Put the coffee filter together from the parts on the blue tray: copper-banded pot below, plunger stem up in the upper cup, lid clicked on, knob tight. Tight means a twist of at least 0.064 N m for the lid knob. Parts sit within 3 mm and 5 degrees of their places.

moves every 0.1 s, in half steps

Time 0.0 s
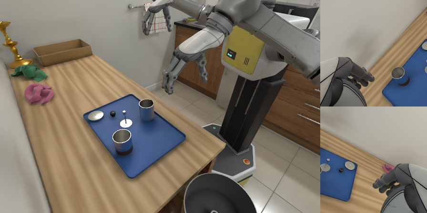C539 R493553457500600500409500460104t509490633i525612635m507613635r489613631e497524549 L514562352500600500592500540103t509510633i525388635m507387635r489387631e601548311

R502498502 L502498502
B501500505
B505499518
R502500498 B510498534
B515498549
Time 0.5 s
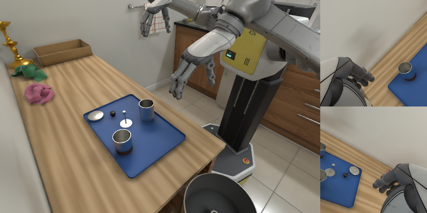C539 R492553447500600500412500453104t509490633i525612635m507613635r489613631e490524542 L520561344500600500588500547103t509510633i525388635m507387635r489387631e607548310

L501502496 B518498559
B519498564
B519498565
B517498560
B514498550
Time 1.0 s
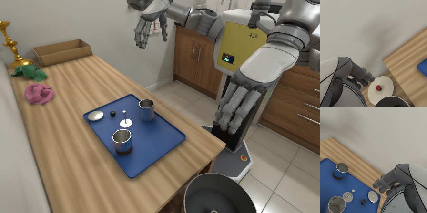C539 R490553413500600500425500434104t509490633i525612635m507613635r489613631e467524505 L542562319500600500575500566103t509510633i525388635m507387635r489387631e635548306

B510498536
B506499520
hold
hold
hold
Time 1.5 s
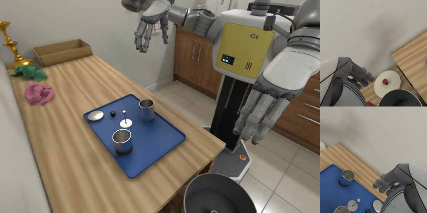C539 R491553406500600500428500430104t509490633i525612635m507613635r489613631e462524493 L547562315500600500572500570103t509510633i525388635m507387635r489387631e643548307

hold
hold
hold
Ri498500500m499491500r500498500
Ri496500500m498468493r499474500
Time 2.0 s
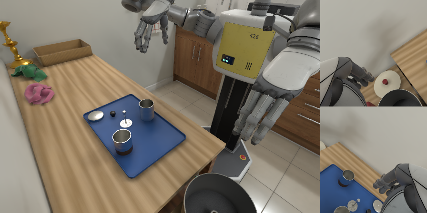C539 R491553406500600500428500430103t509490633i524612635m506606635r489611631e462524493 L547562315500600500572500570103t509510633i525388635m507387635r489387631e643548307

Ri493500500m499444471r499442481
R502498502i494500499m501450453r500438454
Rm503471456r501463446
Ri498502499r502488465
Rm500497490
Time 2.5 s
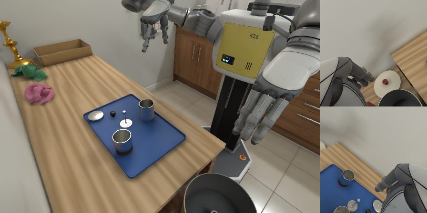C539 R491553406500600500428500430072t509490633i517609635m507547582r489543577e462524493 L547562315500600500572500570103t509510633i525388635m507387635r489387631e643548307

Rm500499497r501500494
hold
R504500501498500498500
R511506495495502491500
R518514488490504484500
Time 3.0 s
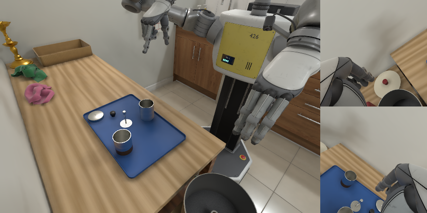C539 R493554404504600498428502431072t509490633i516610635m507547581r490544572e462525493 L547562315500600500572500570103t509510633i525388635m507387635r489387631e643548307

R527518484487506476500
R535520479483508465500e493528503
R544524474478510456500e493536509
R553524471477514446500e491546509
R559518470477520436500e490552511
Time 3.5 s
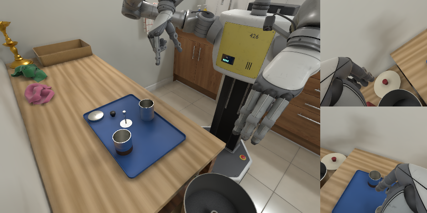C539 R506560396541588478425520437072t509490633i516610635m507547581r490544572e460533494 L547562315500600500572500570103t509510633i525388635m507387635r489387631e643548307

R561510468476526424500e492558515
R561498470476530412500e493570521
R555486471478534402500e497574524
R544474474481538392500e500574530
R529460478487542381500e504578531
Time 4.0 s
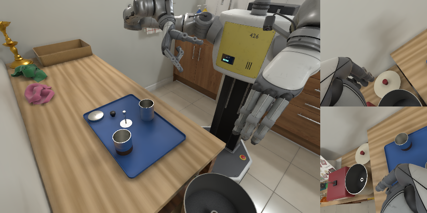C539 R522554386581522445448570451072t509490633i516610635m507547581r490544572e459550500 L547562315500600500572500570103t509510633i525388635m507387635r489387631e643548307

R511444481492542370500e505584533
R488430486493540364500e510578532
R469416490496534358500e510568526
R452406495497528352500e509560520
R436404499495522350500e509556505
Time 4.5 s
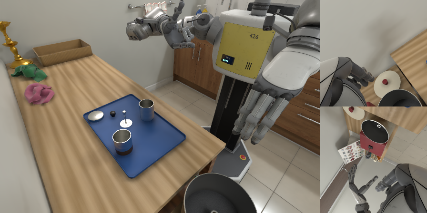C539 R512529382525440424544577454073t509490633i516610635m507547581r490544572e461566507 L547562315500600500572500570103t509510633i525388635m507387635r489387631e643548307

R421410499495516350500
R410426495497510348500
R404450492499508350500
R403482488502510355500
R409518485506510357500e499526462
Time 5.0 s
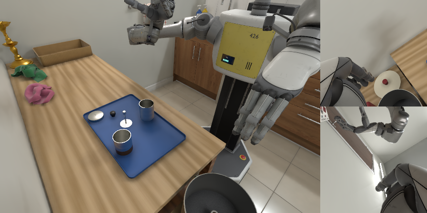C539 R483517379441471424581475447073t509490633i516610635m507547581r490544572e461571504 L547562315500600500572500570103t509510633i525388635m507387635r489387631e643548307

R422552483511512362500
R440580483516516371500
R459600488521522382500e497510463
R480612497526524391500e496504469
R497616508528528401500e499502467
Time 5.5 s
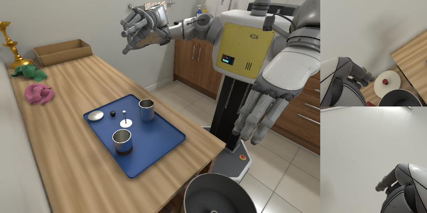C539 R470546376446557439507430429073t509490633i516610635m507547581r490544572e460575496 L547562315500600500572500570103t509510633i525388635m507387635r489387631e643548307

R512614518533530412500
R525608526535530424500
R532598533537530437500
R533586539538528449500
R532572543534526458500
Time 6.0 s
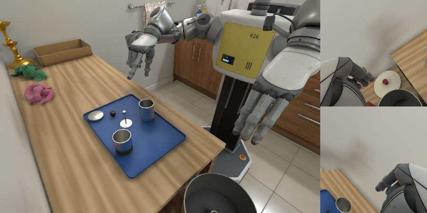C539 R478576386483595474451468419072t509490633i516610635m507547581r490544572e461577490 L547562315500600500572500570103t509510633i525388635m507387635r489387631e643548307

R530558545533524468500
R526546542530522476500
R523536536525518481500
R518526529520512487500
R513516522515508492500
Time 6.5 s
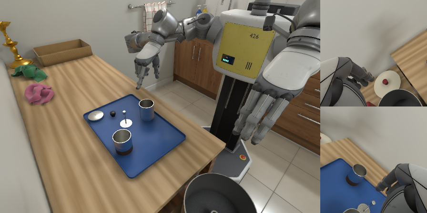C539 R484587396499600497435497424072t509490633i516610635m507547581r490544572e460576487 L547562315500600500572500570103t509510633i525388635m507387635r489387631e643548307

R508508513511506495500
R505502507
hold
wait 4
R502496502
hold
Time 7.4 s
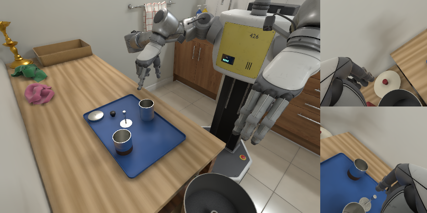C539 R485588397500600500433500426072t509490633i516610635m507547581r490544572e460576485 L547562315500600500572500570103t509510633i525388635m507387635r489387631e643548307

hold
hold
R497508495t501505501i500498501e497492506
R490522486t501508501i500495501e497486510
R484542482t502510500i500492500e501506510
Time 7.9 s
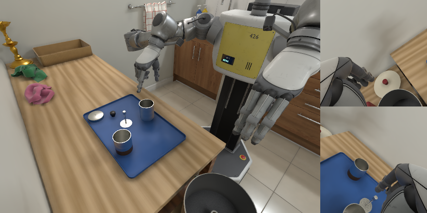C539 R483591395500600500433500426064t510496634i516606636m507547581r490544572e460574486 L547562315500600500572500570103t509510633i525388635m507387635r489387631e643548307

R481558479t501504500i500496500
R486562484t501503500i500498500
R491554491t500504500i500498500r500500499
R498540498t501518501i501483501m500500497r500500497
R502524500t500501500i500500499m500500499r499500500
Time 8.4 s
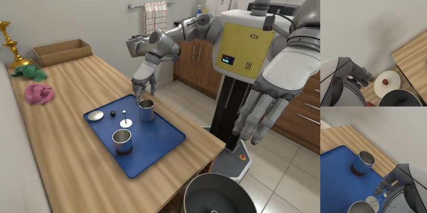C539 R480604392500600501433501425050t511506634i516597636m507547580r490544571e462582488 L547562315500600500572500570103t509510633i525388635m507387635r489387631e643548307

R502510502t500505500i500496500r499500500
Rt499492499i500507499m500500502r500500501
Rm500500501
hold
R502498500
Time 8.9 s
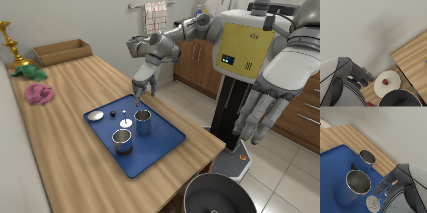C539 R480606392500600500433500426054t511503634i517599635m507547580r489544571e462583489 L547562315500600500572500570103t509510633i525388635m507387635r489387631e643548307

R501492494
R499486482500498500500
R495488463500496500500
R495492449500494500500
R495498447498494502500
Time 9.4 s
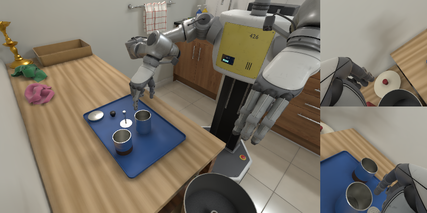C539 R479604383500600501436501423055t511502634i517599635m507547580r489544571e462582481 L547562315500600500572500570103t509510633i525388635m507387635r489387631e643548307

R496504455498494502500
R498508473
R500508488498498500500
R501506496
hold
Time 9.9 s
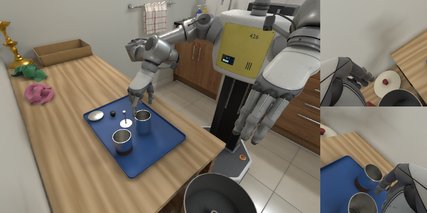C539 R479606377500600500438500422055t511502634i517599635m507547580r489544571e463583476 L547562315500600500572500570103t509510633i525388635m507387635r489387631e643548307

hold
hold
R500498488t500503500i500497500
R497504475t500509501i500491501m500500498r500500499
R499524480500498500500t500503500i499497500m500501500r500499500
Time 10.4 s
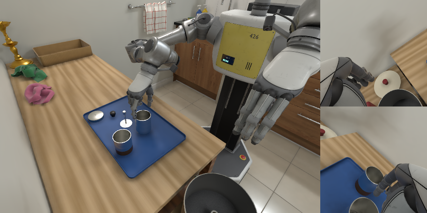C539 R478607373500600500438500422047t511507634i517594636m507547579r489544571e463584473 L547562315500600500572500570103t509510633i525388635m507387635r489387631e643548307

R499542490m500500501r500500501
R500540498500498502500t500501499i500499499m500500501r500500501
R500526502t500504500i500496500
R501512504i500495500
R502502502t500499500i500495500
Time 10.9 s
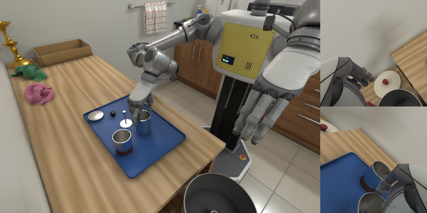C539 R478615372499600500439500421043t512510634i516590635m507547580r489544571e465588474 L547562315500600500572500570103t509510633i525388635m507387635r489387631e643548307

Ri500495500
Rt500499500i500499500
Rt501509500i501493500m500500499r500500499
Rt501518499i501485498m500500496r500500497
Rt501523498i502479497
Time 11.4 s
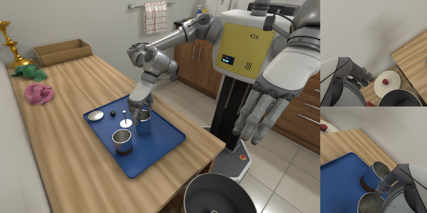C539 R478615372499600500439500421041t512510634i516587635m507547578r489544570e465588474 L547562315500600500572500570103t509510633i525388635m507387635r489387631e643548307

Rt501521498m500500497r500500497
R500496502t501523498i502478497m500500497r500500497
R500482502t501523497m500500497r500500497
R500462502t501523497m500500497r500500497
R497434495t501523497m500500497r500501497e488458484
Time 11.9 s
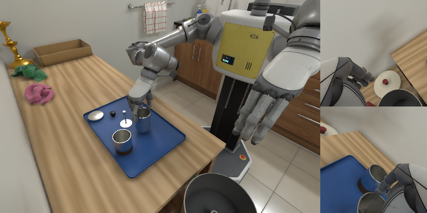C539 R478610372500600500439500421040t512511634i517587636m507547573r489544565e464586473 L547562315500600500572500570103t509510633i525388635m507387635r489387631e643548307

R492414485t501522497m500500497r500501497
R478410467t501522497m500500497r500501497
R467420447t501522497m500500497
R455446431t501522497m500501498r500501498
R450474424t501522497m500501498
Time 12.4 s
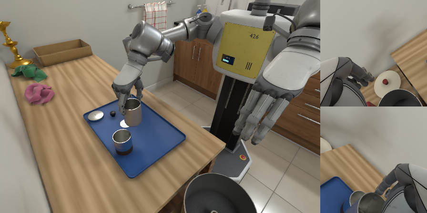C539 R469591358500600501439501421040t512511634i517587636m507548568r489545561e463573461 L547562315500600500572500570103t509510633i525388635m507387635r489387631e643548307

R453496433t501522497m500501499r500502499
R463508446t501522497
R476514466t501522497
R486514482t501522497
Rt501522497
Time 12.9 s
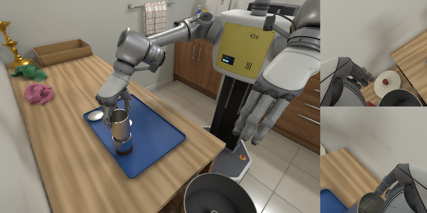C539 R462593347500600501439501421041t512511634i517587636m507548568r489547560e466571451 L547562315500600500572500570103t509510633i525388635m507387635r489387631e643548307

R498502502t501522497
Rt501522497
R500498502t501522497
R502498502t501522497
R502502502498500500500t501522497
R499508504t501522497
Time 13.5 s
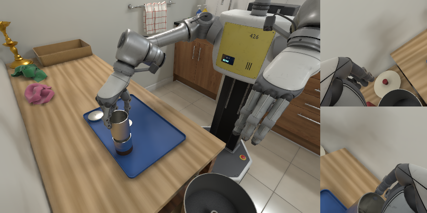C539 R462594347500600500439500421041t512511634i517587636m507548568r489547560e466572452 L547562315500600500572500570103t509510633i525388635m507387635r489387631e643548307

R499516504t501522497
R501520504t501522497
R501518504t501522497
R502512502t501517499i501483498
Rt500506500i500494500
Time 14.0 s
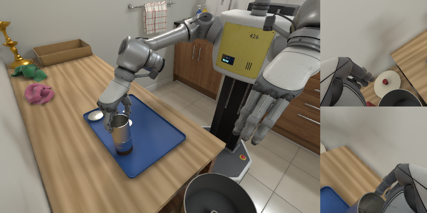C539 R462599347500600499439499421041t512511634i517587636m507548568r489547560e466575453 L547562315500600500572500570103t509510633i525388635m507387635r489387631e643548307

Rt500499500i500501500
hold
Ri500501500
Rt500499500
Rt499497500i500503500
Rt499493500i500508500m500499504r500499503
Ri500508500m500499506r500497506
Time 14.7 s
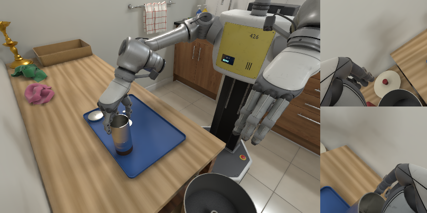C539 R462599347500600499439499421051t511504634i516595636m507548570r489546562e466575453 L547562315500600500572500570103t509510633i525388635m507387635r489387631e643548307

Rt500497500m500500506r500497507
Rt500501500m500500507r500498507
Rm500500506
Rr500500503
Rm500500502
Rr500500501
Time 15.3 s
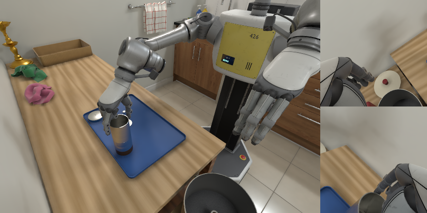C539 R462599347500600499439499421052t511504634i516598636m507547579r489544571e466575453 L547562315500600500572500570103t509510633i525388635m507387635r489387631e643548307

R500496502
R500482502m500500501e499486496
R499466504500498500500t500502500e497476493
R500442514t501505500i500496500e492464501
R498428528t501508500i500493500e489460508
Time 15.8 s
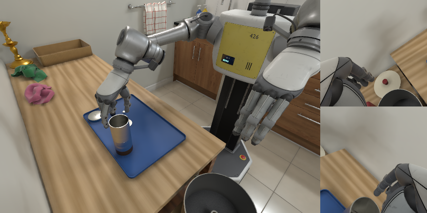C539 R461590348500600499440499420048t511507634i516595636m507547580r489543571e465570453 L547562315500600500572500570103t509510633i525388635m507387635r489387631e643548307

R496446558500498500500t502510500i500490500
R492480586t502511500i500489500
R488516597500496498500t502510500i500489500
R489538595t501509500i500489499
R490556587502496498500t501507500i500489499
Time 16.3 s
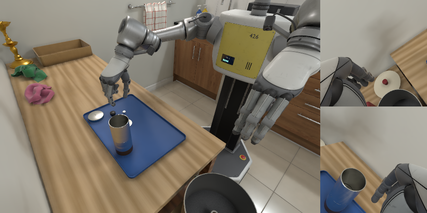C539 R459590371500600499442499419024t514522634i516578635m507547580r489543571e460571472 L547562315500600500572500570103t509510633i525388635m507387635r489387631e643548307

R491562576t501507500i500495500
R494560556t501507500i500497500
R497552538502498500500t501502500i500496500
R499540522t501503500
R503526508m500500499
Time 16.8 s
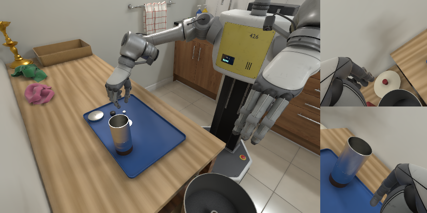C539 R457604382499600500443500418015t515529634i517572635m507547580r489543571e461579488 L547562315500600500572500570103t509510633i525388635m507387635r489387631e643548307

R502512502t501509498i501492498m500500497r500500498
R502504502t500501500i500499500m500499500r500500501
Rt500503499i500497499r499500500
Rt500509498i501491498m500500498r500500498
R502500502t500499501i499501501m500501501r500500501
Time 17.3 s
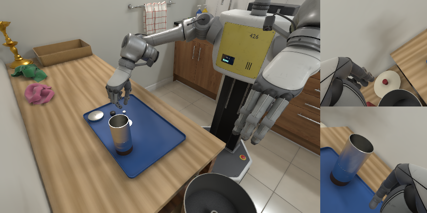C539 R457606382500600500443500418001t517538632i518563633m507547578r489544570e461580489 L547562315500600500572500570103t509510633i525388635m507387635r489387631e643548307

R502508502t499499501i499501501m500501500r501500500
R502518502t499503500i500498500m500500498r500501498
R502530502t500498501i500502501m500500501r500500501
R500534500t500499501i500501501
R502528500t500501501i500499501
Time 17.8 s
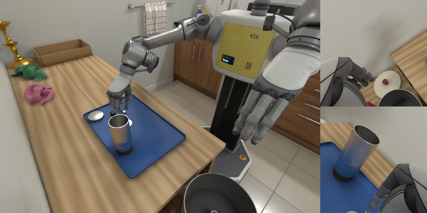C539 R457613382500600500443500418006t516535634i517567636m507547580r489543572e462583489 L547562315500600500572500570103t509510633i525388635m507387635r489387631e643548307

R502518502498500500500t501504500i501495500
Rt501505500i501494500
Rt500501500i500498500
Rt500505498i500494498m500500499r500500499
Rt501510497i501490496m500500496r500500497
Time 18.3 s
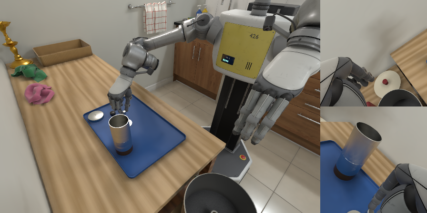C539 R457614382500600499443500418002t516537634i517563636m507547580r489543571e463585490 L547562315500600500572500570103t509510633i525388635m507387635r489387631e643548307

Rt501513496i502489496
Rt501512496m500500496r500500497
R502496502t501513496i502489496m500500497r500500497
R502484502t501512496m500500497r500500497
R502464500t501512497m500500497r500500497
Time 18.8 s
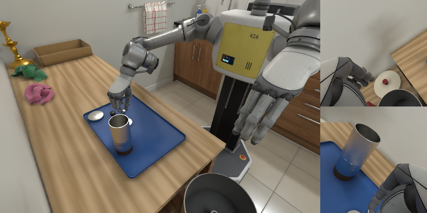C539 R457613382500600499443500418001t517538634i518563635m507547574r489543566e463585490 L547562315500600500572500570103t509510633i525388635m507387635r489387631e643548307

R502436498t501512496m500500497r500500497
R501414494t501512496m500500497r500501497e485448478
R504404484t501512496m500500497r500501497
R506400475t501511496m500500497
R505402464t501511497m500501497r500501498
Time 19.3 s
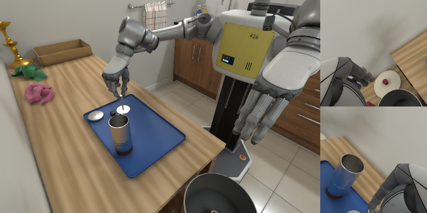C539 R458589377500600499443499418001t517538634i518563635m507548569r489545562e459572483 L547562315500600500572500570103t509510633i525388635m507387635r489387631e643548307

R506408454t501511497
R508416441t501512496r500501499
R512426429t501512496r500502499
R512446419
R512468415
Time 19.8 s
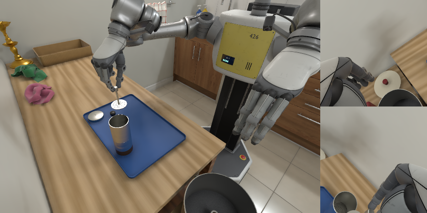C539 R460570358500600500443500418001t517538634i518563635m507549568r489547560e461559461 L547562315500600500572500570103t509510633i525388635m507387635r489387631e643548307

R510494427
R508516447
R504524472
R501522490
R500514500
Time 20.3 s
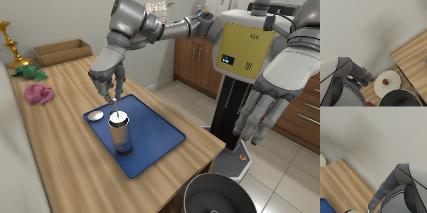C539 R462574347500600500443500418001t517538634i518563635m507549568r489547560e465559450 L547562315500600500572500570103t509510633i525388635m507387635r489387631e643548307

hold
hold
hold
R502504502
R502510502
R502518502
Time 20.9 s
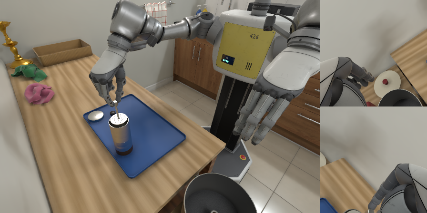C539 R462576347500600500443500418001t517538634i518563635m507549568r489547560e465561450 L547562315500600500572500570103t509510633i525388635m507387635r489387631e643548307

R500526502
R500538502e499518510
R501548504e501528506
R501554504e503536507
R500556502e503532505
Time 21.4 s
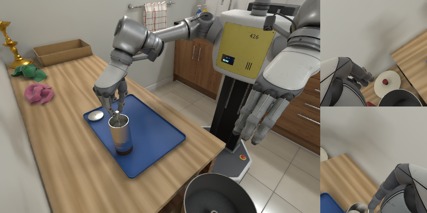C539 R462587347500600500443500418001t517538634i518563635m507549568r489547560e465567452 L547562315500600500572500570103t509510633i525388635m507387635r489387631e643548307

R500550502
R502540502
R502526502
R501516504t501509497i501491497
Rt500503499i500497499
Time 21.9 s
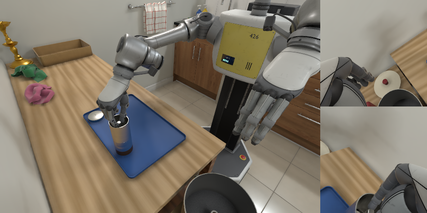C539 R462597347500600500443500418001t517538634i517563635m507549568r489547560e465573454 L547562315500600500572500570103t509510633i525388635m507387635r489387631e643548307

R502498502t500499500i500501500
hold
Ri500501500
Rt500499500
Ri500501500
R500494502t500499500
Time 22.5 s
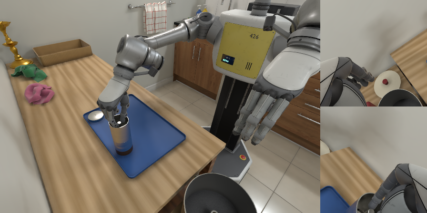C539 R462598347500600500443500418005t516536634i517565636m507549568r489547560e465573454 L547562315500600500572500570103t509510633i525388635m507387635r489387631e643548307

R500482502500504502500
R499466506500510502500t500499500i500501500
R489450519500518500500t499496500i499505500m500500502r500499503
R473444535500526500500t500499500i499501500m500497505r500499505
R456470554500532500500t500501500m500500506r500499506
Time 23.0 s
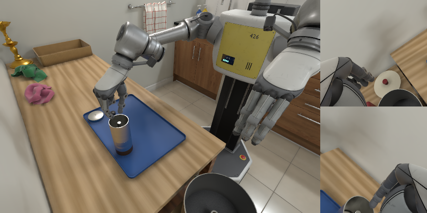C539 R459588351499600499433499426009t516533634i517568636m507548570r489546563e464568454 L547562315500600500572500570103t509510633i525388635m507387635r489387631e643548307

R442508570500540498500t500499500i500501500m500498506r500499506
R435532574500544498500t499495500i500505500m499500507r500498505
R437542572502548500500t499491500i500509500r500498504e492518539
R440550570502550500500t498489500i499510500m500501504
R442554569502552500500t498489500i499511500
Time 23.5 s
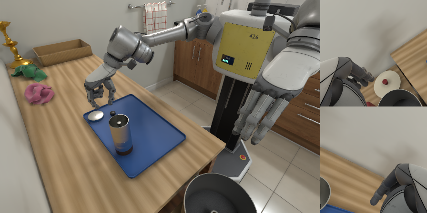C539 R442596369500600499408500460019t514526634i517576636m507547579r489544570e462573466 L547562315500600500572500570103t509510633i525388635m507387635r489387631e643548307

R444558569502552500500t498489500i499511500m500500501r500500501
R444560567500550500500t498491500i500509500
R447562563500546500500
R451562560502542500500
R461556547502536502500e507524509
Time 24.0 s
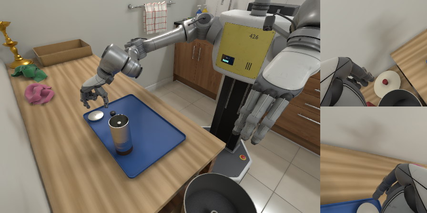C539 R427612386501600499400501504038t512514634i516588636m507547580r489544571e463582473 L547562315500600500572500570103t509510633i525388635m507387635r489387631e643548307

R471548536502530502500e506518501
R482536524502522500500e505512495
R492524513502514500500e505512493
R499512506
hold
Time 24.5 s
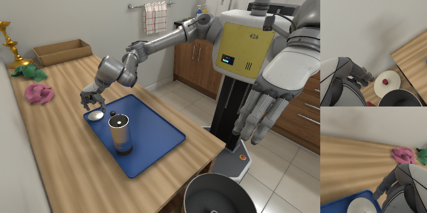C539 R422621392500600500402500522038t512513634i516588636m507547580r489544571e464585473 L547562315500600500572500570103t509510633i525388635m507387635r489387631e643548307

hold
hold
Rt500499500i500502500m500500501
Rt499494500i502508501m499501512
Rt498486501i505514501m498515537
Rt497481499i508519499m499539549
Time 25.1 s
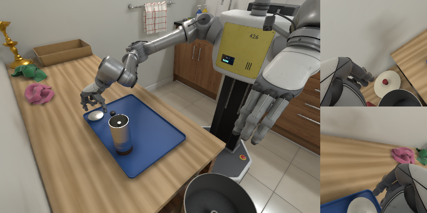C539 R422621392500600500402500521058t511503635i520600637m505553608r489544571e464586473 L547562315500600500572500570103t509510633i525388635m507387635r489387631e643548307

Rt497483498i507513499m501561538
Ri505509498m502544518
Ri502504499m502527502
Rm500511500
hold
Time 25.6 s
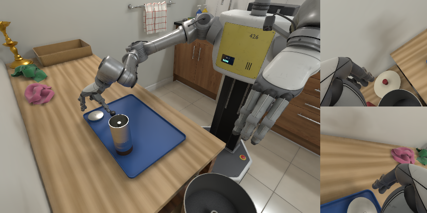C539 R422621392500600500402500521104t509490633i526611635m507612636r489544571e464585473 L547562315500600500572500570103t509510633i525388635m507387635r489387631e643548307

Rt501506501i500499500m500494500
R500500502t501509501i500495500m500488500
R500504502t502511501i500492500
R500504502t501508500i500495499m500496500
R500504502t500503500i500497498m500496500
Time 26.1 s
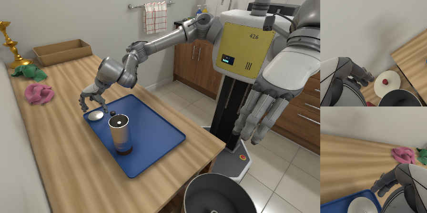C539 R422622392500600500402500521082t511502634i525600636m507601636r489544571e464586473 L547562315500600500572500570103t509510633i525388635m507387635r489387631e643548307

R502504502t500502500i500501499
R502504502i500498500
R500502502t500504500i500499500
R500510502t500515500i500493500m500493499r500500498
R500524502t500500499i500499500m500500499r500499500
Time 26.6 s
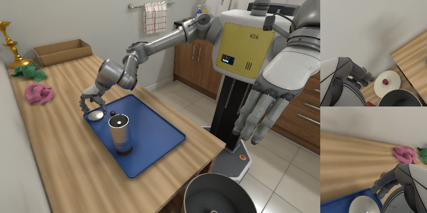C539 R422625392500600500402500521068t512511634i525596636m507594635r489544570e464587474 L547562315500600500572500570103t509510633i525388635m507387635r489387631e643548307

R498528502m500502500r500500501
R498520502r500500501
R502510502
Rt500499500
R502502502
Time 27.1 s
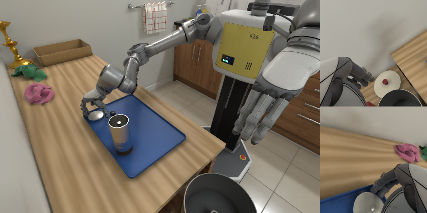C539 R422629392500600500402500521078t511504633i525598636m507598635r489543571e465589474 L547562315500600500572500570103t509510633i525388635m507387635r489387631e643548307

R502504502
R504504501
hold
hold
R504498501
Rt501505501i500498500m500496500
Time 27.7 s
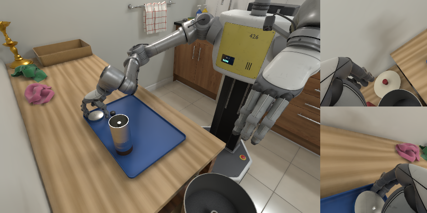C539 R422630392500600500402500521079t511504633i525598636m507598635r489543571e465590474 L547562315500600500572500570103t509510633i525388635m507387635r489387631e643548307

Rt501507501i500497500m500495500
R502498502i500497500m500495500
Ri500497500m500495500
Rt500502500i500497500m500495500
Rt500498500i500497500m501500500
Ri500497500m500501500
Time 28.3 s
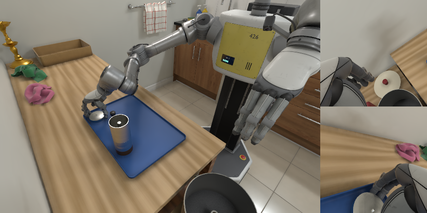C539 R422630392500600500402500521068t512509634i525593636m507593636r489543571e465590474 L547562315500600500572500570103t509510633i525388635m507387635r489387631e643548307

Ri500497500
Ri500501500m500499500
Rt501517499i500493500m500491499r500500498
Rt502535494i499484498m500482496r500500497
Rt504547488i498476497m499477494r500500497
Rt504545489r500500497
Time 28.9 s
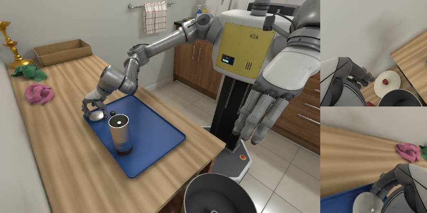C539 R422630392500600500402500521063t512512634i526591636m506591635r489543568e465590474 L547562315500600500572500570103t509510633i525388635m507387635r489387631e643548307

Rt504547487i498473496m500474494r500500497
Rt504547487r500500497
Rt504547487r500500497
Rt504548486r500501497
Rt504548486r500501497
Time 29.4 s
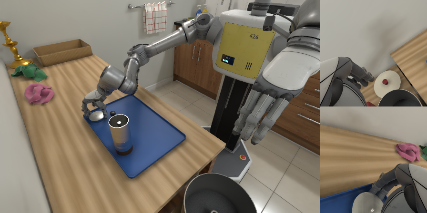C539 R422630392500600500402500521063t512512634i527590636m507590635r489544563e465590474 L547562315500600500572500570103t509510633i525388635m507387635r489387631e643548307

Rt504548486
Rt504548486r500501498
Rt504548486
R502488502500498500500t504548486r500501499 L495502505502500502500t500497501i500503501m500503500r500503500
R502472502500494500500t504548486r499501499 L484508510503498507500t501495501i500505501m500505500r500505500
R505450497498488500500t504548486 L467520516508494513500m500505500r500505500
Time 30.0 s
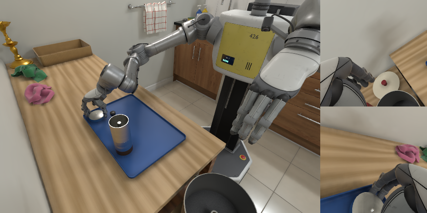C539 R422628392500600500402500519063t512512634i527590636m507590635r489546561e465589474 L545563316498600501571501570100t509507634i525391636m506390635r489390631e642549306

R512424488498482500500t505548486e486460500 L446532523513492520500t501496500i500503500m500505500r500505500
R523410477500474500500t505548486 L434542527518490529500t501497499i500503499m500505500r500505500
R535410465500468500500t505547486 L427546530521488535500t501497500m500504500
R545416454500464500500t505547486 L427548530525486540500t499500500i500499500m500501500
R552422445500460500500t505548486 L427550530528484544500t500491501i500504501m500503500
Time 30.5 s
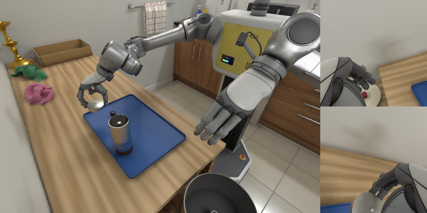C539 R429606384500600500400500494063t512512634i527590636m507590635r488546560e462578472 L526574323471594517563505578090t510502634i525395635m506397635r489396631e634566307

R557432439500458500500t505548486 L427552530529484549500t500499500i500503500m500501500
R560440436500456500500t505547486e499462462 L425552532531484551500
R562446432500456498500t505547486 L425552532531482551500m500499500
R566452431498456498500t505547486 L425554534529482549500i500499500
R567462429498458500500t505547487 L425554534528482546500
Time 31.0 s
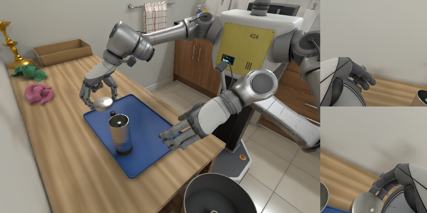C539 R446590365500600500411500454063t512512634i527590636m507590635r488546560e462569462 L503587332431564533547506588087t510501634i525398635m506397635r489396631e625601319

R567470429498462500500t505547487 L425554534526484544500
R562484434498468498500t505548487 L433548531525486540500
R552498445498472500500t505548487 L444540526521488535500e464592598
R538510463498478500500t505548486i496474495 L459530520516490527500e470566581
R521516481498486500500t505548486 L472520514510492518500e477544561
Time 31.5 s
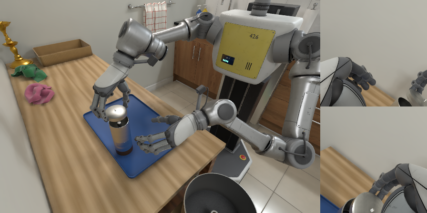C539 R461588349500600500429500430063t512512634i527590636m507590635r488546560e466568450 L485597339411531534536501593087t510501634i525397636m506397635r489396631e615628343

R509516493498492500500t505548487 L485510508505494511500e486524538
Rt505548487m499476494 L495504505
Rt505548487
Rt505548487
Rt505548487
Rt505548487i498474496
Rt505548487
Rt505548487 L504496501
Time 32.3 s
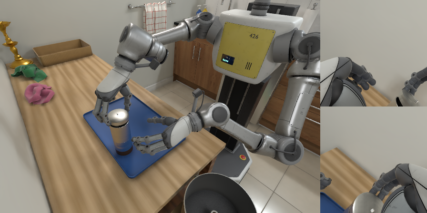C539 R462590348500600499431500428063t512511634i526590635m506590635r488546560e466569450 L483599340409526532533500594087t510501634i525397636m506397635r489396631e614631348

Rt505548487
Rt505548487
Rt505548487
Rt505548487
Rt505548487
R502504500t505548487
R502510500502500500500t505548487
R502514500t505548487
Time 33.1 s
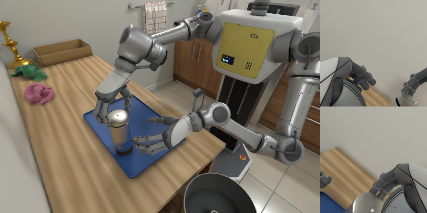C539 R461591348500600500431500428063t512511634i526590636m506590635r488546560e466570450 L483599340409526532533500594087t510501634i525397636m506397635r489396631e614631348

R502514500t505548487
R502514502t505548487
R502512502t504548487
R502512502t504548487
R502512502t504548487 L502498502
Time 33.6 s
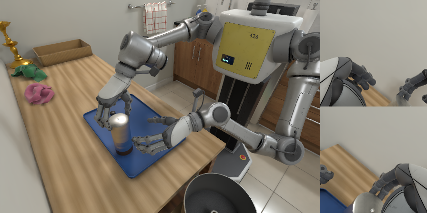C539 R461595348500600500431500428063t512511634i526590636m506590635r488546560e467572451 L483598340409526532533500594087t510501634i525397636m506397635r489396631e614631348

R502512500t504548487
R502518500t504548487
R502522502t504548487
R502524500t504548487m500476494
R502524500t505548486i498475496
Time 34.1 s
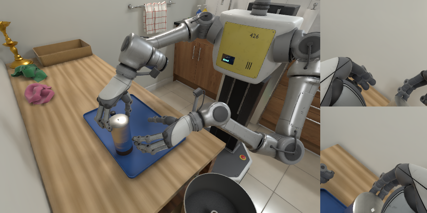C539 R461596348499600499431499428062t512511634i526590635m506590635r488546560e467573451 L484598340409526532534500594087t510501634i525397636m506397635r489396631e614631348

Rt505548486
Rt505548486
Rt505548486
R502520502t505548486
R502508502t505548486
R504498501t505548486
R504494501t505548486e498488498
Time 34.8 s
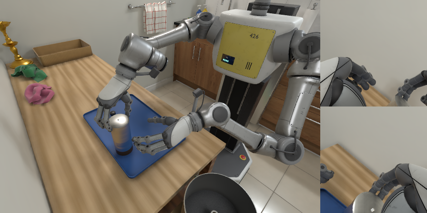C539 R461596348500600500431500428062t512511634i527590635m507589635r488546560e467573451 L483599340409526532533500594087t510501634i525397636m506397635r489396631e614631348

R504492503t505548486
Rt505548487
Rt505548487
R502500500t505548487
R502504500t505548486
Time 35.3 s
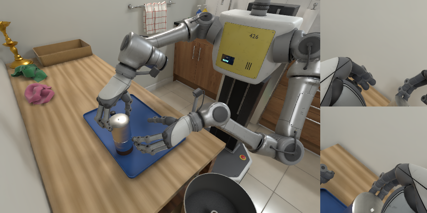C539 R461596348500600500431500428062t512511634i527590635m507589635r488546560e466572451 L483598340409526532533500594087t510501634i525397636m506397635r489396631e614631348

Rt505548486
R502502502t505548486
Rt505548486
Rt505548486
Rt505548486 Le499496494
Rt505548486 Le509476465
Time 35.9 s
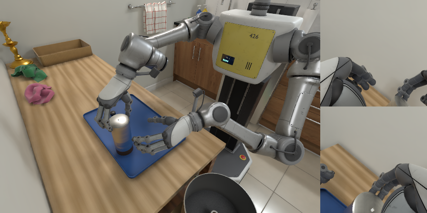C539 R461596348500600500431500428062t512511634i527590635m507589635r488546560e466572451 L483598340409526532533500594087t510501634i525397636m506397635r489396631e614631348

Rt505548486 Le517452436
Rt505548486 Le519438426
Rt505548486 L502498500e514432427
Rt505548486 Le510426431
Rt505548486 Le506432442
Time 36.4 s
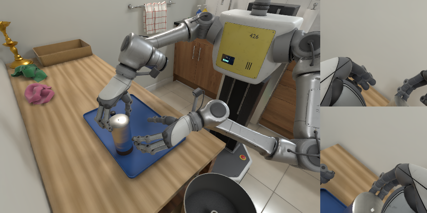C539 R461596348500600500431500428062t512511634i527590635m507589635r488546560e466572451 L483598340409526532533500594087t510501634i525397636m506397635r489396631e618615330

Rt505548486
Rt505548486 L502498500
Rt505548486
Rt505548486
Rt505548486
Rt502526497i498487499m500488498
Rt500501500i500499500m500499500
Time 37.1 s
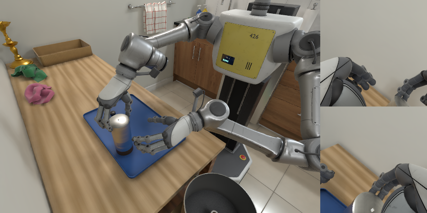C539 R461596348500600500431500428063t512511634i527590635m507589635r488546560e466572451 L483598340409526532533500594087t510501634i525397636m506397635r489396631e619610326

Rt500499500i500501500m500501500
hold
R502502502t500501500i500501500m500501500
Rt500501500i500501500m500501500
Rt500497499i500505500m500505500r500500501
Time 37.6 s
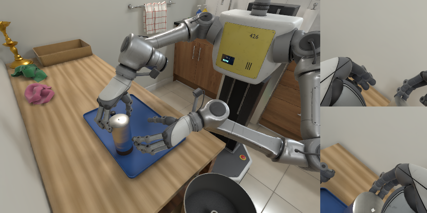C539 R461597348500600500431500428068t512508634i527592635m507591635r488546560e466572451 L483598340409526532534500594087t510501634i525397636m506397635r489396631e619610326

Rt499493499i499508500m500508500r500498505
Rt499492500i499510500m500510500r501499506
Rt499495500r501499506
Rt500500501i499502500m500503500r500499506
Ri499499500m500499500r500499505
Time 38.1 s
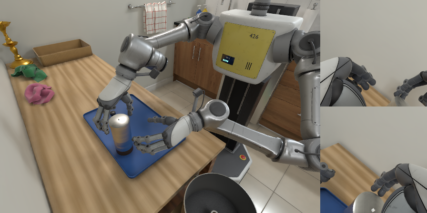C539 R461597348500600500431500428086t510500633i526603635m507602635r489544568e466572451 L483598340409526532534500594087t510501634i525397636m506397635r489396631e619610326

Ri500498500m500498500
Rt500501500i500498500
R502496502i500498500
hold
hold
R502496500
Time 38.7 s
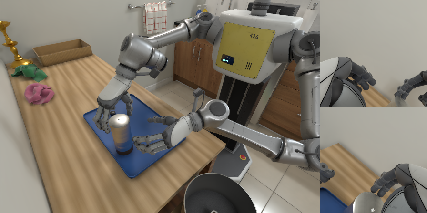C539 R461596348500600500431500428082t511502634i526600635m507600635r489544571e466572451 L483598340409526532534500594087t510501634i525397636m506397635r489396631e619610326

hold
hold
R502490502500498500500
R502476502500496500500
R499454506500490500500t500503500i500497500m500496500
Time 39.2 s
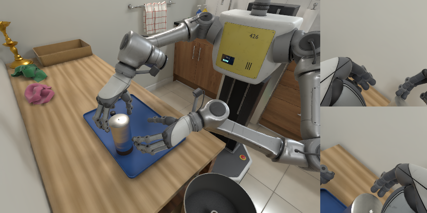C539 R461594348500600500432500427082t511502634i526600635m507600635r489544571e466571451 L483598340409526532534500594087t510501634i525397636m506397635r489396631e619610326

R496430514500486500500t501506500i500493500m500493500
R487434537500482500500t501509500i500490500m500490500
R472464567500476500500t502510500i500489500m500490500
R462502585498472500500t502511500i500490500m500489500
R461532589498470498500t502510500i500490500m500489500
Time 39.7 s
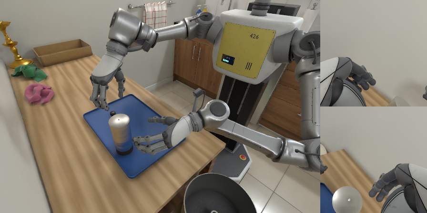C539 R456583360499600500448499415056t513514634i526586635m507587635r489544571e461566464 L483598340409526532534500594087t510501634i525397636m506397635r489396631e619610326

R464550584500468498500t501509500i500495500m500495500
R467560578502466498500t500502500i500495500m500496500
R467566576502466498500t500502500m500497500
R470568572500468500500t500503500m500498500e503518581
R472568569500470500500t501517497i499492498m500492498r500500498
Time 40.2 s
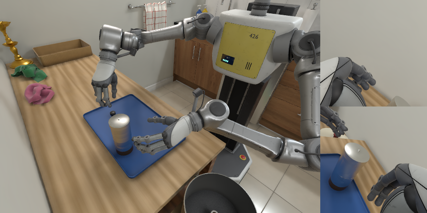C539 R446600381499600500477500403040t514522634i526578635m507578635r489544571e460573491 L483598340409526532534500594087t510501634i525397636m506397635r489396631e619610326

R473570565500472498500t500501500i500499500m500499500r500499500 L502498500
R476566555500476498500r500500501
R482556544500480500500t499493501i500504501
R488544531500484500500i500502500
R496530516500488500500
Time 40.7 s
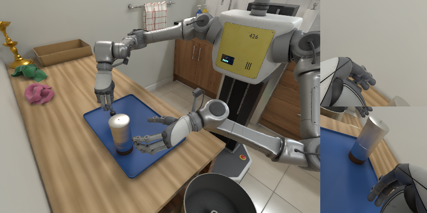C539 R440617394500600500499500400037t514524634i525577635m507577635r489544572e462577504 L483598340409526532534500594087t510501634i525397636m506397635r489396631e619610326

R501518508
hold
R502498500500500500500
hold
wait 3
R504496499
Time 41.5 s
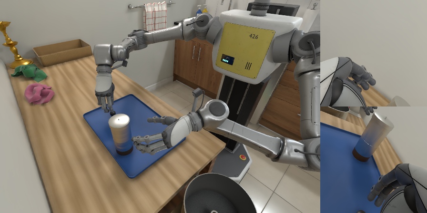C539 R439619395500600500501500400037t514524634i525578635m507577635r489544572e462578504 L483598340409526532534500594087t510501634i525397636m506397635r489396631e619610326

hold
R504498499
hold
hold
R504508501t500501500i500499500m500499500
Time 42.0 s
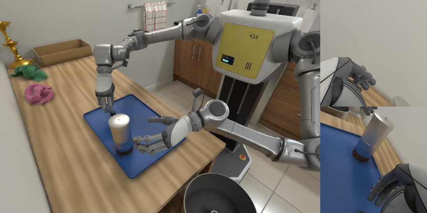C539 R440619395500600500501500400037t514524634i525578635m507577635r489544572e462578504 L483598340409526532534500594087t510501634i525397636m506397635r489396631e619610326

R504518503t500502500
R502530502t500507499i500497499m500497499r500500498
R502536500t500502500i500498500m500498500r500499500
R504530501t500503500i500496500m500496500
R504516501t500502501m500497501r500500501
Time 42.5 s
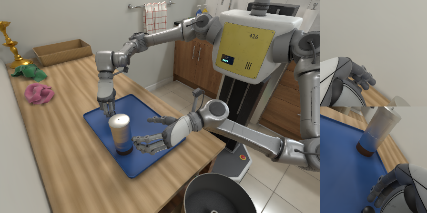C539 R440627395500600500501500400030t515528634i525575635m507574635r489543571e463582504 L483598340409526532533500594087t510501634i525397636m506397635r489396631e619610326

R502506500i500496500m500496500
Rt500503500i500496500m500496500
Rt501504500m500495500
Rt501504500i500496500m500496500
Rt500499500i500496500m500501500
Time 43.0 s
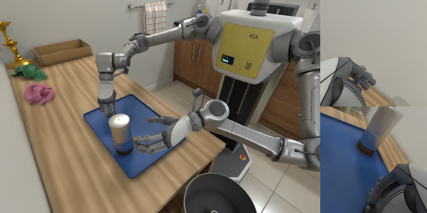C539 R440628395500600500501500400021t515532635i525569635m507569636r489543572e464583504 L483598340409526532534500594087t510501634i525397636m506397635r489396631e619610326

Rt500501499i500501500m500499499
Rt501506499i500500499m500497499r500500499
Rt501511498i500498499m500495499r500500497
R502494500500498500500t501507498m500496499 L500498502
R504480501500494500500t501507498r500500497 L489502505
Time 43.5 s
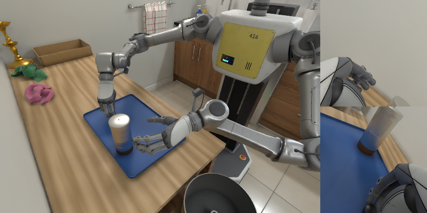C539 R440628395500600500502500400020t516533634i526569635m507569636r489543569e464582504 L483598340409526532534500594087t510501634i525397636m506397635r489396631e618610326

R505460497500488500500t500507498i499496499m499495498r500500497 L476508511502500502500e472526528
R510434483500476500500t500508498r500500497 L453514520e452532542
R517414468500466500500t501508498r500500497 L436520523t500499500i500501500m500502500r500502500e436520541
R525408449500458500500t501509498m500495498r500501497 L436516523m500501500r500503500
R531412436500452500500t501510498i499495499m500494498r500501497 L447514521t500489501i500506501m500503500r500506500
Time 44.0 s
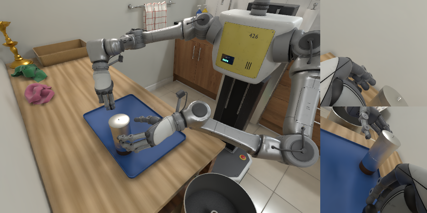C539 R443610389500600500527500404019t516533634i526569635m506568635r489544564e460574494 L469603345409525533534500594085t510500634i525398636m506398635r489398631e606616335

R539418427502446500500t501511497r500501497 L464510513t500499500i500501500m500501500r500501500
R541424423502442500500t501511497 L479504509t500498500i500503500m500505500r500503500
R542428417500442500500t500511497r500501498 Lt500500499i500502499m500505500r500505500
R542434415500444500500t500510497 Li500503500m500505500r500505500
R545442413500446500500t500510497r500502499 Lt501497500i500504500m500505500r500505500
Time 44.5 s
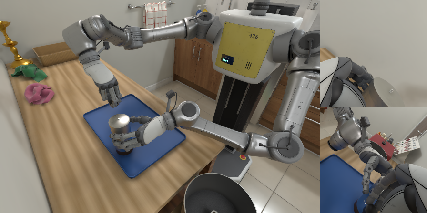C539 R453591367500600500572500431019t516533634i525569635m506568635r489545561e462563461 L463605347409525532534500594075t511495634i525403635m506404635r489405631e600617339

R543452413500448502500t500510497 Lt501495500i500505500m500505500r500505500
R540470421500456502500t500510498 Lm500505500r500505500
R535486436500464502500t500510498 Lt501496500i500504500m500505500r500505500
R524504461500474502500t500510498 Lt501496500i500505500m500505500r500505500
R512514484500484502500t500511497 Lt501495500i500505500m501500500r500505500
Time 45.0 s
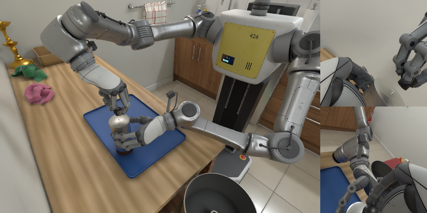C539 R462585348501600500593499464019t516533634i525569635m506568635r489547560e476550429 L463605347409525532533500594063t512490634i525410635m506411635r489412631e600617339

R505512497t500511497 Lt500501500i500505500m500499500r499500500
R502502502500498502500t500511497 Lt500491500m500503500r500501500
Rt500510497 Lt502472496i499514498m500509498r500504500
Rt500510497 Lt504455489i499523496m500514497r500506499
Rt500510497 Lt504452487i498526495m500515497r500507499
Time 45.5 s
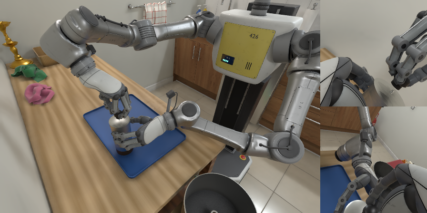C539 R462586347500600500595500468019t516533634i525569635m506568635r489547560e478550427 L463605347409525532534500594059t512488634i525413635m507412635r489413631e600617339

Rt499510497 Lt505452486i498528494m499516497r500508499
R505498507t499510497 Lt505452486
R505500509t499510497 Lt505452485
Rt499510497 Lt505452485
Rt499510497 Lt504452485m500516496
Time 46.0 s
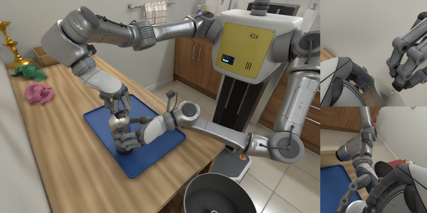C539 R462586348500600500595500467019t516533634i525569635m506568635r489547560e477551428 L463605347409525532534500594059t512487634i525413635m506412635r488413631e600617339

Rt499510497 Lt504452486
Rt499510498 Lt504452486
Rt499510498 Lt504452485
R503500505t499510497 Lt504452485
R503504505t499511497 Lt504452485
R501510504t499511497 Lt504452485
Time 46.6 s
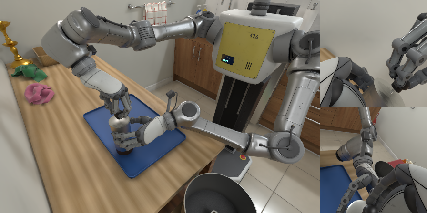C539 R462587348500600500595500467019t516533634i525568635m506568635r489547560e477551428 L463605347409525532534500594059t512487634i525413635m507412635r488413631e600617339

R503512505500504500500t499510497 Lt504452485
R505508505500512500500t499510497 Lt504452485
R504504503500532500500t498510497 Lt504452485
R503502505500568500500t499511497e453538578 Lt504452485
R501500504500596500500t498511497 Lt504452485
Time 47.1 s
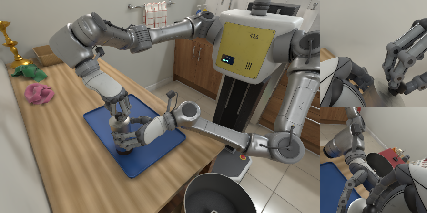C539 R462589348499600501582501443019t516532634i525568635m506567635r489547560e471557438 L463605347409525533534500594059t512488634i525413635m507412635r488413631e600617339

R501502506498606500500t498511497 Lt504452485
R503502505498606500500t498511497 Lt504452485r501508499
R504500503498606500500t498511497 Lt504452485
R504502501498606500500t498511497 Lt504452486
R504502501498606500500t498511497 Lt504452486
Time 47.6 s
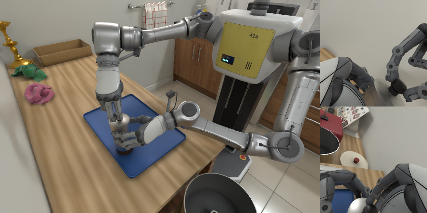C539 R462589348500600501496501400019t516533634i525568635m506567635r489547560e463563457 L463605347409525533534500594059t512488634i525413635m507412635r489413631e600617339

R504502503498606502500t498511497 Lt504452486
R504502501500608502500t498511497 Lt504452486
R504502501502608502500t498510498 Lt504452486
R504502501502608502500t498510498 Lt503452486
R504502501502606502500t498510498e539482413 Lt503451486
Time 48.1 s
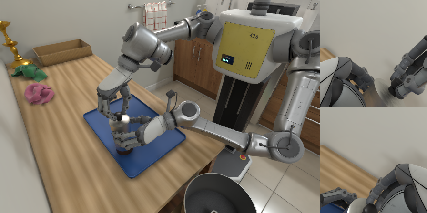C539 R462589348501600499413501450019t516533634i525568635m506567635r489547560e467565446 L463605347409525533534500594059t512488634i525413635m507412635r489413631e600617339

R504502501502606500500t497510497e536440418 Lt503451486
R504502503504600501500t498506498i500497499m500496498e537420424 Lt503451486
R502500502504580503500t500501500i500499500m500499500e537440437 Lt503451486
R502500502502552502500t500500501i499500500m500500501e530460456 Lt503451486e498496500
R502500502502524502500t500501500i499500500m500500501 Lt503451485m499515497
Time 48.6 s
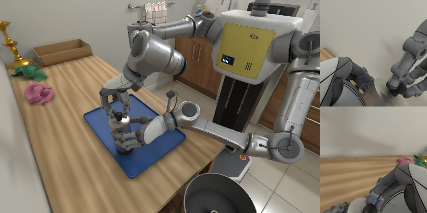C539 R462589348500600499404500527021t515532635i526569635m506568635r489547560e476551430 L463605347409525532533500594059t512488634i525413635m507412635r489414631e600617339

Rm500500499 Lt503451485
R501498504500502500500i500499500m500500499 Lt503451486
Lt503452486
Lt503452485
Ri500498499 Lt503452485
Lt503452486
R500496500t500503499i500498499 Lt503452486
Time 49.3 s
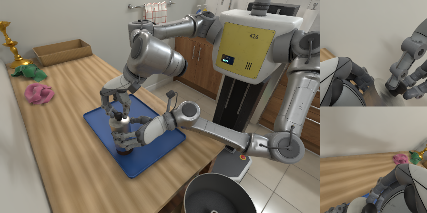C539 R462590348500600500405500530021t515532635i526570635m506568635r489547560e476550429 L463605347409525532533500594059t512488634i525413635m506412635r489413631e600617339

Lt503452486
Ri500498500 Lt503452485
Lt503452485
Rt501504499i500499500r500496511 Lt503452485
R502498502500498500500t501506499m500499500r500498506 Lt503452486
R502498502500492500500t500502500r500500501e497484506 Lt503452486
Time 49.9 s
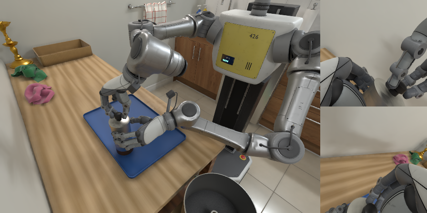C539 R462589348500600500404500530021t515532634i526570635m506568635r489544568e476550429 L463605347409525532533500594059t512488634i525413635m506412635r489413631e600616339

R502496502500480500500t500499500i500500499m500501500r500503493e490472517 Lt503452486
R502496502500446500500i500501500e473454545 Lt503452485
R500498502500408500500t500499500m500502500e457462577 Lt503452485
R501498506498388498500t500499500i500502501 Lt503452486
R501498506498382498500t500497500i500503500m500503500 Lt503452486
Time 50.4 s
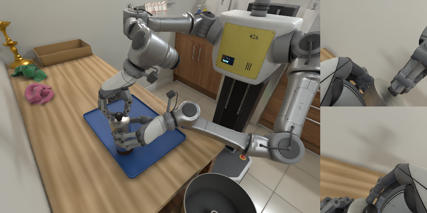C539 R462589348500600501405500469024t515530635i526571635m506570635r489547561e468542444 L463605347409525532534500594059t512488634i525413635m506412635r489413631e600617338

R499498504498382498500t499496500i500503500m500504500 Lt503452486
R502498502498382498500r500498505 Lt502452486
R502496502496388497500t500499500r500499506 Lt502452486
R502496500496394497500r500499506 Lt502452486
R500496500496398497500r500499505 Lt502452486
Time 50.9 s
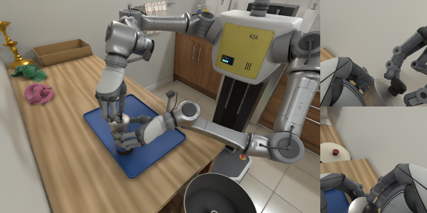C539 R462590348499600502482502402031t515527635i526574635m506574635r489545566e461544461 L463605347409525532534500594059t512488634i525413635m506412635r489413631e600617338

R500496500498398498500r500498504 Lt502452486
R502496500498396498500t501504500i500497500m500498500r500499503 Lt502452486
R504498499498390498500t501506500i500495500m500496500 Lt502452486
R504498499500388498500i500495500m500496500r500500501 Lt502452486
R506498499500394498500t500503499i500498500m500499500 L502498500500500500500t502452486
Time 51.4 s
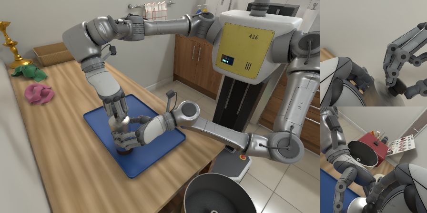C539 R461589348499600500573501432023t515532635i526571636m506570635r489544571e467549445 L463605347409525532533500594059t512488634i525413635m506412635r489413631e600617338

R508498499500420498500t500506498i499496499m500498499r500500499 Lt502452486
R508498501502480498500t501510497i499495498m500497498r500500497e526490457 Lt502452486
R505498505504540501500t501510497i499495498m500496498e476500541 Lt502452486
R503498508502586500500t501510497r500500497 Lt502452486
R501498506500608500500t500510498i499495499r500500497 Lt502452486m500516497
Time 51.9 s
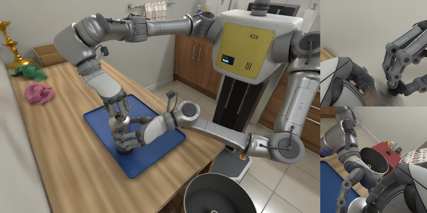C539 R462589348499600501573501432019t516534633i526569635m506569634r489544568e467548445 L463605347409525532534500594059t512488634i525413635m506412635r489413631e600617338

R504498503498608500500t500509498m500497500r500500497 Lt502452486
R506498501498604500500t500509498r500500497e480472572 Lt502452485
R508498501498600500500t500510497i499494498r500501497 Lt502452485
R506498501498598500500t500510497m500497499r500501497e495506518 Lt502452485
R506500499498602502500t500510498i499494499r500501497 Lt502452485
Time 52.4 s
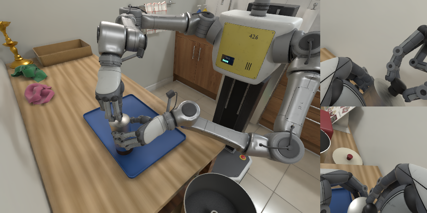C539 R462589349500600502485502401019t516534634i526569635m506568635r489545563e461543462 L463605347409526532534500594059t512488634i525413635m507412636r489413631e600617338

R504500499498610502500t500510498r500501498 Lt502452485r500507499
R504498499498616502500t500510497 Lt502452485
R504500499500618502500t500508497i499495498r500502499 Lt502452485
R504500499502618502500t500506498i499497499m500499500e543486397 Lt502452485
R502500498502618502500t499505499i500498499 Lt502452485
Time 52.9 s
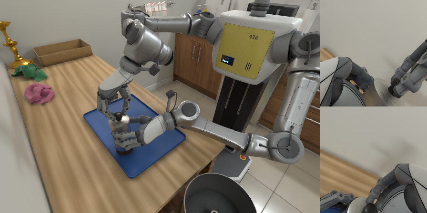C539 R462589348502600499406501467019t516533634i526569635m506568634r489547560e467543446 L463605347409526532533500594059t512488634i525413635m507412636r489413631e600617338

R504498499504606503500t500503500i500499500r500499501e559472399 Lt502452485
R504498501504582503500t500501500i500500501m500500499r500499500e556452419 Lt502452485
Rt500500499i500501500m500501500 Lt502452485
R502496502502486502500 Lt501452485
R499498504500440500500t500500499i500501499m500501500e474492543 Lt501452485
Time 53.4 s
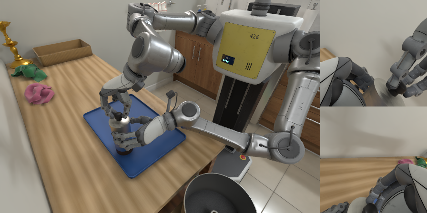C539 R462589348500600500401500517022t515532634i526570635m506569635r489546560e475536433 L463605347409525532534500594059t512488634i525413635m507412636r489413631e600616339

R499498504500406500500t500499500i500502500m500502500 Lt501452485
R501498504500388500500t499497500i500504500m500504500 Lt501452485
R501498504498382500500t499497500m500503500e457508593 Lt501452485
R502498502498382498500m500501500r500500501 Lt501452485
R502496502498382498500m500501500r500498505 Lt501452485
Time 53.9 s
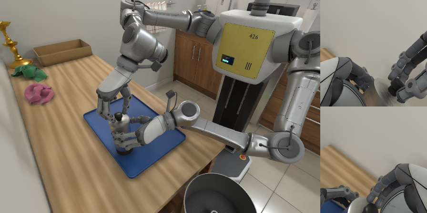C539 R462590348500600502433501426029t515528634i526574635m506573635r489546561e464535455 L463605347409526532533500594059t512488634i525413635m507412636r489413631e600617338

R502496502496388497500r500497507 Lt501452485
R500494500496398497500r500498507 Lt501452485
R500496500496404497500t500499501m500501501r500500505 Lt501452485
R502494498498404498500r500500504 Lt501452485
R502496498498402498500e512552443 Lt501452485
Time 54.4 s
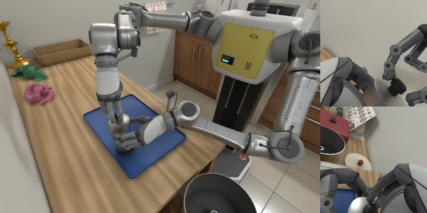C539 R462589348499600501523501403031t515527634i526574635m506574635r489543570e462540460 L463605347409526532533500594059t512488634i525413635m507412636r489413631e600617338

R502496498498396498500t501503500i500497500m500497500 Lt501452485
R504500501500390498500t501506500i500496500m500495500 Lt501452485
R508498499502400498500t501505500i500496500m500495500 Lt501452485
R508498499502420498500t500502500i499500500m500499500 Lt501452485
R508496501502450498500t500506499i499497500m500497499r500500499 Lt501452485
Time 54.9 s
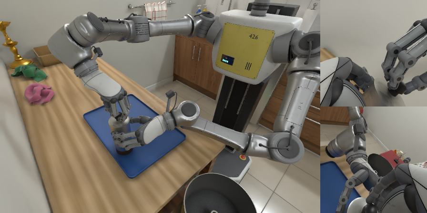C539 R461589348500600499591500459022t515532635i526571635m506570636r489543571e473546434 L463605347409526532533500594059t512488634i525413635m507412636r489413631e600617339

R508498503502480500500t501510497i499495499m500496498r500500497 Lt501452485
Rt501511497i500494499m500495498 Lt501452485
Rt501511497i500494498m500495498r500500497 Lt501452485
Rt501510498r500500497 Lt501452485
R506498503t501510498m500496499r500500497 Lt501452485i499527494
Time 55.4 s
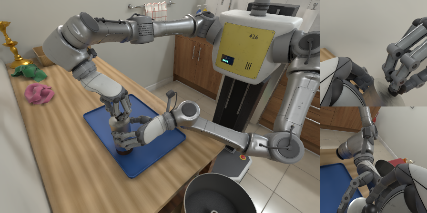C539 R462589348500600500594500467019t516533634i526569635m506568634r489543567e476545429 L463605347409526532533500594059t512488634i525413635m507412636r489413631e600617338

R506498503500506500500t501510497i499495499r500500497 Lt501452485
R503498505500526500500t501509497i499496499m500497499r500501497 Lt501452485
R503498505500552500500t500506498i499497499m500498499r500501497e457508565 Lt501452485
R501498504500584500500t500505499m500499500 Lt501451486
R501498504498606500500t501508498r500502499 Lt501452486
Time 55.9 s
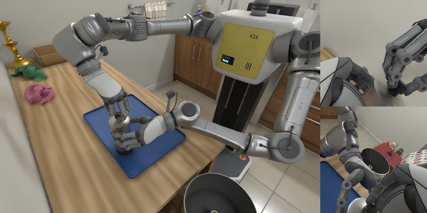C539 R462589348499600502575502434020t516533634i526569635m506568635r489544562e468546444 L463605347409526532533500594059t512488634i526413635m507412636r489413631e600617338

R503498505496608499500t501511497i499496499m500497499e462478600 Lt501452485
R504498503496602499500t501511497i499495499r500502499 Lt501452485
R506498501496598499500t501511497m500496499 Lt501452485
R506498501498596500500t501511497e495494520 Lt501452485
R504500501498600500500t501511497r499500499e499518494 Lt501452485
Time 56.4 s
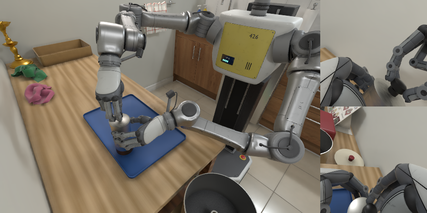C539 R462589348500600501497501400019t516533634i525569635m507568635r489547561e462540462 L463605347409526533534500594059t512488634i526414635m507412636r489413631e600616338

R504500499498608502500t501510498 Lt501451485
R504500499500614502500t501509498m500497499 Lt501452485
R504500499502618502500t501508498i500496499e530496415 Lt501452485i497526494
R504500499502618502500t500507498i500497499m500498499e542480401 Lt501452486
R502498498501618504500t500505499m500499500r501500501 Lt501452486
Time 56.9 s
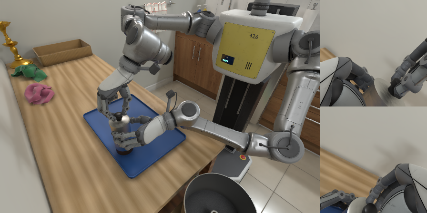C539 R462589348502600499407502463019t516533634i526569635m507567635r488547560e467539447 L463605347409526532533500594059t512488634i525413635m507412636r489413631e600616339

R502498500503608505500t500503499i499499500r500500501e557484399 Lt501452486
R504498501504586503500t500501500i499500500m500499500r499500500e556466417 Lt501452486
R504498501502550502500t500501500i500501500m500501500r499500499e542460449 Lt501452486
R502496502502496502500t500499500r500500499 Lt501452486
R500496502502448502500i500501500m500501500 Lt501452486
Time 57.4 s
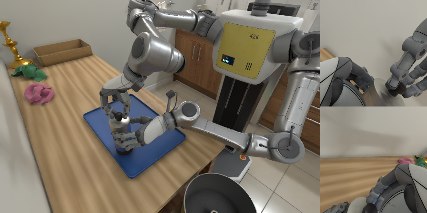C539 R462589348500600500402500519022t515532635i526570635m507569635r488546560e476532433 L463605347409525532533500594059t512488634i525413635m507412636r489413631e600617339

R499498504500412500500t500499500i500501500m500501500 Lt501452486
R499498504498392498500t499496500i500504500m500505500 Lt501452486
R499496504498384500500i500503500 Lt501452486
R502496502498382500500i500501500r500500501 Lt501452486m500516496
R502496502498382498500r500498505e472514573 Lt501452486
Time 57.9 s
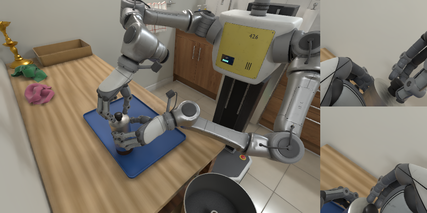C539 R462590348500600502430501429030t515527634i526574635m507574635r488546560e465534455 L463605347409526532533500594059t512488634i525413635m507412636r489413631e600616338

R500496502498386498500i500500501r501499506 Lt501452486
R500496502496394497500i500501500r501499506 Lt501452485
R500496500496404497500r500499506 Lt501452486
R500494498496408497500 Lt501452486
R502494498498406498500r500499503e507568449 Lt501452486
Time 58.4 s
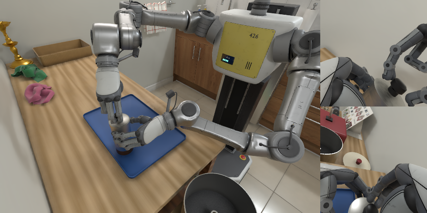C539 R462589348499600501519501402031t515527634i526574635m507574635r489544570e462538460 L463605347409526532533500594059t512488634i525413635m507412635r489413631e600616339

R502496500500402498500t501504500i500498500m500497500 Lt501452486
R502500500500392498500t501506500i500496500m500495500 Lt501452485
R504496499500394498500t501505500m500495500 Lt501452486
R508498499500414498500i500496500 Lt501452486
R508498501502450498500t500503499i500499500m500499499 Lt501452486
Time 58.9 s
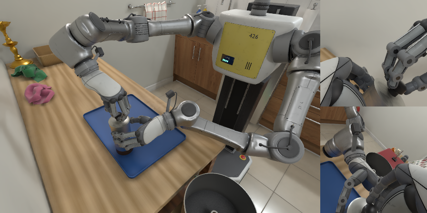C539 R461589348500600499589500455022t515532635i526570635m507569635r489544571e472547435 L463605347409526532533500594059t512488634i525413635m507413635r489414631e600616339

R505498505502504500500t501508497i499498499m500498498r500500497 Lt501452486
R503498505502552502500t501511497i499497499m500496498e463502561 Lt501452486
R501498506502590500500t501510497r500500497 Lt501451486
R501496504500608500500t500509498i500496499m500496499r500500497 Lt501452486
R503496505496606499500t500509498i500495499r500500497 Lt501452486
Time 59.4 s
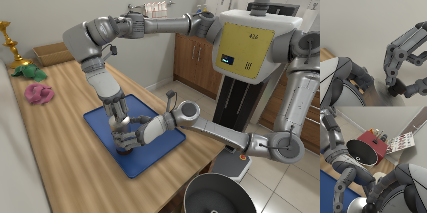C539 R461589348499600502556502417019t516534634i525570635m507568634r489544567e464545451 L463605347409526532534500594059t512488634i525413635m507412635r489414631e600616338

R506498503496600499500t500509498r500500497 Lt501452486
R506498501498598500500t500510498m500496499r500501497 Lt501452486
R506498499498598500500t500510497r500501497e496498512 Lt501452486
R504498501498602500500t500510497r500501497 Lt501452486
R504500501498610502500t500509498r500501498 Lt501451486
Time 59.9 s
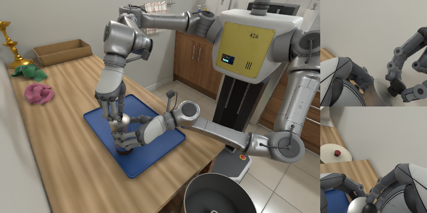C539 R462589349501600501465502406019t516534634i526569635m507568635r489545562e462541461 L463605347409526532534500594059t512488634i525413635m507413635r489414631e600616339

R504498499500616502500t500508498r500501498 Lt501451486
R505498497500618502500t500508498r500502499 Lt501452486
R505498497502618502500t500508498i499496499e542488403 Lt501452486
R502498498502618502500t500507498i499497499m500497499 Lt501452486m499516496
R504498499503606505500t500504499i500499500m500499500e559482399 Lt501451486
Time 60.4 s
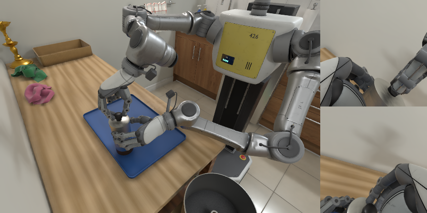C539 R462590348502600499401502488019t516533634i526569635m507567634r489547560e470540441 L463605347409526532533500594059t512488634i525413635m507413635r489414631e600616339

R504498501504582503500t500501500i501500500m500501500r500499500e556460419 Lt501452486
R502496500502552502500t500500499i500501500e542462449 Lt501451486
R502496502502524502500t500499500i500501500m500501500 Lt501451486
Ri500502500m500501500 Lt501451486
Rt500499500m500501500 Lt501451485
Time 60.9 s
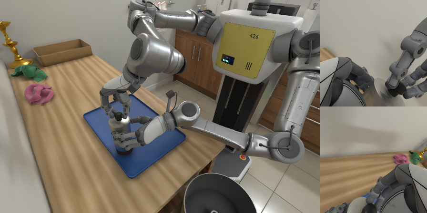C539 R462589348500600500405500530023t515531634i526571635m507569635r489546560e478533430 L463605347409526532533500594059t512488634i525413635m507413635r489414631e600616339

Rt499497500i500504500m500504500 Lt501451485
Ri500502500 Lt501451486
Rt500497500r500499503 Lt501451486
R500498502500484500500r500499506 Lt501451486
R500498502500460500500m500501500r500498507 Lt501451485
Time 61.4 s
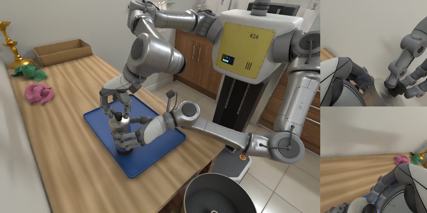C539 R462589348500600500403500525029t515528634i526573635m507573635r489545563e477533431 L463605347409526532533500594059t512488634i525414635m507413635r489414631e600616339

R501498504500430500500i499501500r500499506e466494556 Lt501451485
R501498504498404500500r500499505 Lt501451486
R501498504498388498500e450506594 Lt501451486
R502498502498382498500 Lt501451486
R502498502498382498500e466512584 Lt501451485
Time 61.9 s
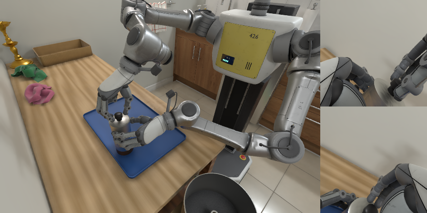C539 R462590348500600501420501440031t515527634i525574635m507574635r489543571e466533452 L463605347409526532533500594059t512488634i525413635m507413635r489414631e600616339

R500496502498384498500 Lt501451486
R500494502496390497500 Lt501451486
R500496502496398497500 Lt501451486
R500496500496404497500 Lt501451486
R502494498496406497500e501556468 Lt501451486
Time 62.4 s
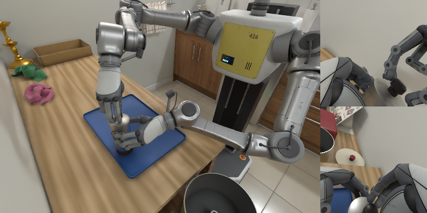C539 R462589348499600501508501400031t515527634i525574635m507574635r489543571e462536461 L463605347409526532533500594059t512488634i525413635m507413635r489414631e600616338

R504496499498406498500i500501500e508576441 Lt501451486
R502500500500400498500t501504500i500497500m500497500 Lt501451486
R504498501500390498500t501505500i500496500m500496500 Lt501451486
R508496501500400498500 Lt501451486
R508498499502422498500i500496500m500497500 Lt501451486
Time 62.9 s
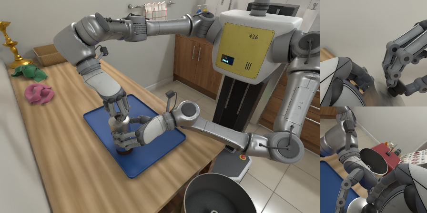C539 R461589348500600499585500447023t515532634i525571635m507570635r489543571e470547440 L463605347409526532533500594059t512488634i525414635m507413635r489414631e600617338

R508498501502466500500t500503499i500499500m500499500 Lt501451485
R508498503502518500500t500507498i500497499m500498499r500500498 Lt501451486
R501498506502566500500t501509498m500498499r500500497e455506572 Lt501451486m499515496
R501498506502598500500t500508498i499497499r500500497 Lt501451486
R503496505500608500500t500509498i499496499m500497499r500500497 Lt501451486
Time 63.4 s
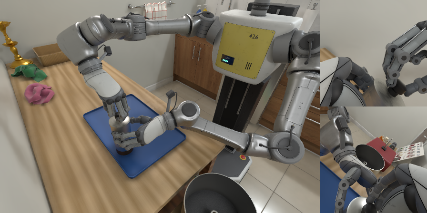C539 R461589348499600501567502426020t516533634i526570635m507568634r489543568e466547447 L463605347409526532534500594059t512488634i525414635m507413635r489414631e600616338

R506498503496604497500t500508498r500500497 Lt501451486
R506498501496600499500t500509498i500494499m500496499r500500497 Lt501451486
R506498501498598500500t500509498r500501497 Lt501451486
R506498501498598500500t500510498r500501497e497504508 Lt501451486
R506498501498604500500t500510497r500501497 Lt501451486
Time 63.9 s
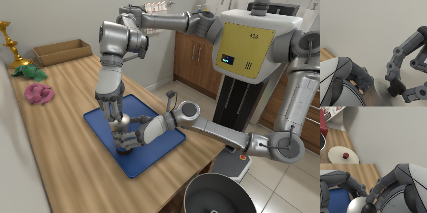C539 R462589348500600501479501402019t516534634i526570635m507568634r489544563e461542462 L463604347409526532534500594059t512488634i525414635m506413635r489414631e600616339

R504500499498612502500t500510497 Lt501451486
R505500497500616502500t500509497r500501498 Lt501451486
R507498497502618502500t500509497e535492410 Lt500451486
R505498497502620502500t500510497r500502499e547480400 Lt500451486
R504498499502618502500t500509498e555478395 Lt500451486
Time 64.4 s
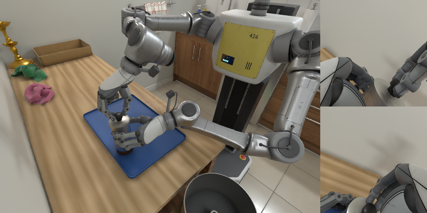C539 R462590348502600499404501473019t516533634i526569635m507567634r489546560e468541444 L463605347409526532533500594059t512488634i525413635m506413635r489414631e600616339

R504498499504598503500t500504500i500498500m500499500r499500500e557466409 Lt500451486
R504498501504572503500t500501500i500501500m500501500r500499501e555450429 Lt500451486i499526495
R502496500502524502500t500500499 Lt500451486
R500496500502472502500t500500499i500502500m500501500e494484517 Lt500451486
R499498504500428500500t500499500m500501500 Lt500451485
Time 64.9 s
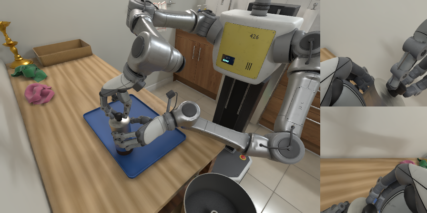C539 R462590348500600500401500514022t515531634i526570635m507569634r489546561e475532434 L463605347409525532533500594059t512488634i525413635m506413635r489414631e600616339

R499498506500400500500t500498500i500503500m500502500 Lt500451486
R499496504498386500500t500497500m500504500 Lt500451486
R502496502498382500500m500503500 Lt500451486
R502498502498382498500i500501500r500499503 Lt500451486
R502498502498384498500t500499500m500501500r500499505e477514563 Lt500451485
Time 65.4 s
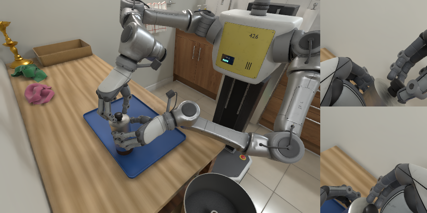C539 R462590348500600502438501421029t515528634i526573635m507573635r489545562e464535457 L463605347409526532533500594059t512488634i525414635m506413635r489414631e600616339

R500496502496392497500r500499506 Lt500451485
R500494502496400497500r500499506 Lt500451486
R500494500496406497500m500501500r500499505 Lt500451486
R500494498498406498500m500501500e505554464 Lt500451486
R502496498500406498500m500500501e513568435 Lt500451485
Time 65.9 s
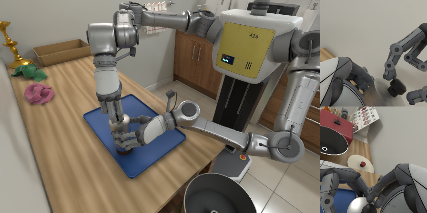C539 R462589348499600500528501404030t515528634i526574635m507574635r489544571e462540459 L463605347409526532533500594059t512488634i525414635m506413635r489414631e600616339

R504500499500398498500t500503500i499496500m500496500r500500501 Lt500451485
R504498499500390498500t501504500m500496500 Lt500451486
R508498501500402498500i500496500m500496500 Lt500451486
R510498501502426498500t500500501i501500500m500500501 Lt500451485
R508496503504458499500t500502500i500498500m500499500r500500499 Lt500451485
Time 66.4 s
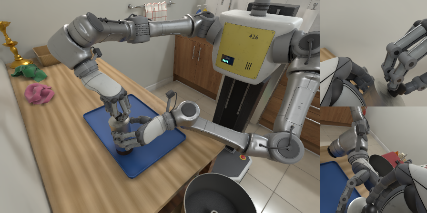C539 R461589348500600499592500461023t515531634i526570635m507570635r489544572e473547434 L463605347409526532533500594059t512488634i525414635m506413635r489414631e600617338

Rt500507498i499496499m500497499r500500497 Lt500451485r501507499
R505498505502498500500t501512497i499493499m500494498r500500497 Lt500451486
Rt501510497i499494498r500500497 Lt500451486
Rt500509498r500500497 Lt500451485m500515496
R504498503500520500500t500510498i499494499r500500497 Lt500451485
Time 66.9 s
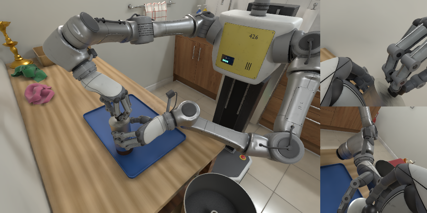C539 R462589348500600500594500467019t516533634i526568635m507568635r489544567e476546430 L463605347409526532533500594059t512488634i526414635m507413635r490414631e600617338

R504498503500546500500t500510498r500500497e461508559 Lt500451486
R501498504500576500500t500510498r500501497 Lt500451486
R501498504500602500500t500508498i499496499m500497499r500501497 Lt500451486
R503498505498608500500t500506499i499497499m500498500r500501497e457486603 Lt500451486
R503498505496602499500t500504499i500498499m500499500r500501498 Lt500451486
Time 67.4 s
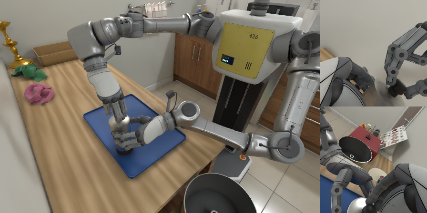C539 R462589348499600502547502412019t516532634i525568636m507568635r489545562e463545454 L463605347409526533534500594059t512488634i526414635m507413635r490414631e600616339

R504498503496598499500t500503499m499500500r500501500 Lt500451486
R506500501498598500500t500502499i500499499r500500502 Lt500451486
R506500501498598502500r500499504e500506502 Lt501451486
R504500501498606502500t500504499i499498500m500499500 Lt501451486
R504500499498614502500t500508498i499495499m500497499r500500501 Lt501451486
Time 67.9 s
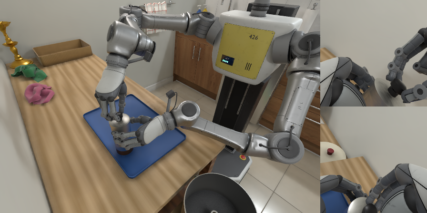C539 R462589349501600501456501410020t516532634i526569635m506568635r489544565e462542460 L463605347409526533534500594059t512488634i526414635m507413635r490414631e600617338

R504498499500616502500t500511497i499494498m500496498r500501498 Lt501451486
R504498499502618502500t500511497i499494498m500496498r500501497e535492408 Lt501451486
R504498499502618502500t500511498r500501497e547484396 Lt501451486
R504498499502614502500t500508498i499496499m500497499e555486395 Lt501451486
R504498501504594503500t500503499i500499500m500499500r500500501e557474409 Lt501451486
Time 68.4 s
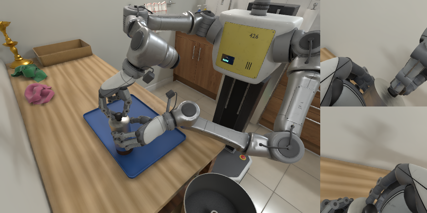C539 R462590348502600499400502498019t516533634i526568635m506567634r489546562e471539438 L463605347409526532533500594059t512488634i526413635m507412635r490414631e600616339

R504496503504564503500t500499500i500501500m500501500e550458434 Lt501451486
R502496502502512502500 L502496502t501451486
R502496502502462502500t500499500i500501500m500501500 Lt501451486
R499498504500422502500t500499500i500501500m500501500 Lt501451486
R499498504498396500500t500497500i500503500m500503500 Lt501451486
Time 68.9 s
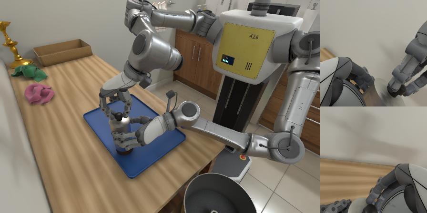C539 R462590348500600500400500494023t515531634i526570635m506569635r489546563e472533439 L463605347409526532533500594059t512488634i526414635m507413635r490414631e600616338

R501496504498384500500m500503500 Lt501451486
R501496504498382500500m500503500r500499501 Lt501451486
R502498502498382498500i500501500m500502500r500498504e468514580 Lt502451486
R500496502498384498500t500499500i500501500m500502500r500499505 Lt502451486
R500494502496392497500i500501500r500499505 Lt502451486
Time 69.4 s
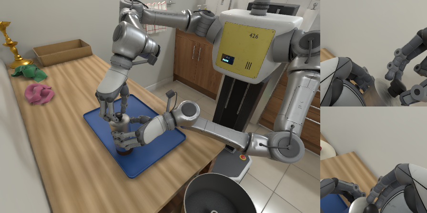C539 R462590348500600502460502408029t515528634i526573635m506573635r489544567e463535460 L463604347409526532533500594059t512488634i526414635m507413635r490413631e600616339

R500496500496402497500i500501500r500500504 Lt502451486
R500496500498406498500 Lt502451486
R502494498498404498500e507554452 Lt502451486
R504496499498400498500t500502500i500499500m501499500 Lt502451486i497526495
R502498500500392498500t501505500i500496500m501496500 Lt502451486
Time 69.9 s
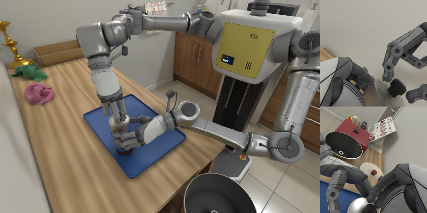C539 R462589348499600500550501413030t515528634i526574635m506574635r489544571e463544454 L463605347409526532533500594059t512488634i525414635m507413635r490414631e600616339

R504496501500392498500 Lt502451486
R508498499500410498500i500496500m500496500 Lt502451486
R508498501502440498500t500503500i500499500m500499500 Lt502451485i498527494
R508496503502492500500t500507498i499497499m499498499r500500498 Lt502451485r500507500
R505496505502544500500t501511497i499496499m499497499r500500497e469502548 Lt502451486
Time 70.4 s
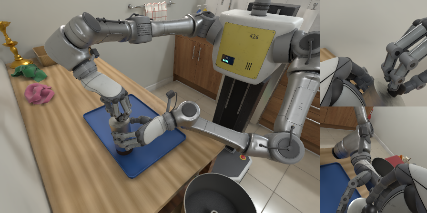C539 R462589347500600500591500458021t516532634i526570635m507569635r489544570e473546434 L463605347409525532533500594059t512488634i525413635m507413635r490414631e600616339

R501498508502584500500t501510497r500500497 Lt502451486
R501498506500606500500t500510498i499495499m500496499r500500497 Lt502451486
R504498503498606500500t500509498i499494499r500500497e466476596 Lt502451486
R506498501496600499500t500509498r500500497 Lt502451486
R506498501498598500500t500510497r500501497 Lt502451486
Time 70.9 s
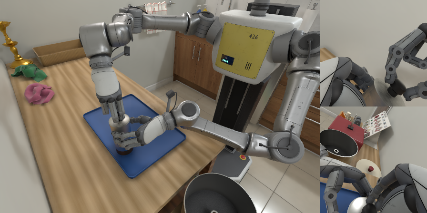C539 R462589348499600501525501403019t516534634i525569635m506568634r489544565e462541459 L463605347409526532534500594059t512488634i525413635m507413635r490414632e600617338

R506498501498598500500t500509497r500501497e495492520 Lt502451486
R504498501498602500500t500508498i500496499r500501497e499516496 Lt502451486
R504500501498610502500t500507498m500498499 Lt502451486m499515497
R504500499500616502500t500507498r500501498 Lt502451486
R504498499500618502500t500507498 Lt502451486
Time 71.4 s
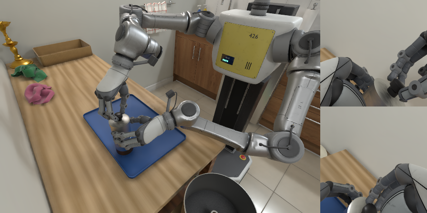C539 R462589349501600500432501427019t516533634i526569635m506568634r489545561e463540456 L463605347409526532533500594059t512488634i525413635m507412635r489414632e600616339

R504498499502618502500t500508498r500501499e540490405 Lt502451485
R502498498502618502500t500509497i499495498m500497499e554478390 Lt502451485
R502498498502610502500t500506499i499497499m500498500 Lt502451485
R504498501504586503500t500501500i500500501m500500501e554480415 Lt502452485
R504496503504558503500t500500499i500501500m500501500e545468440 Lt502452485
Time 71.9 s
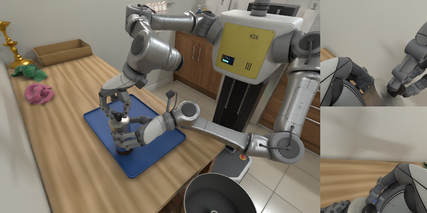C539 R462590348501600499402501517020t516533634i526569635m506568635r489546560e475536434 L463605347409526532533500594059t512488634i525413635m507412635r489414632e600616338

R502496502502528502500t500499500i500501500m500501500 Lt502451485
R502496502i500501500m500502500 Lt502451485
Rt500499500i500502500m500502500 Lt502452485r500508499
Rt500497500i500504500m500504500 Lt502452485
Rm500502500 Lt502452485
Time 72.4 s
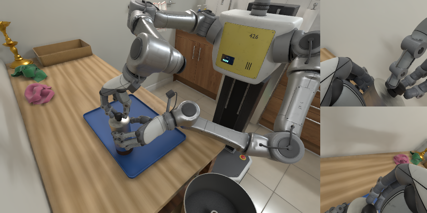C539 R462589348500600500404500529025t515530634i526572635m506571635r489546560e478533430 L463605347409526532533500594059t512488634i525413635m507412635r489414632e600616339

Rm500502500r500499502 Lt502451486
R502498502500490500500t500499500m500501500r500498506 Lt502451486
R502498502500468500500t500499500m500502500r500497507 Lt502451485
R500498502500438500500r500498507e471492548 Lt502451485
R500498502500408500500r500499505 Lt502451485
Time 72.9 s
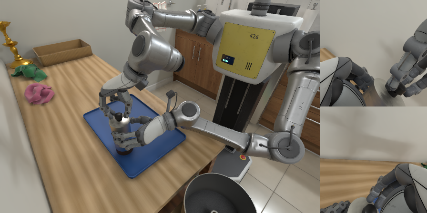C539 R462589348500600501400500505030t515528634i526574635m506574635r489543568e474532436 L463605347409526532533500594059t512488634i525413635m507412635r489414632e600616338

R501498504498390500500 Lt502451485
R501498504498382498500r500500502e454510597 Lt502451485
R501498504498382498500 Lt502451485
R502496502496382497500e473510573 Lt502451485
R502496502496386497500 Lt502451485
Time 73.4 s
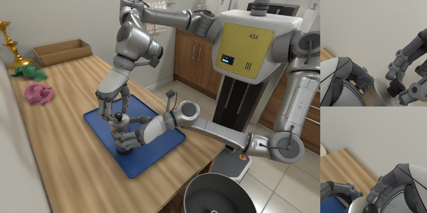C539 R462590348500600502449502414030t515528634i526574635m506574635r489543571e464533459 L463605347409526532533500594059t512488634i525413635m507412635r489414632e600616338

R500494502496396497500 Lt502451485
R500496500496404497500 Lt502451486
R502496498498408500500e498556469 Lt502451486
R502494498498406500500e505582448 Lt502451485
R502498500500402498500t500502500i500497500m500498500 Lt502451485
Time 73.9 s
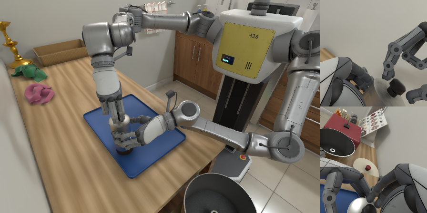C539 R462589348498600500538501408031t515528634i526574635m506574635r489543571e463543457 L463604347409526532533500594059t512488634i525413635m507412635r489414632e600616339

R504500501501392496500t501504500i500495500m500496500 Lt502451485
R508498501500396498500i500495500 Lt502451486
R508498499502416498500t501504501m500496501 Lt502451486
R508498501502456498500t500503500i499498500m500499500 Lt502451486
R508496503502508500500t500507498i499496499m500498499r500501497 Lt502451485
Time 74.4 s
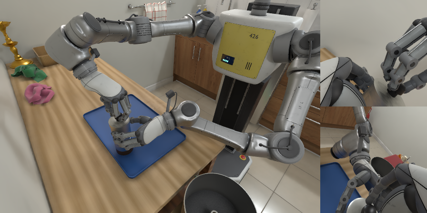C539 R462589347500600499592499461022t515531635i526569636m506569635r489543571e474547433 L463605347409526532533500594059t512488634i525413635m507413635r489414632e600616339

R503498507502556500500t501509497i499495498m500498498r500500497 Lt502451485
R499498506502592500500t500507498r500500497e449502604 Lt502451486
R501498504500608500500t500507498i499494498m500498499r500500497 Lt502451486
R506496503498606500500t500508498r500500497 Lt502451486
R506496501496600499500t500509498i499493499m500497500r500500497 Lt502451485
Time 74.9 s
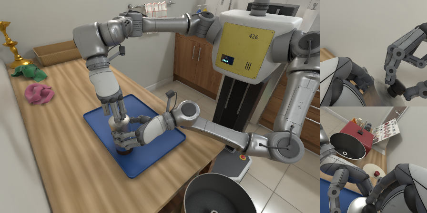C539 R462589348499600502537502407020t516533634i526569635m506568634r489544566e463545456 L463605347409526532534500594059t512488634i525413635m507412635r489414632e600616338

R506498501496598499500t500509498r500501497 Lt502451485
R506498501498598500500t500510497r500501497e496502512 Lt502451486
R506498501500602500500t500510497m500497499r500501497 Lt502451486
R504498501500612502500t500508498i499494498m500498499 Lt502451486
R504498499500616502500t500506499i499495499r500501498 Lt502451486
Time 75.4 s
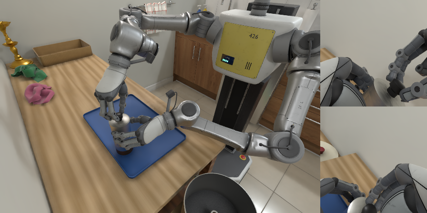C539 R462589349501600501444501417019t516533634i526569636m507568634r489545562e462543458 L463605347409526532534500594059t512488634i525414635m507413635r489414632e600616339

R504498499500618502500t500505499m500499500r500502499 Lt502451486
R504498499502618502500t500506499r500501500e545486397 Lt502451486
R504498499502618502500t500505499i499496499m501500500r500500501e556476391 Lt502451486
R506498499503602505500t500502500i500498500m500500499e558468405 Lt502451486
R504498501504578503500t500501500i500501500m499500500r500500499e555452423 Lt502451486
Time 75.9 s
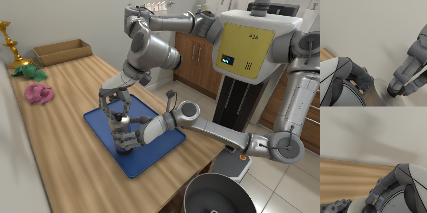C539 R462590348501600499400501508020t515532634i526568636m507568634r489546561e473538436 L463605347409526532533500594059t512488634i525413635m507413635r489414632e600616338

R502496502502534502500t500500499m499500500r500500499e534454460 Lt502451486
R502496502502482502500t500499499i500501499m500501500 Lt502451486
R499498504500436500500t500499500i500501500 Lt502451486
R499498504500404500500t500499500i500502500m500502500 Lt501451486
R501496504500388500500t499496500i500504500m500504500 Lt501451486
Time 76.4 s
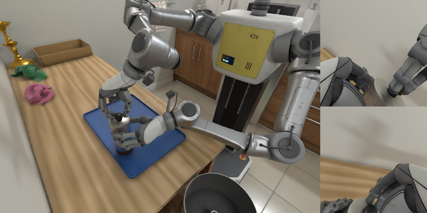C539 R462590348500600501402500481024t515530634i526570636m506569634r489546561e471532441 L463605347409526532533500594059t512488634i525413635m507413635r489414632e600616338

R501496504498382500500m500503500 Lt501451486m500515497
R502498502498382498500t500498500i500503500m500503501r500498505 Lt501451486
R500496502498382498500r500499506 Lt501451486
R500496502496388497500r500499507e485508546 Lt501451485
R500494502496398497500r500499506 Lt501451485
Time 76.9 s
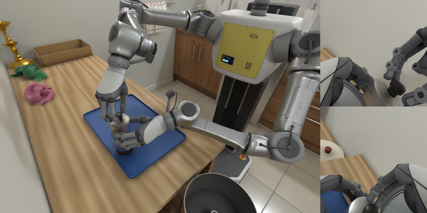C539 R462590348499600502472502404031t515527634i526574636m506573635r489544567e463535461 L463605347409526532533500594059t512488634i525414635m507413635r489414632e600616338

R502492498496406497500 Lt501451486
R502494498498408498500m501501500e502550470 Lt501451486
R502496498498406498500i500499500m501500500r500500501e508572441 Lt501451486
R502500500500400498500t501503500i500495500m500496500 Lt501451485
R504500501500390498500t501505500i500494500m500495500 Lt501451485
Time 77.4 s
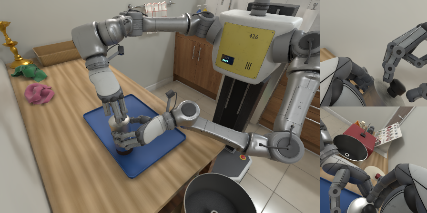C539 R461589348499600500558501419029t515528634i526573636m507573635r489543571e464546452 L463605347409526532533500594059t512488634i525413635m507413635r489414632e600616338

R506498501500398498500i500494500m500495500 Lt501451486
R508498499502422498500t501504500i500499500m500495500 Lt501451486
R508496501502452498500t501503500m500495500 Lt501451486
R507496505502480500500t500501500i499496499m500500499 Lt501451486
Rt500506499i499494499m500499499r500500499 Lt501451486
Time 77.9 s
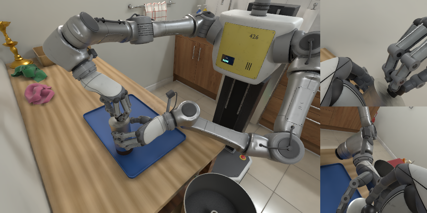C539 R462589348500600499594500466021t515532634i526569636m507567636r489543571e476546430 L463605347409526532533500594059t512488634i525414635m507413635r489414632e600616339

R503498507502498500500t500508498m500497498r500500497 Lt501451486
Rt500508498 Lt501451486
Rt501509498i499494499m500495499r500500497 Lt501451486i498526495
R506498503t500508498r500500497 Lt501451486
Rt500508498m500496499r500500497 Lt501451486
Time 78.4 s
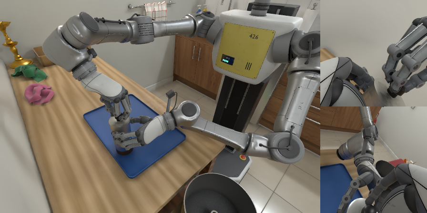C539 R462589348500600500595500467019t516532634i526568636m507567635r489543567e476546429 L463605347409526532533500594059t512488634i525414635m507413635r489414632e600616338

Rt500509497r500500497 Lt501451485
R505500505t501509497r500501497 Lt501451485
Rt501510497r500501497 Lt501451485
Rt501511497 Lt501451486
Rt501512497i499494498m500496498r500501498 Lt501451486
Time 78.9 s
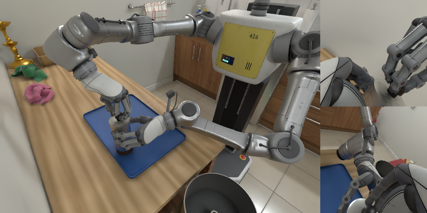C539 R462589348500600500594500467019t516532634i526567636m507566635r489544562e476546430 L463604347409526532533500594059t512488634i525414635m507413635r489414632e600616339

Rt501513497 Lt502451486
R503498505500506500500t501513497r500501499 Lt502451485
R503498505500526500500t501512497i499494498r500502499 Lt502451486
R503498505500552500500t501512497e457508565 Lt502451486
R501498504500582502500t501512497 Lt502451486
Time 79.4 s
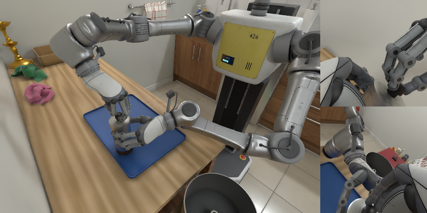C539 R462589348500600501586501449019t516532634i526567636m507566635r489547560e471547438 L463604347409526532534500594059t512488634i525414635m507413635r489414632e600616339

R501498504498602500500t501512497 Lt502451486
R503498505496606499500t501512497e461484602 Lt502451485
R505498505498604500500t500512497 Lt502451485
R508498503498600500500t500512497 Lt502451485
R506500501498596500500t500512497i499493498 Lt502451486
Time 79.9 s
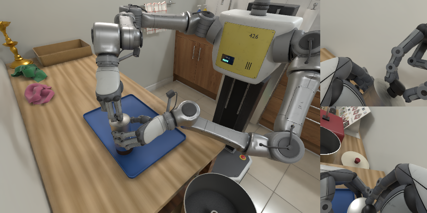C539 R462589348500600502498502400018t516533634i526568636m507567635r489547560e462541461 L463604347409526532534500594059t512488634i525414636m507413636r489414632e600616339

R506500501498600502500t500512497e500504498 Lt502451486
R506500501498608502500t500512497 Lt502451485
R506500501498612502500t500511497 Lt502451485
R506500499500612502500t500511497m499495498e527492423 Lt502451485
R504500499502612502500t500511497 Lt502451486
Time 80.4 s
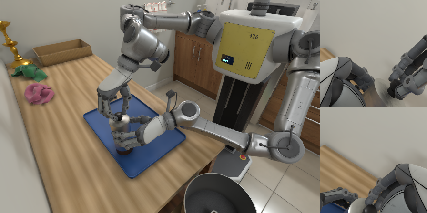C539 R462589348501600499414501449018t516533634i526566635m507569635r489547560e464540453 L463605347409526533534500594059t512488634i525414636m507413636r489414632e600616338

R504500501502612502500t500511497m499493498 Lt502451485
R504498503502598502500t500511497i499496499m500491497e545500411 Lt502451486
R504498503504576503500t500511497i499497499e545482426 Lt502451486
R503498505504548503500t500511497e533478452 Lt502451486
R503498505t500511497i499499500m499491497 Lt502450486i498524495
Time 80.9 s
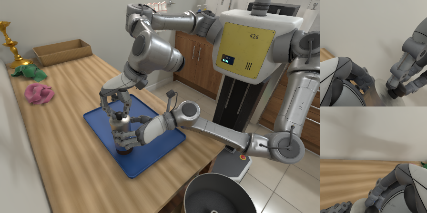C539 R462589348500600499401500515018t516533634i526564635m508570636r489547560e474537434 L463604348409525533534501594059t512489634i525415636m507413636r490414632e600616338

Rt500511497m499490497 Lt502450486
Rt500511497m499489496 Lt502450486
Rt500510497m499490496 Lt502452487i498523495m499513497r499507499
Rt500505499i500499500m499495499 Lt500476497i499511499m500506499r500503499
Rt500501500i500500499m500501500 Lt500500499i499500500m500500501r501500500
Rt500499500i500501500 Lt500501500i500499500m500499500r500499500
Rm500501500 Li500499500r500499500
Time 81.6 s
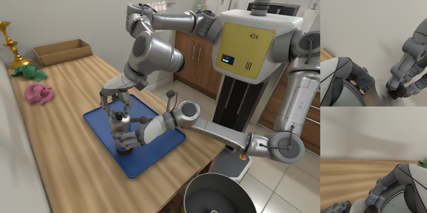C539 R463589348500600500401500515020t516532634i526566635m507571636r489547560e475536433 L463604347409526532534500594063t512493633i525414636m508413636r490414631e600616339

Rt500499500i500501500m500501500 Li500499500m500499499r500498500
Rt500499500i500501500m500502500 Lt500499500i500498500m500498500r500498500
Rt499495500i500506500m500505500r500499501 Lt500502500i500495500m500495500r500495500
Rt499492500i500512500m500507500r500498505 Lt499504500i500492500m500492500r499492500
Rt498489500i500516499m500508499r500497507 Lt499505500i500490500m499490500r499490500
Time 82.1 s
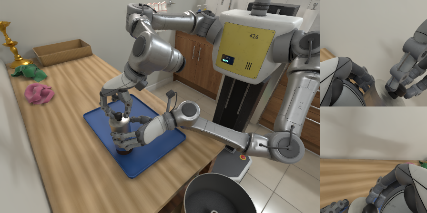C539 R462590348500600500401500516031t515527634i526573636m507576636r489546562e475536433 L463604347409526532533500594070t511495634i525408636m507407636r489408631e600616339

Rt499493500i499510500r500497507 Lt499505500i500490500m499489500r499489500
Ri499503500r500499506 Lt499506500i500490500m499489500r500489500
Ri499498500 Lt499506500i500491500m500491500r500491500
Ri500498500 Li499495500m500495500r500495500
Rr500500501 Li499499500m500499500r500499500
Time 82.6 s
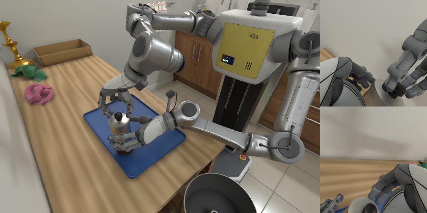C539 R462589348500600500401500516045t514520634i526581635m507582635r489544571e475536433 L463604347409526532533500594095t510504634i525393636m507392636r489393632e600616339

Lm500502500
hold
R502490502e507484493
R502478502e511464493
R504460503e510462497
R503446505e508470497
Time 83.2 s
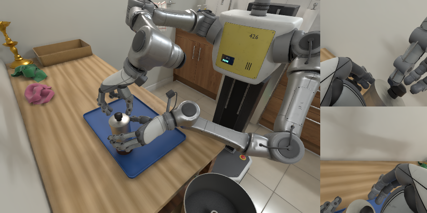C539 R463585348500600500401500516045t514520634i526581635m507582635r489544571e476530434 L463604347409525532533500594094t510504634i524394636m507394636r489393632e600616338

R509440509e512456500 L506498501
R516440514e513446506 L512496498
R523440521e514440512 L527490492
R527444526e516440514 L540486486
R527450526e512456514 L555480482
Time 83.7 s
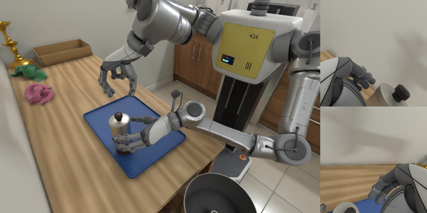C539 R467570352500600500401500516045t514520634i526581635m507582635r489544571e479515438 L468603345409526532533500594094t510504634i524394636m507394636r489393632e605616336

R527456524e510462514 L568474477
R521466521e511466510 L572468476
R516476516e511472506 L568458477
R509488509e510484499 L553462483
R503494505 L536472489
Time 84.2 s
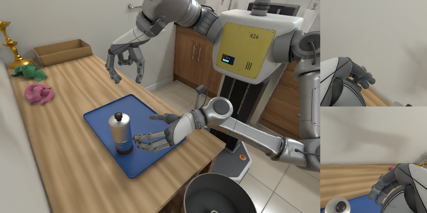C539 R472562357500600500401500516045t514520634i526581635m507582635r489544571e481505442 L486594339409525532533500594094t510504634i524394636m507394636r489393632e620611327

L519484495
hold
L502496502
hold
hold
hold
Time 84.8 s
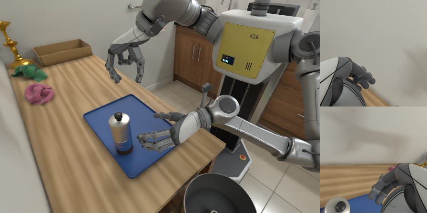C539 R472562357500600500401500516045t514520634i526581635m507582635r489544571e482505442 L488592338409525532533500594094t510504634i524394636m507394636r489393632e622610325

hold
R498498502
hold
hold
R502500502
hold
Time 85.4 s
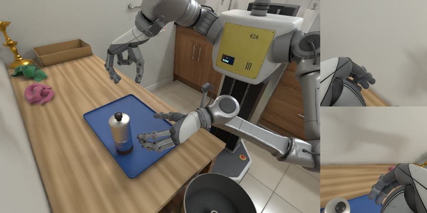C539 R471562357500600500401500516045t514520634i526581635m507582635r489544571e482505442 L488592338409525532533500594094t510504634i524394636m507394636r489393632e622610325

hold
hold
hold
hold
hold
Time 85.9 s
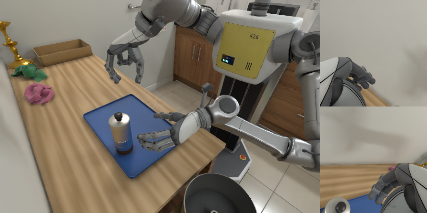C539 R471562357500600500401500516045t514520634i526581635m507582635r489544571e482505442 L488592338409525532533500594094t510504634i524394636m507394636r489393632e622610325

hold
hold
hold
hold
hold
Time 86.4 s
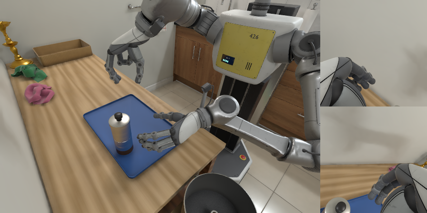C539 R471562357500600500401500516045t514520634i526581635m507582635r489544571e482505442 L488592338409525532533500594094t510504634i524394636m507394636r489393632e622610325

done
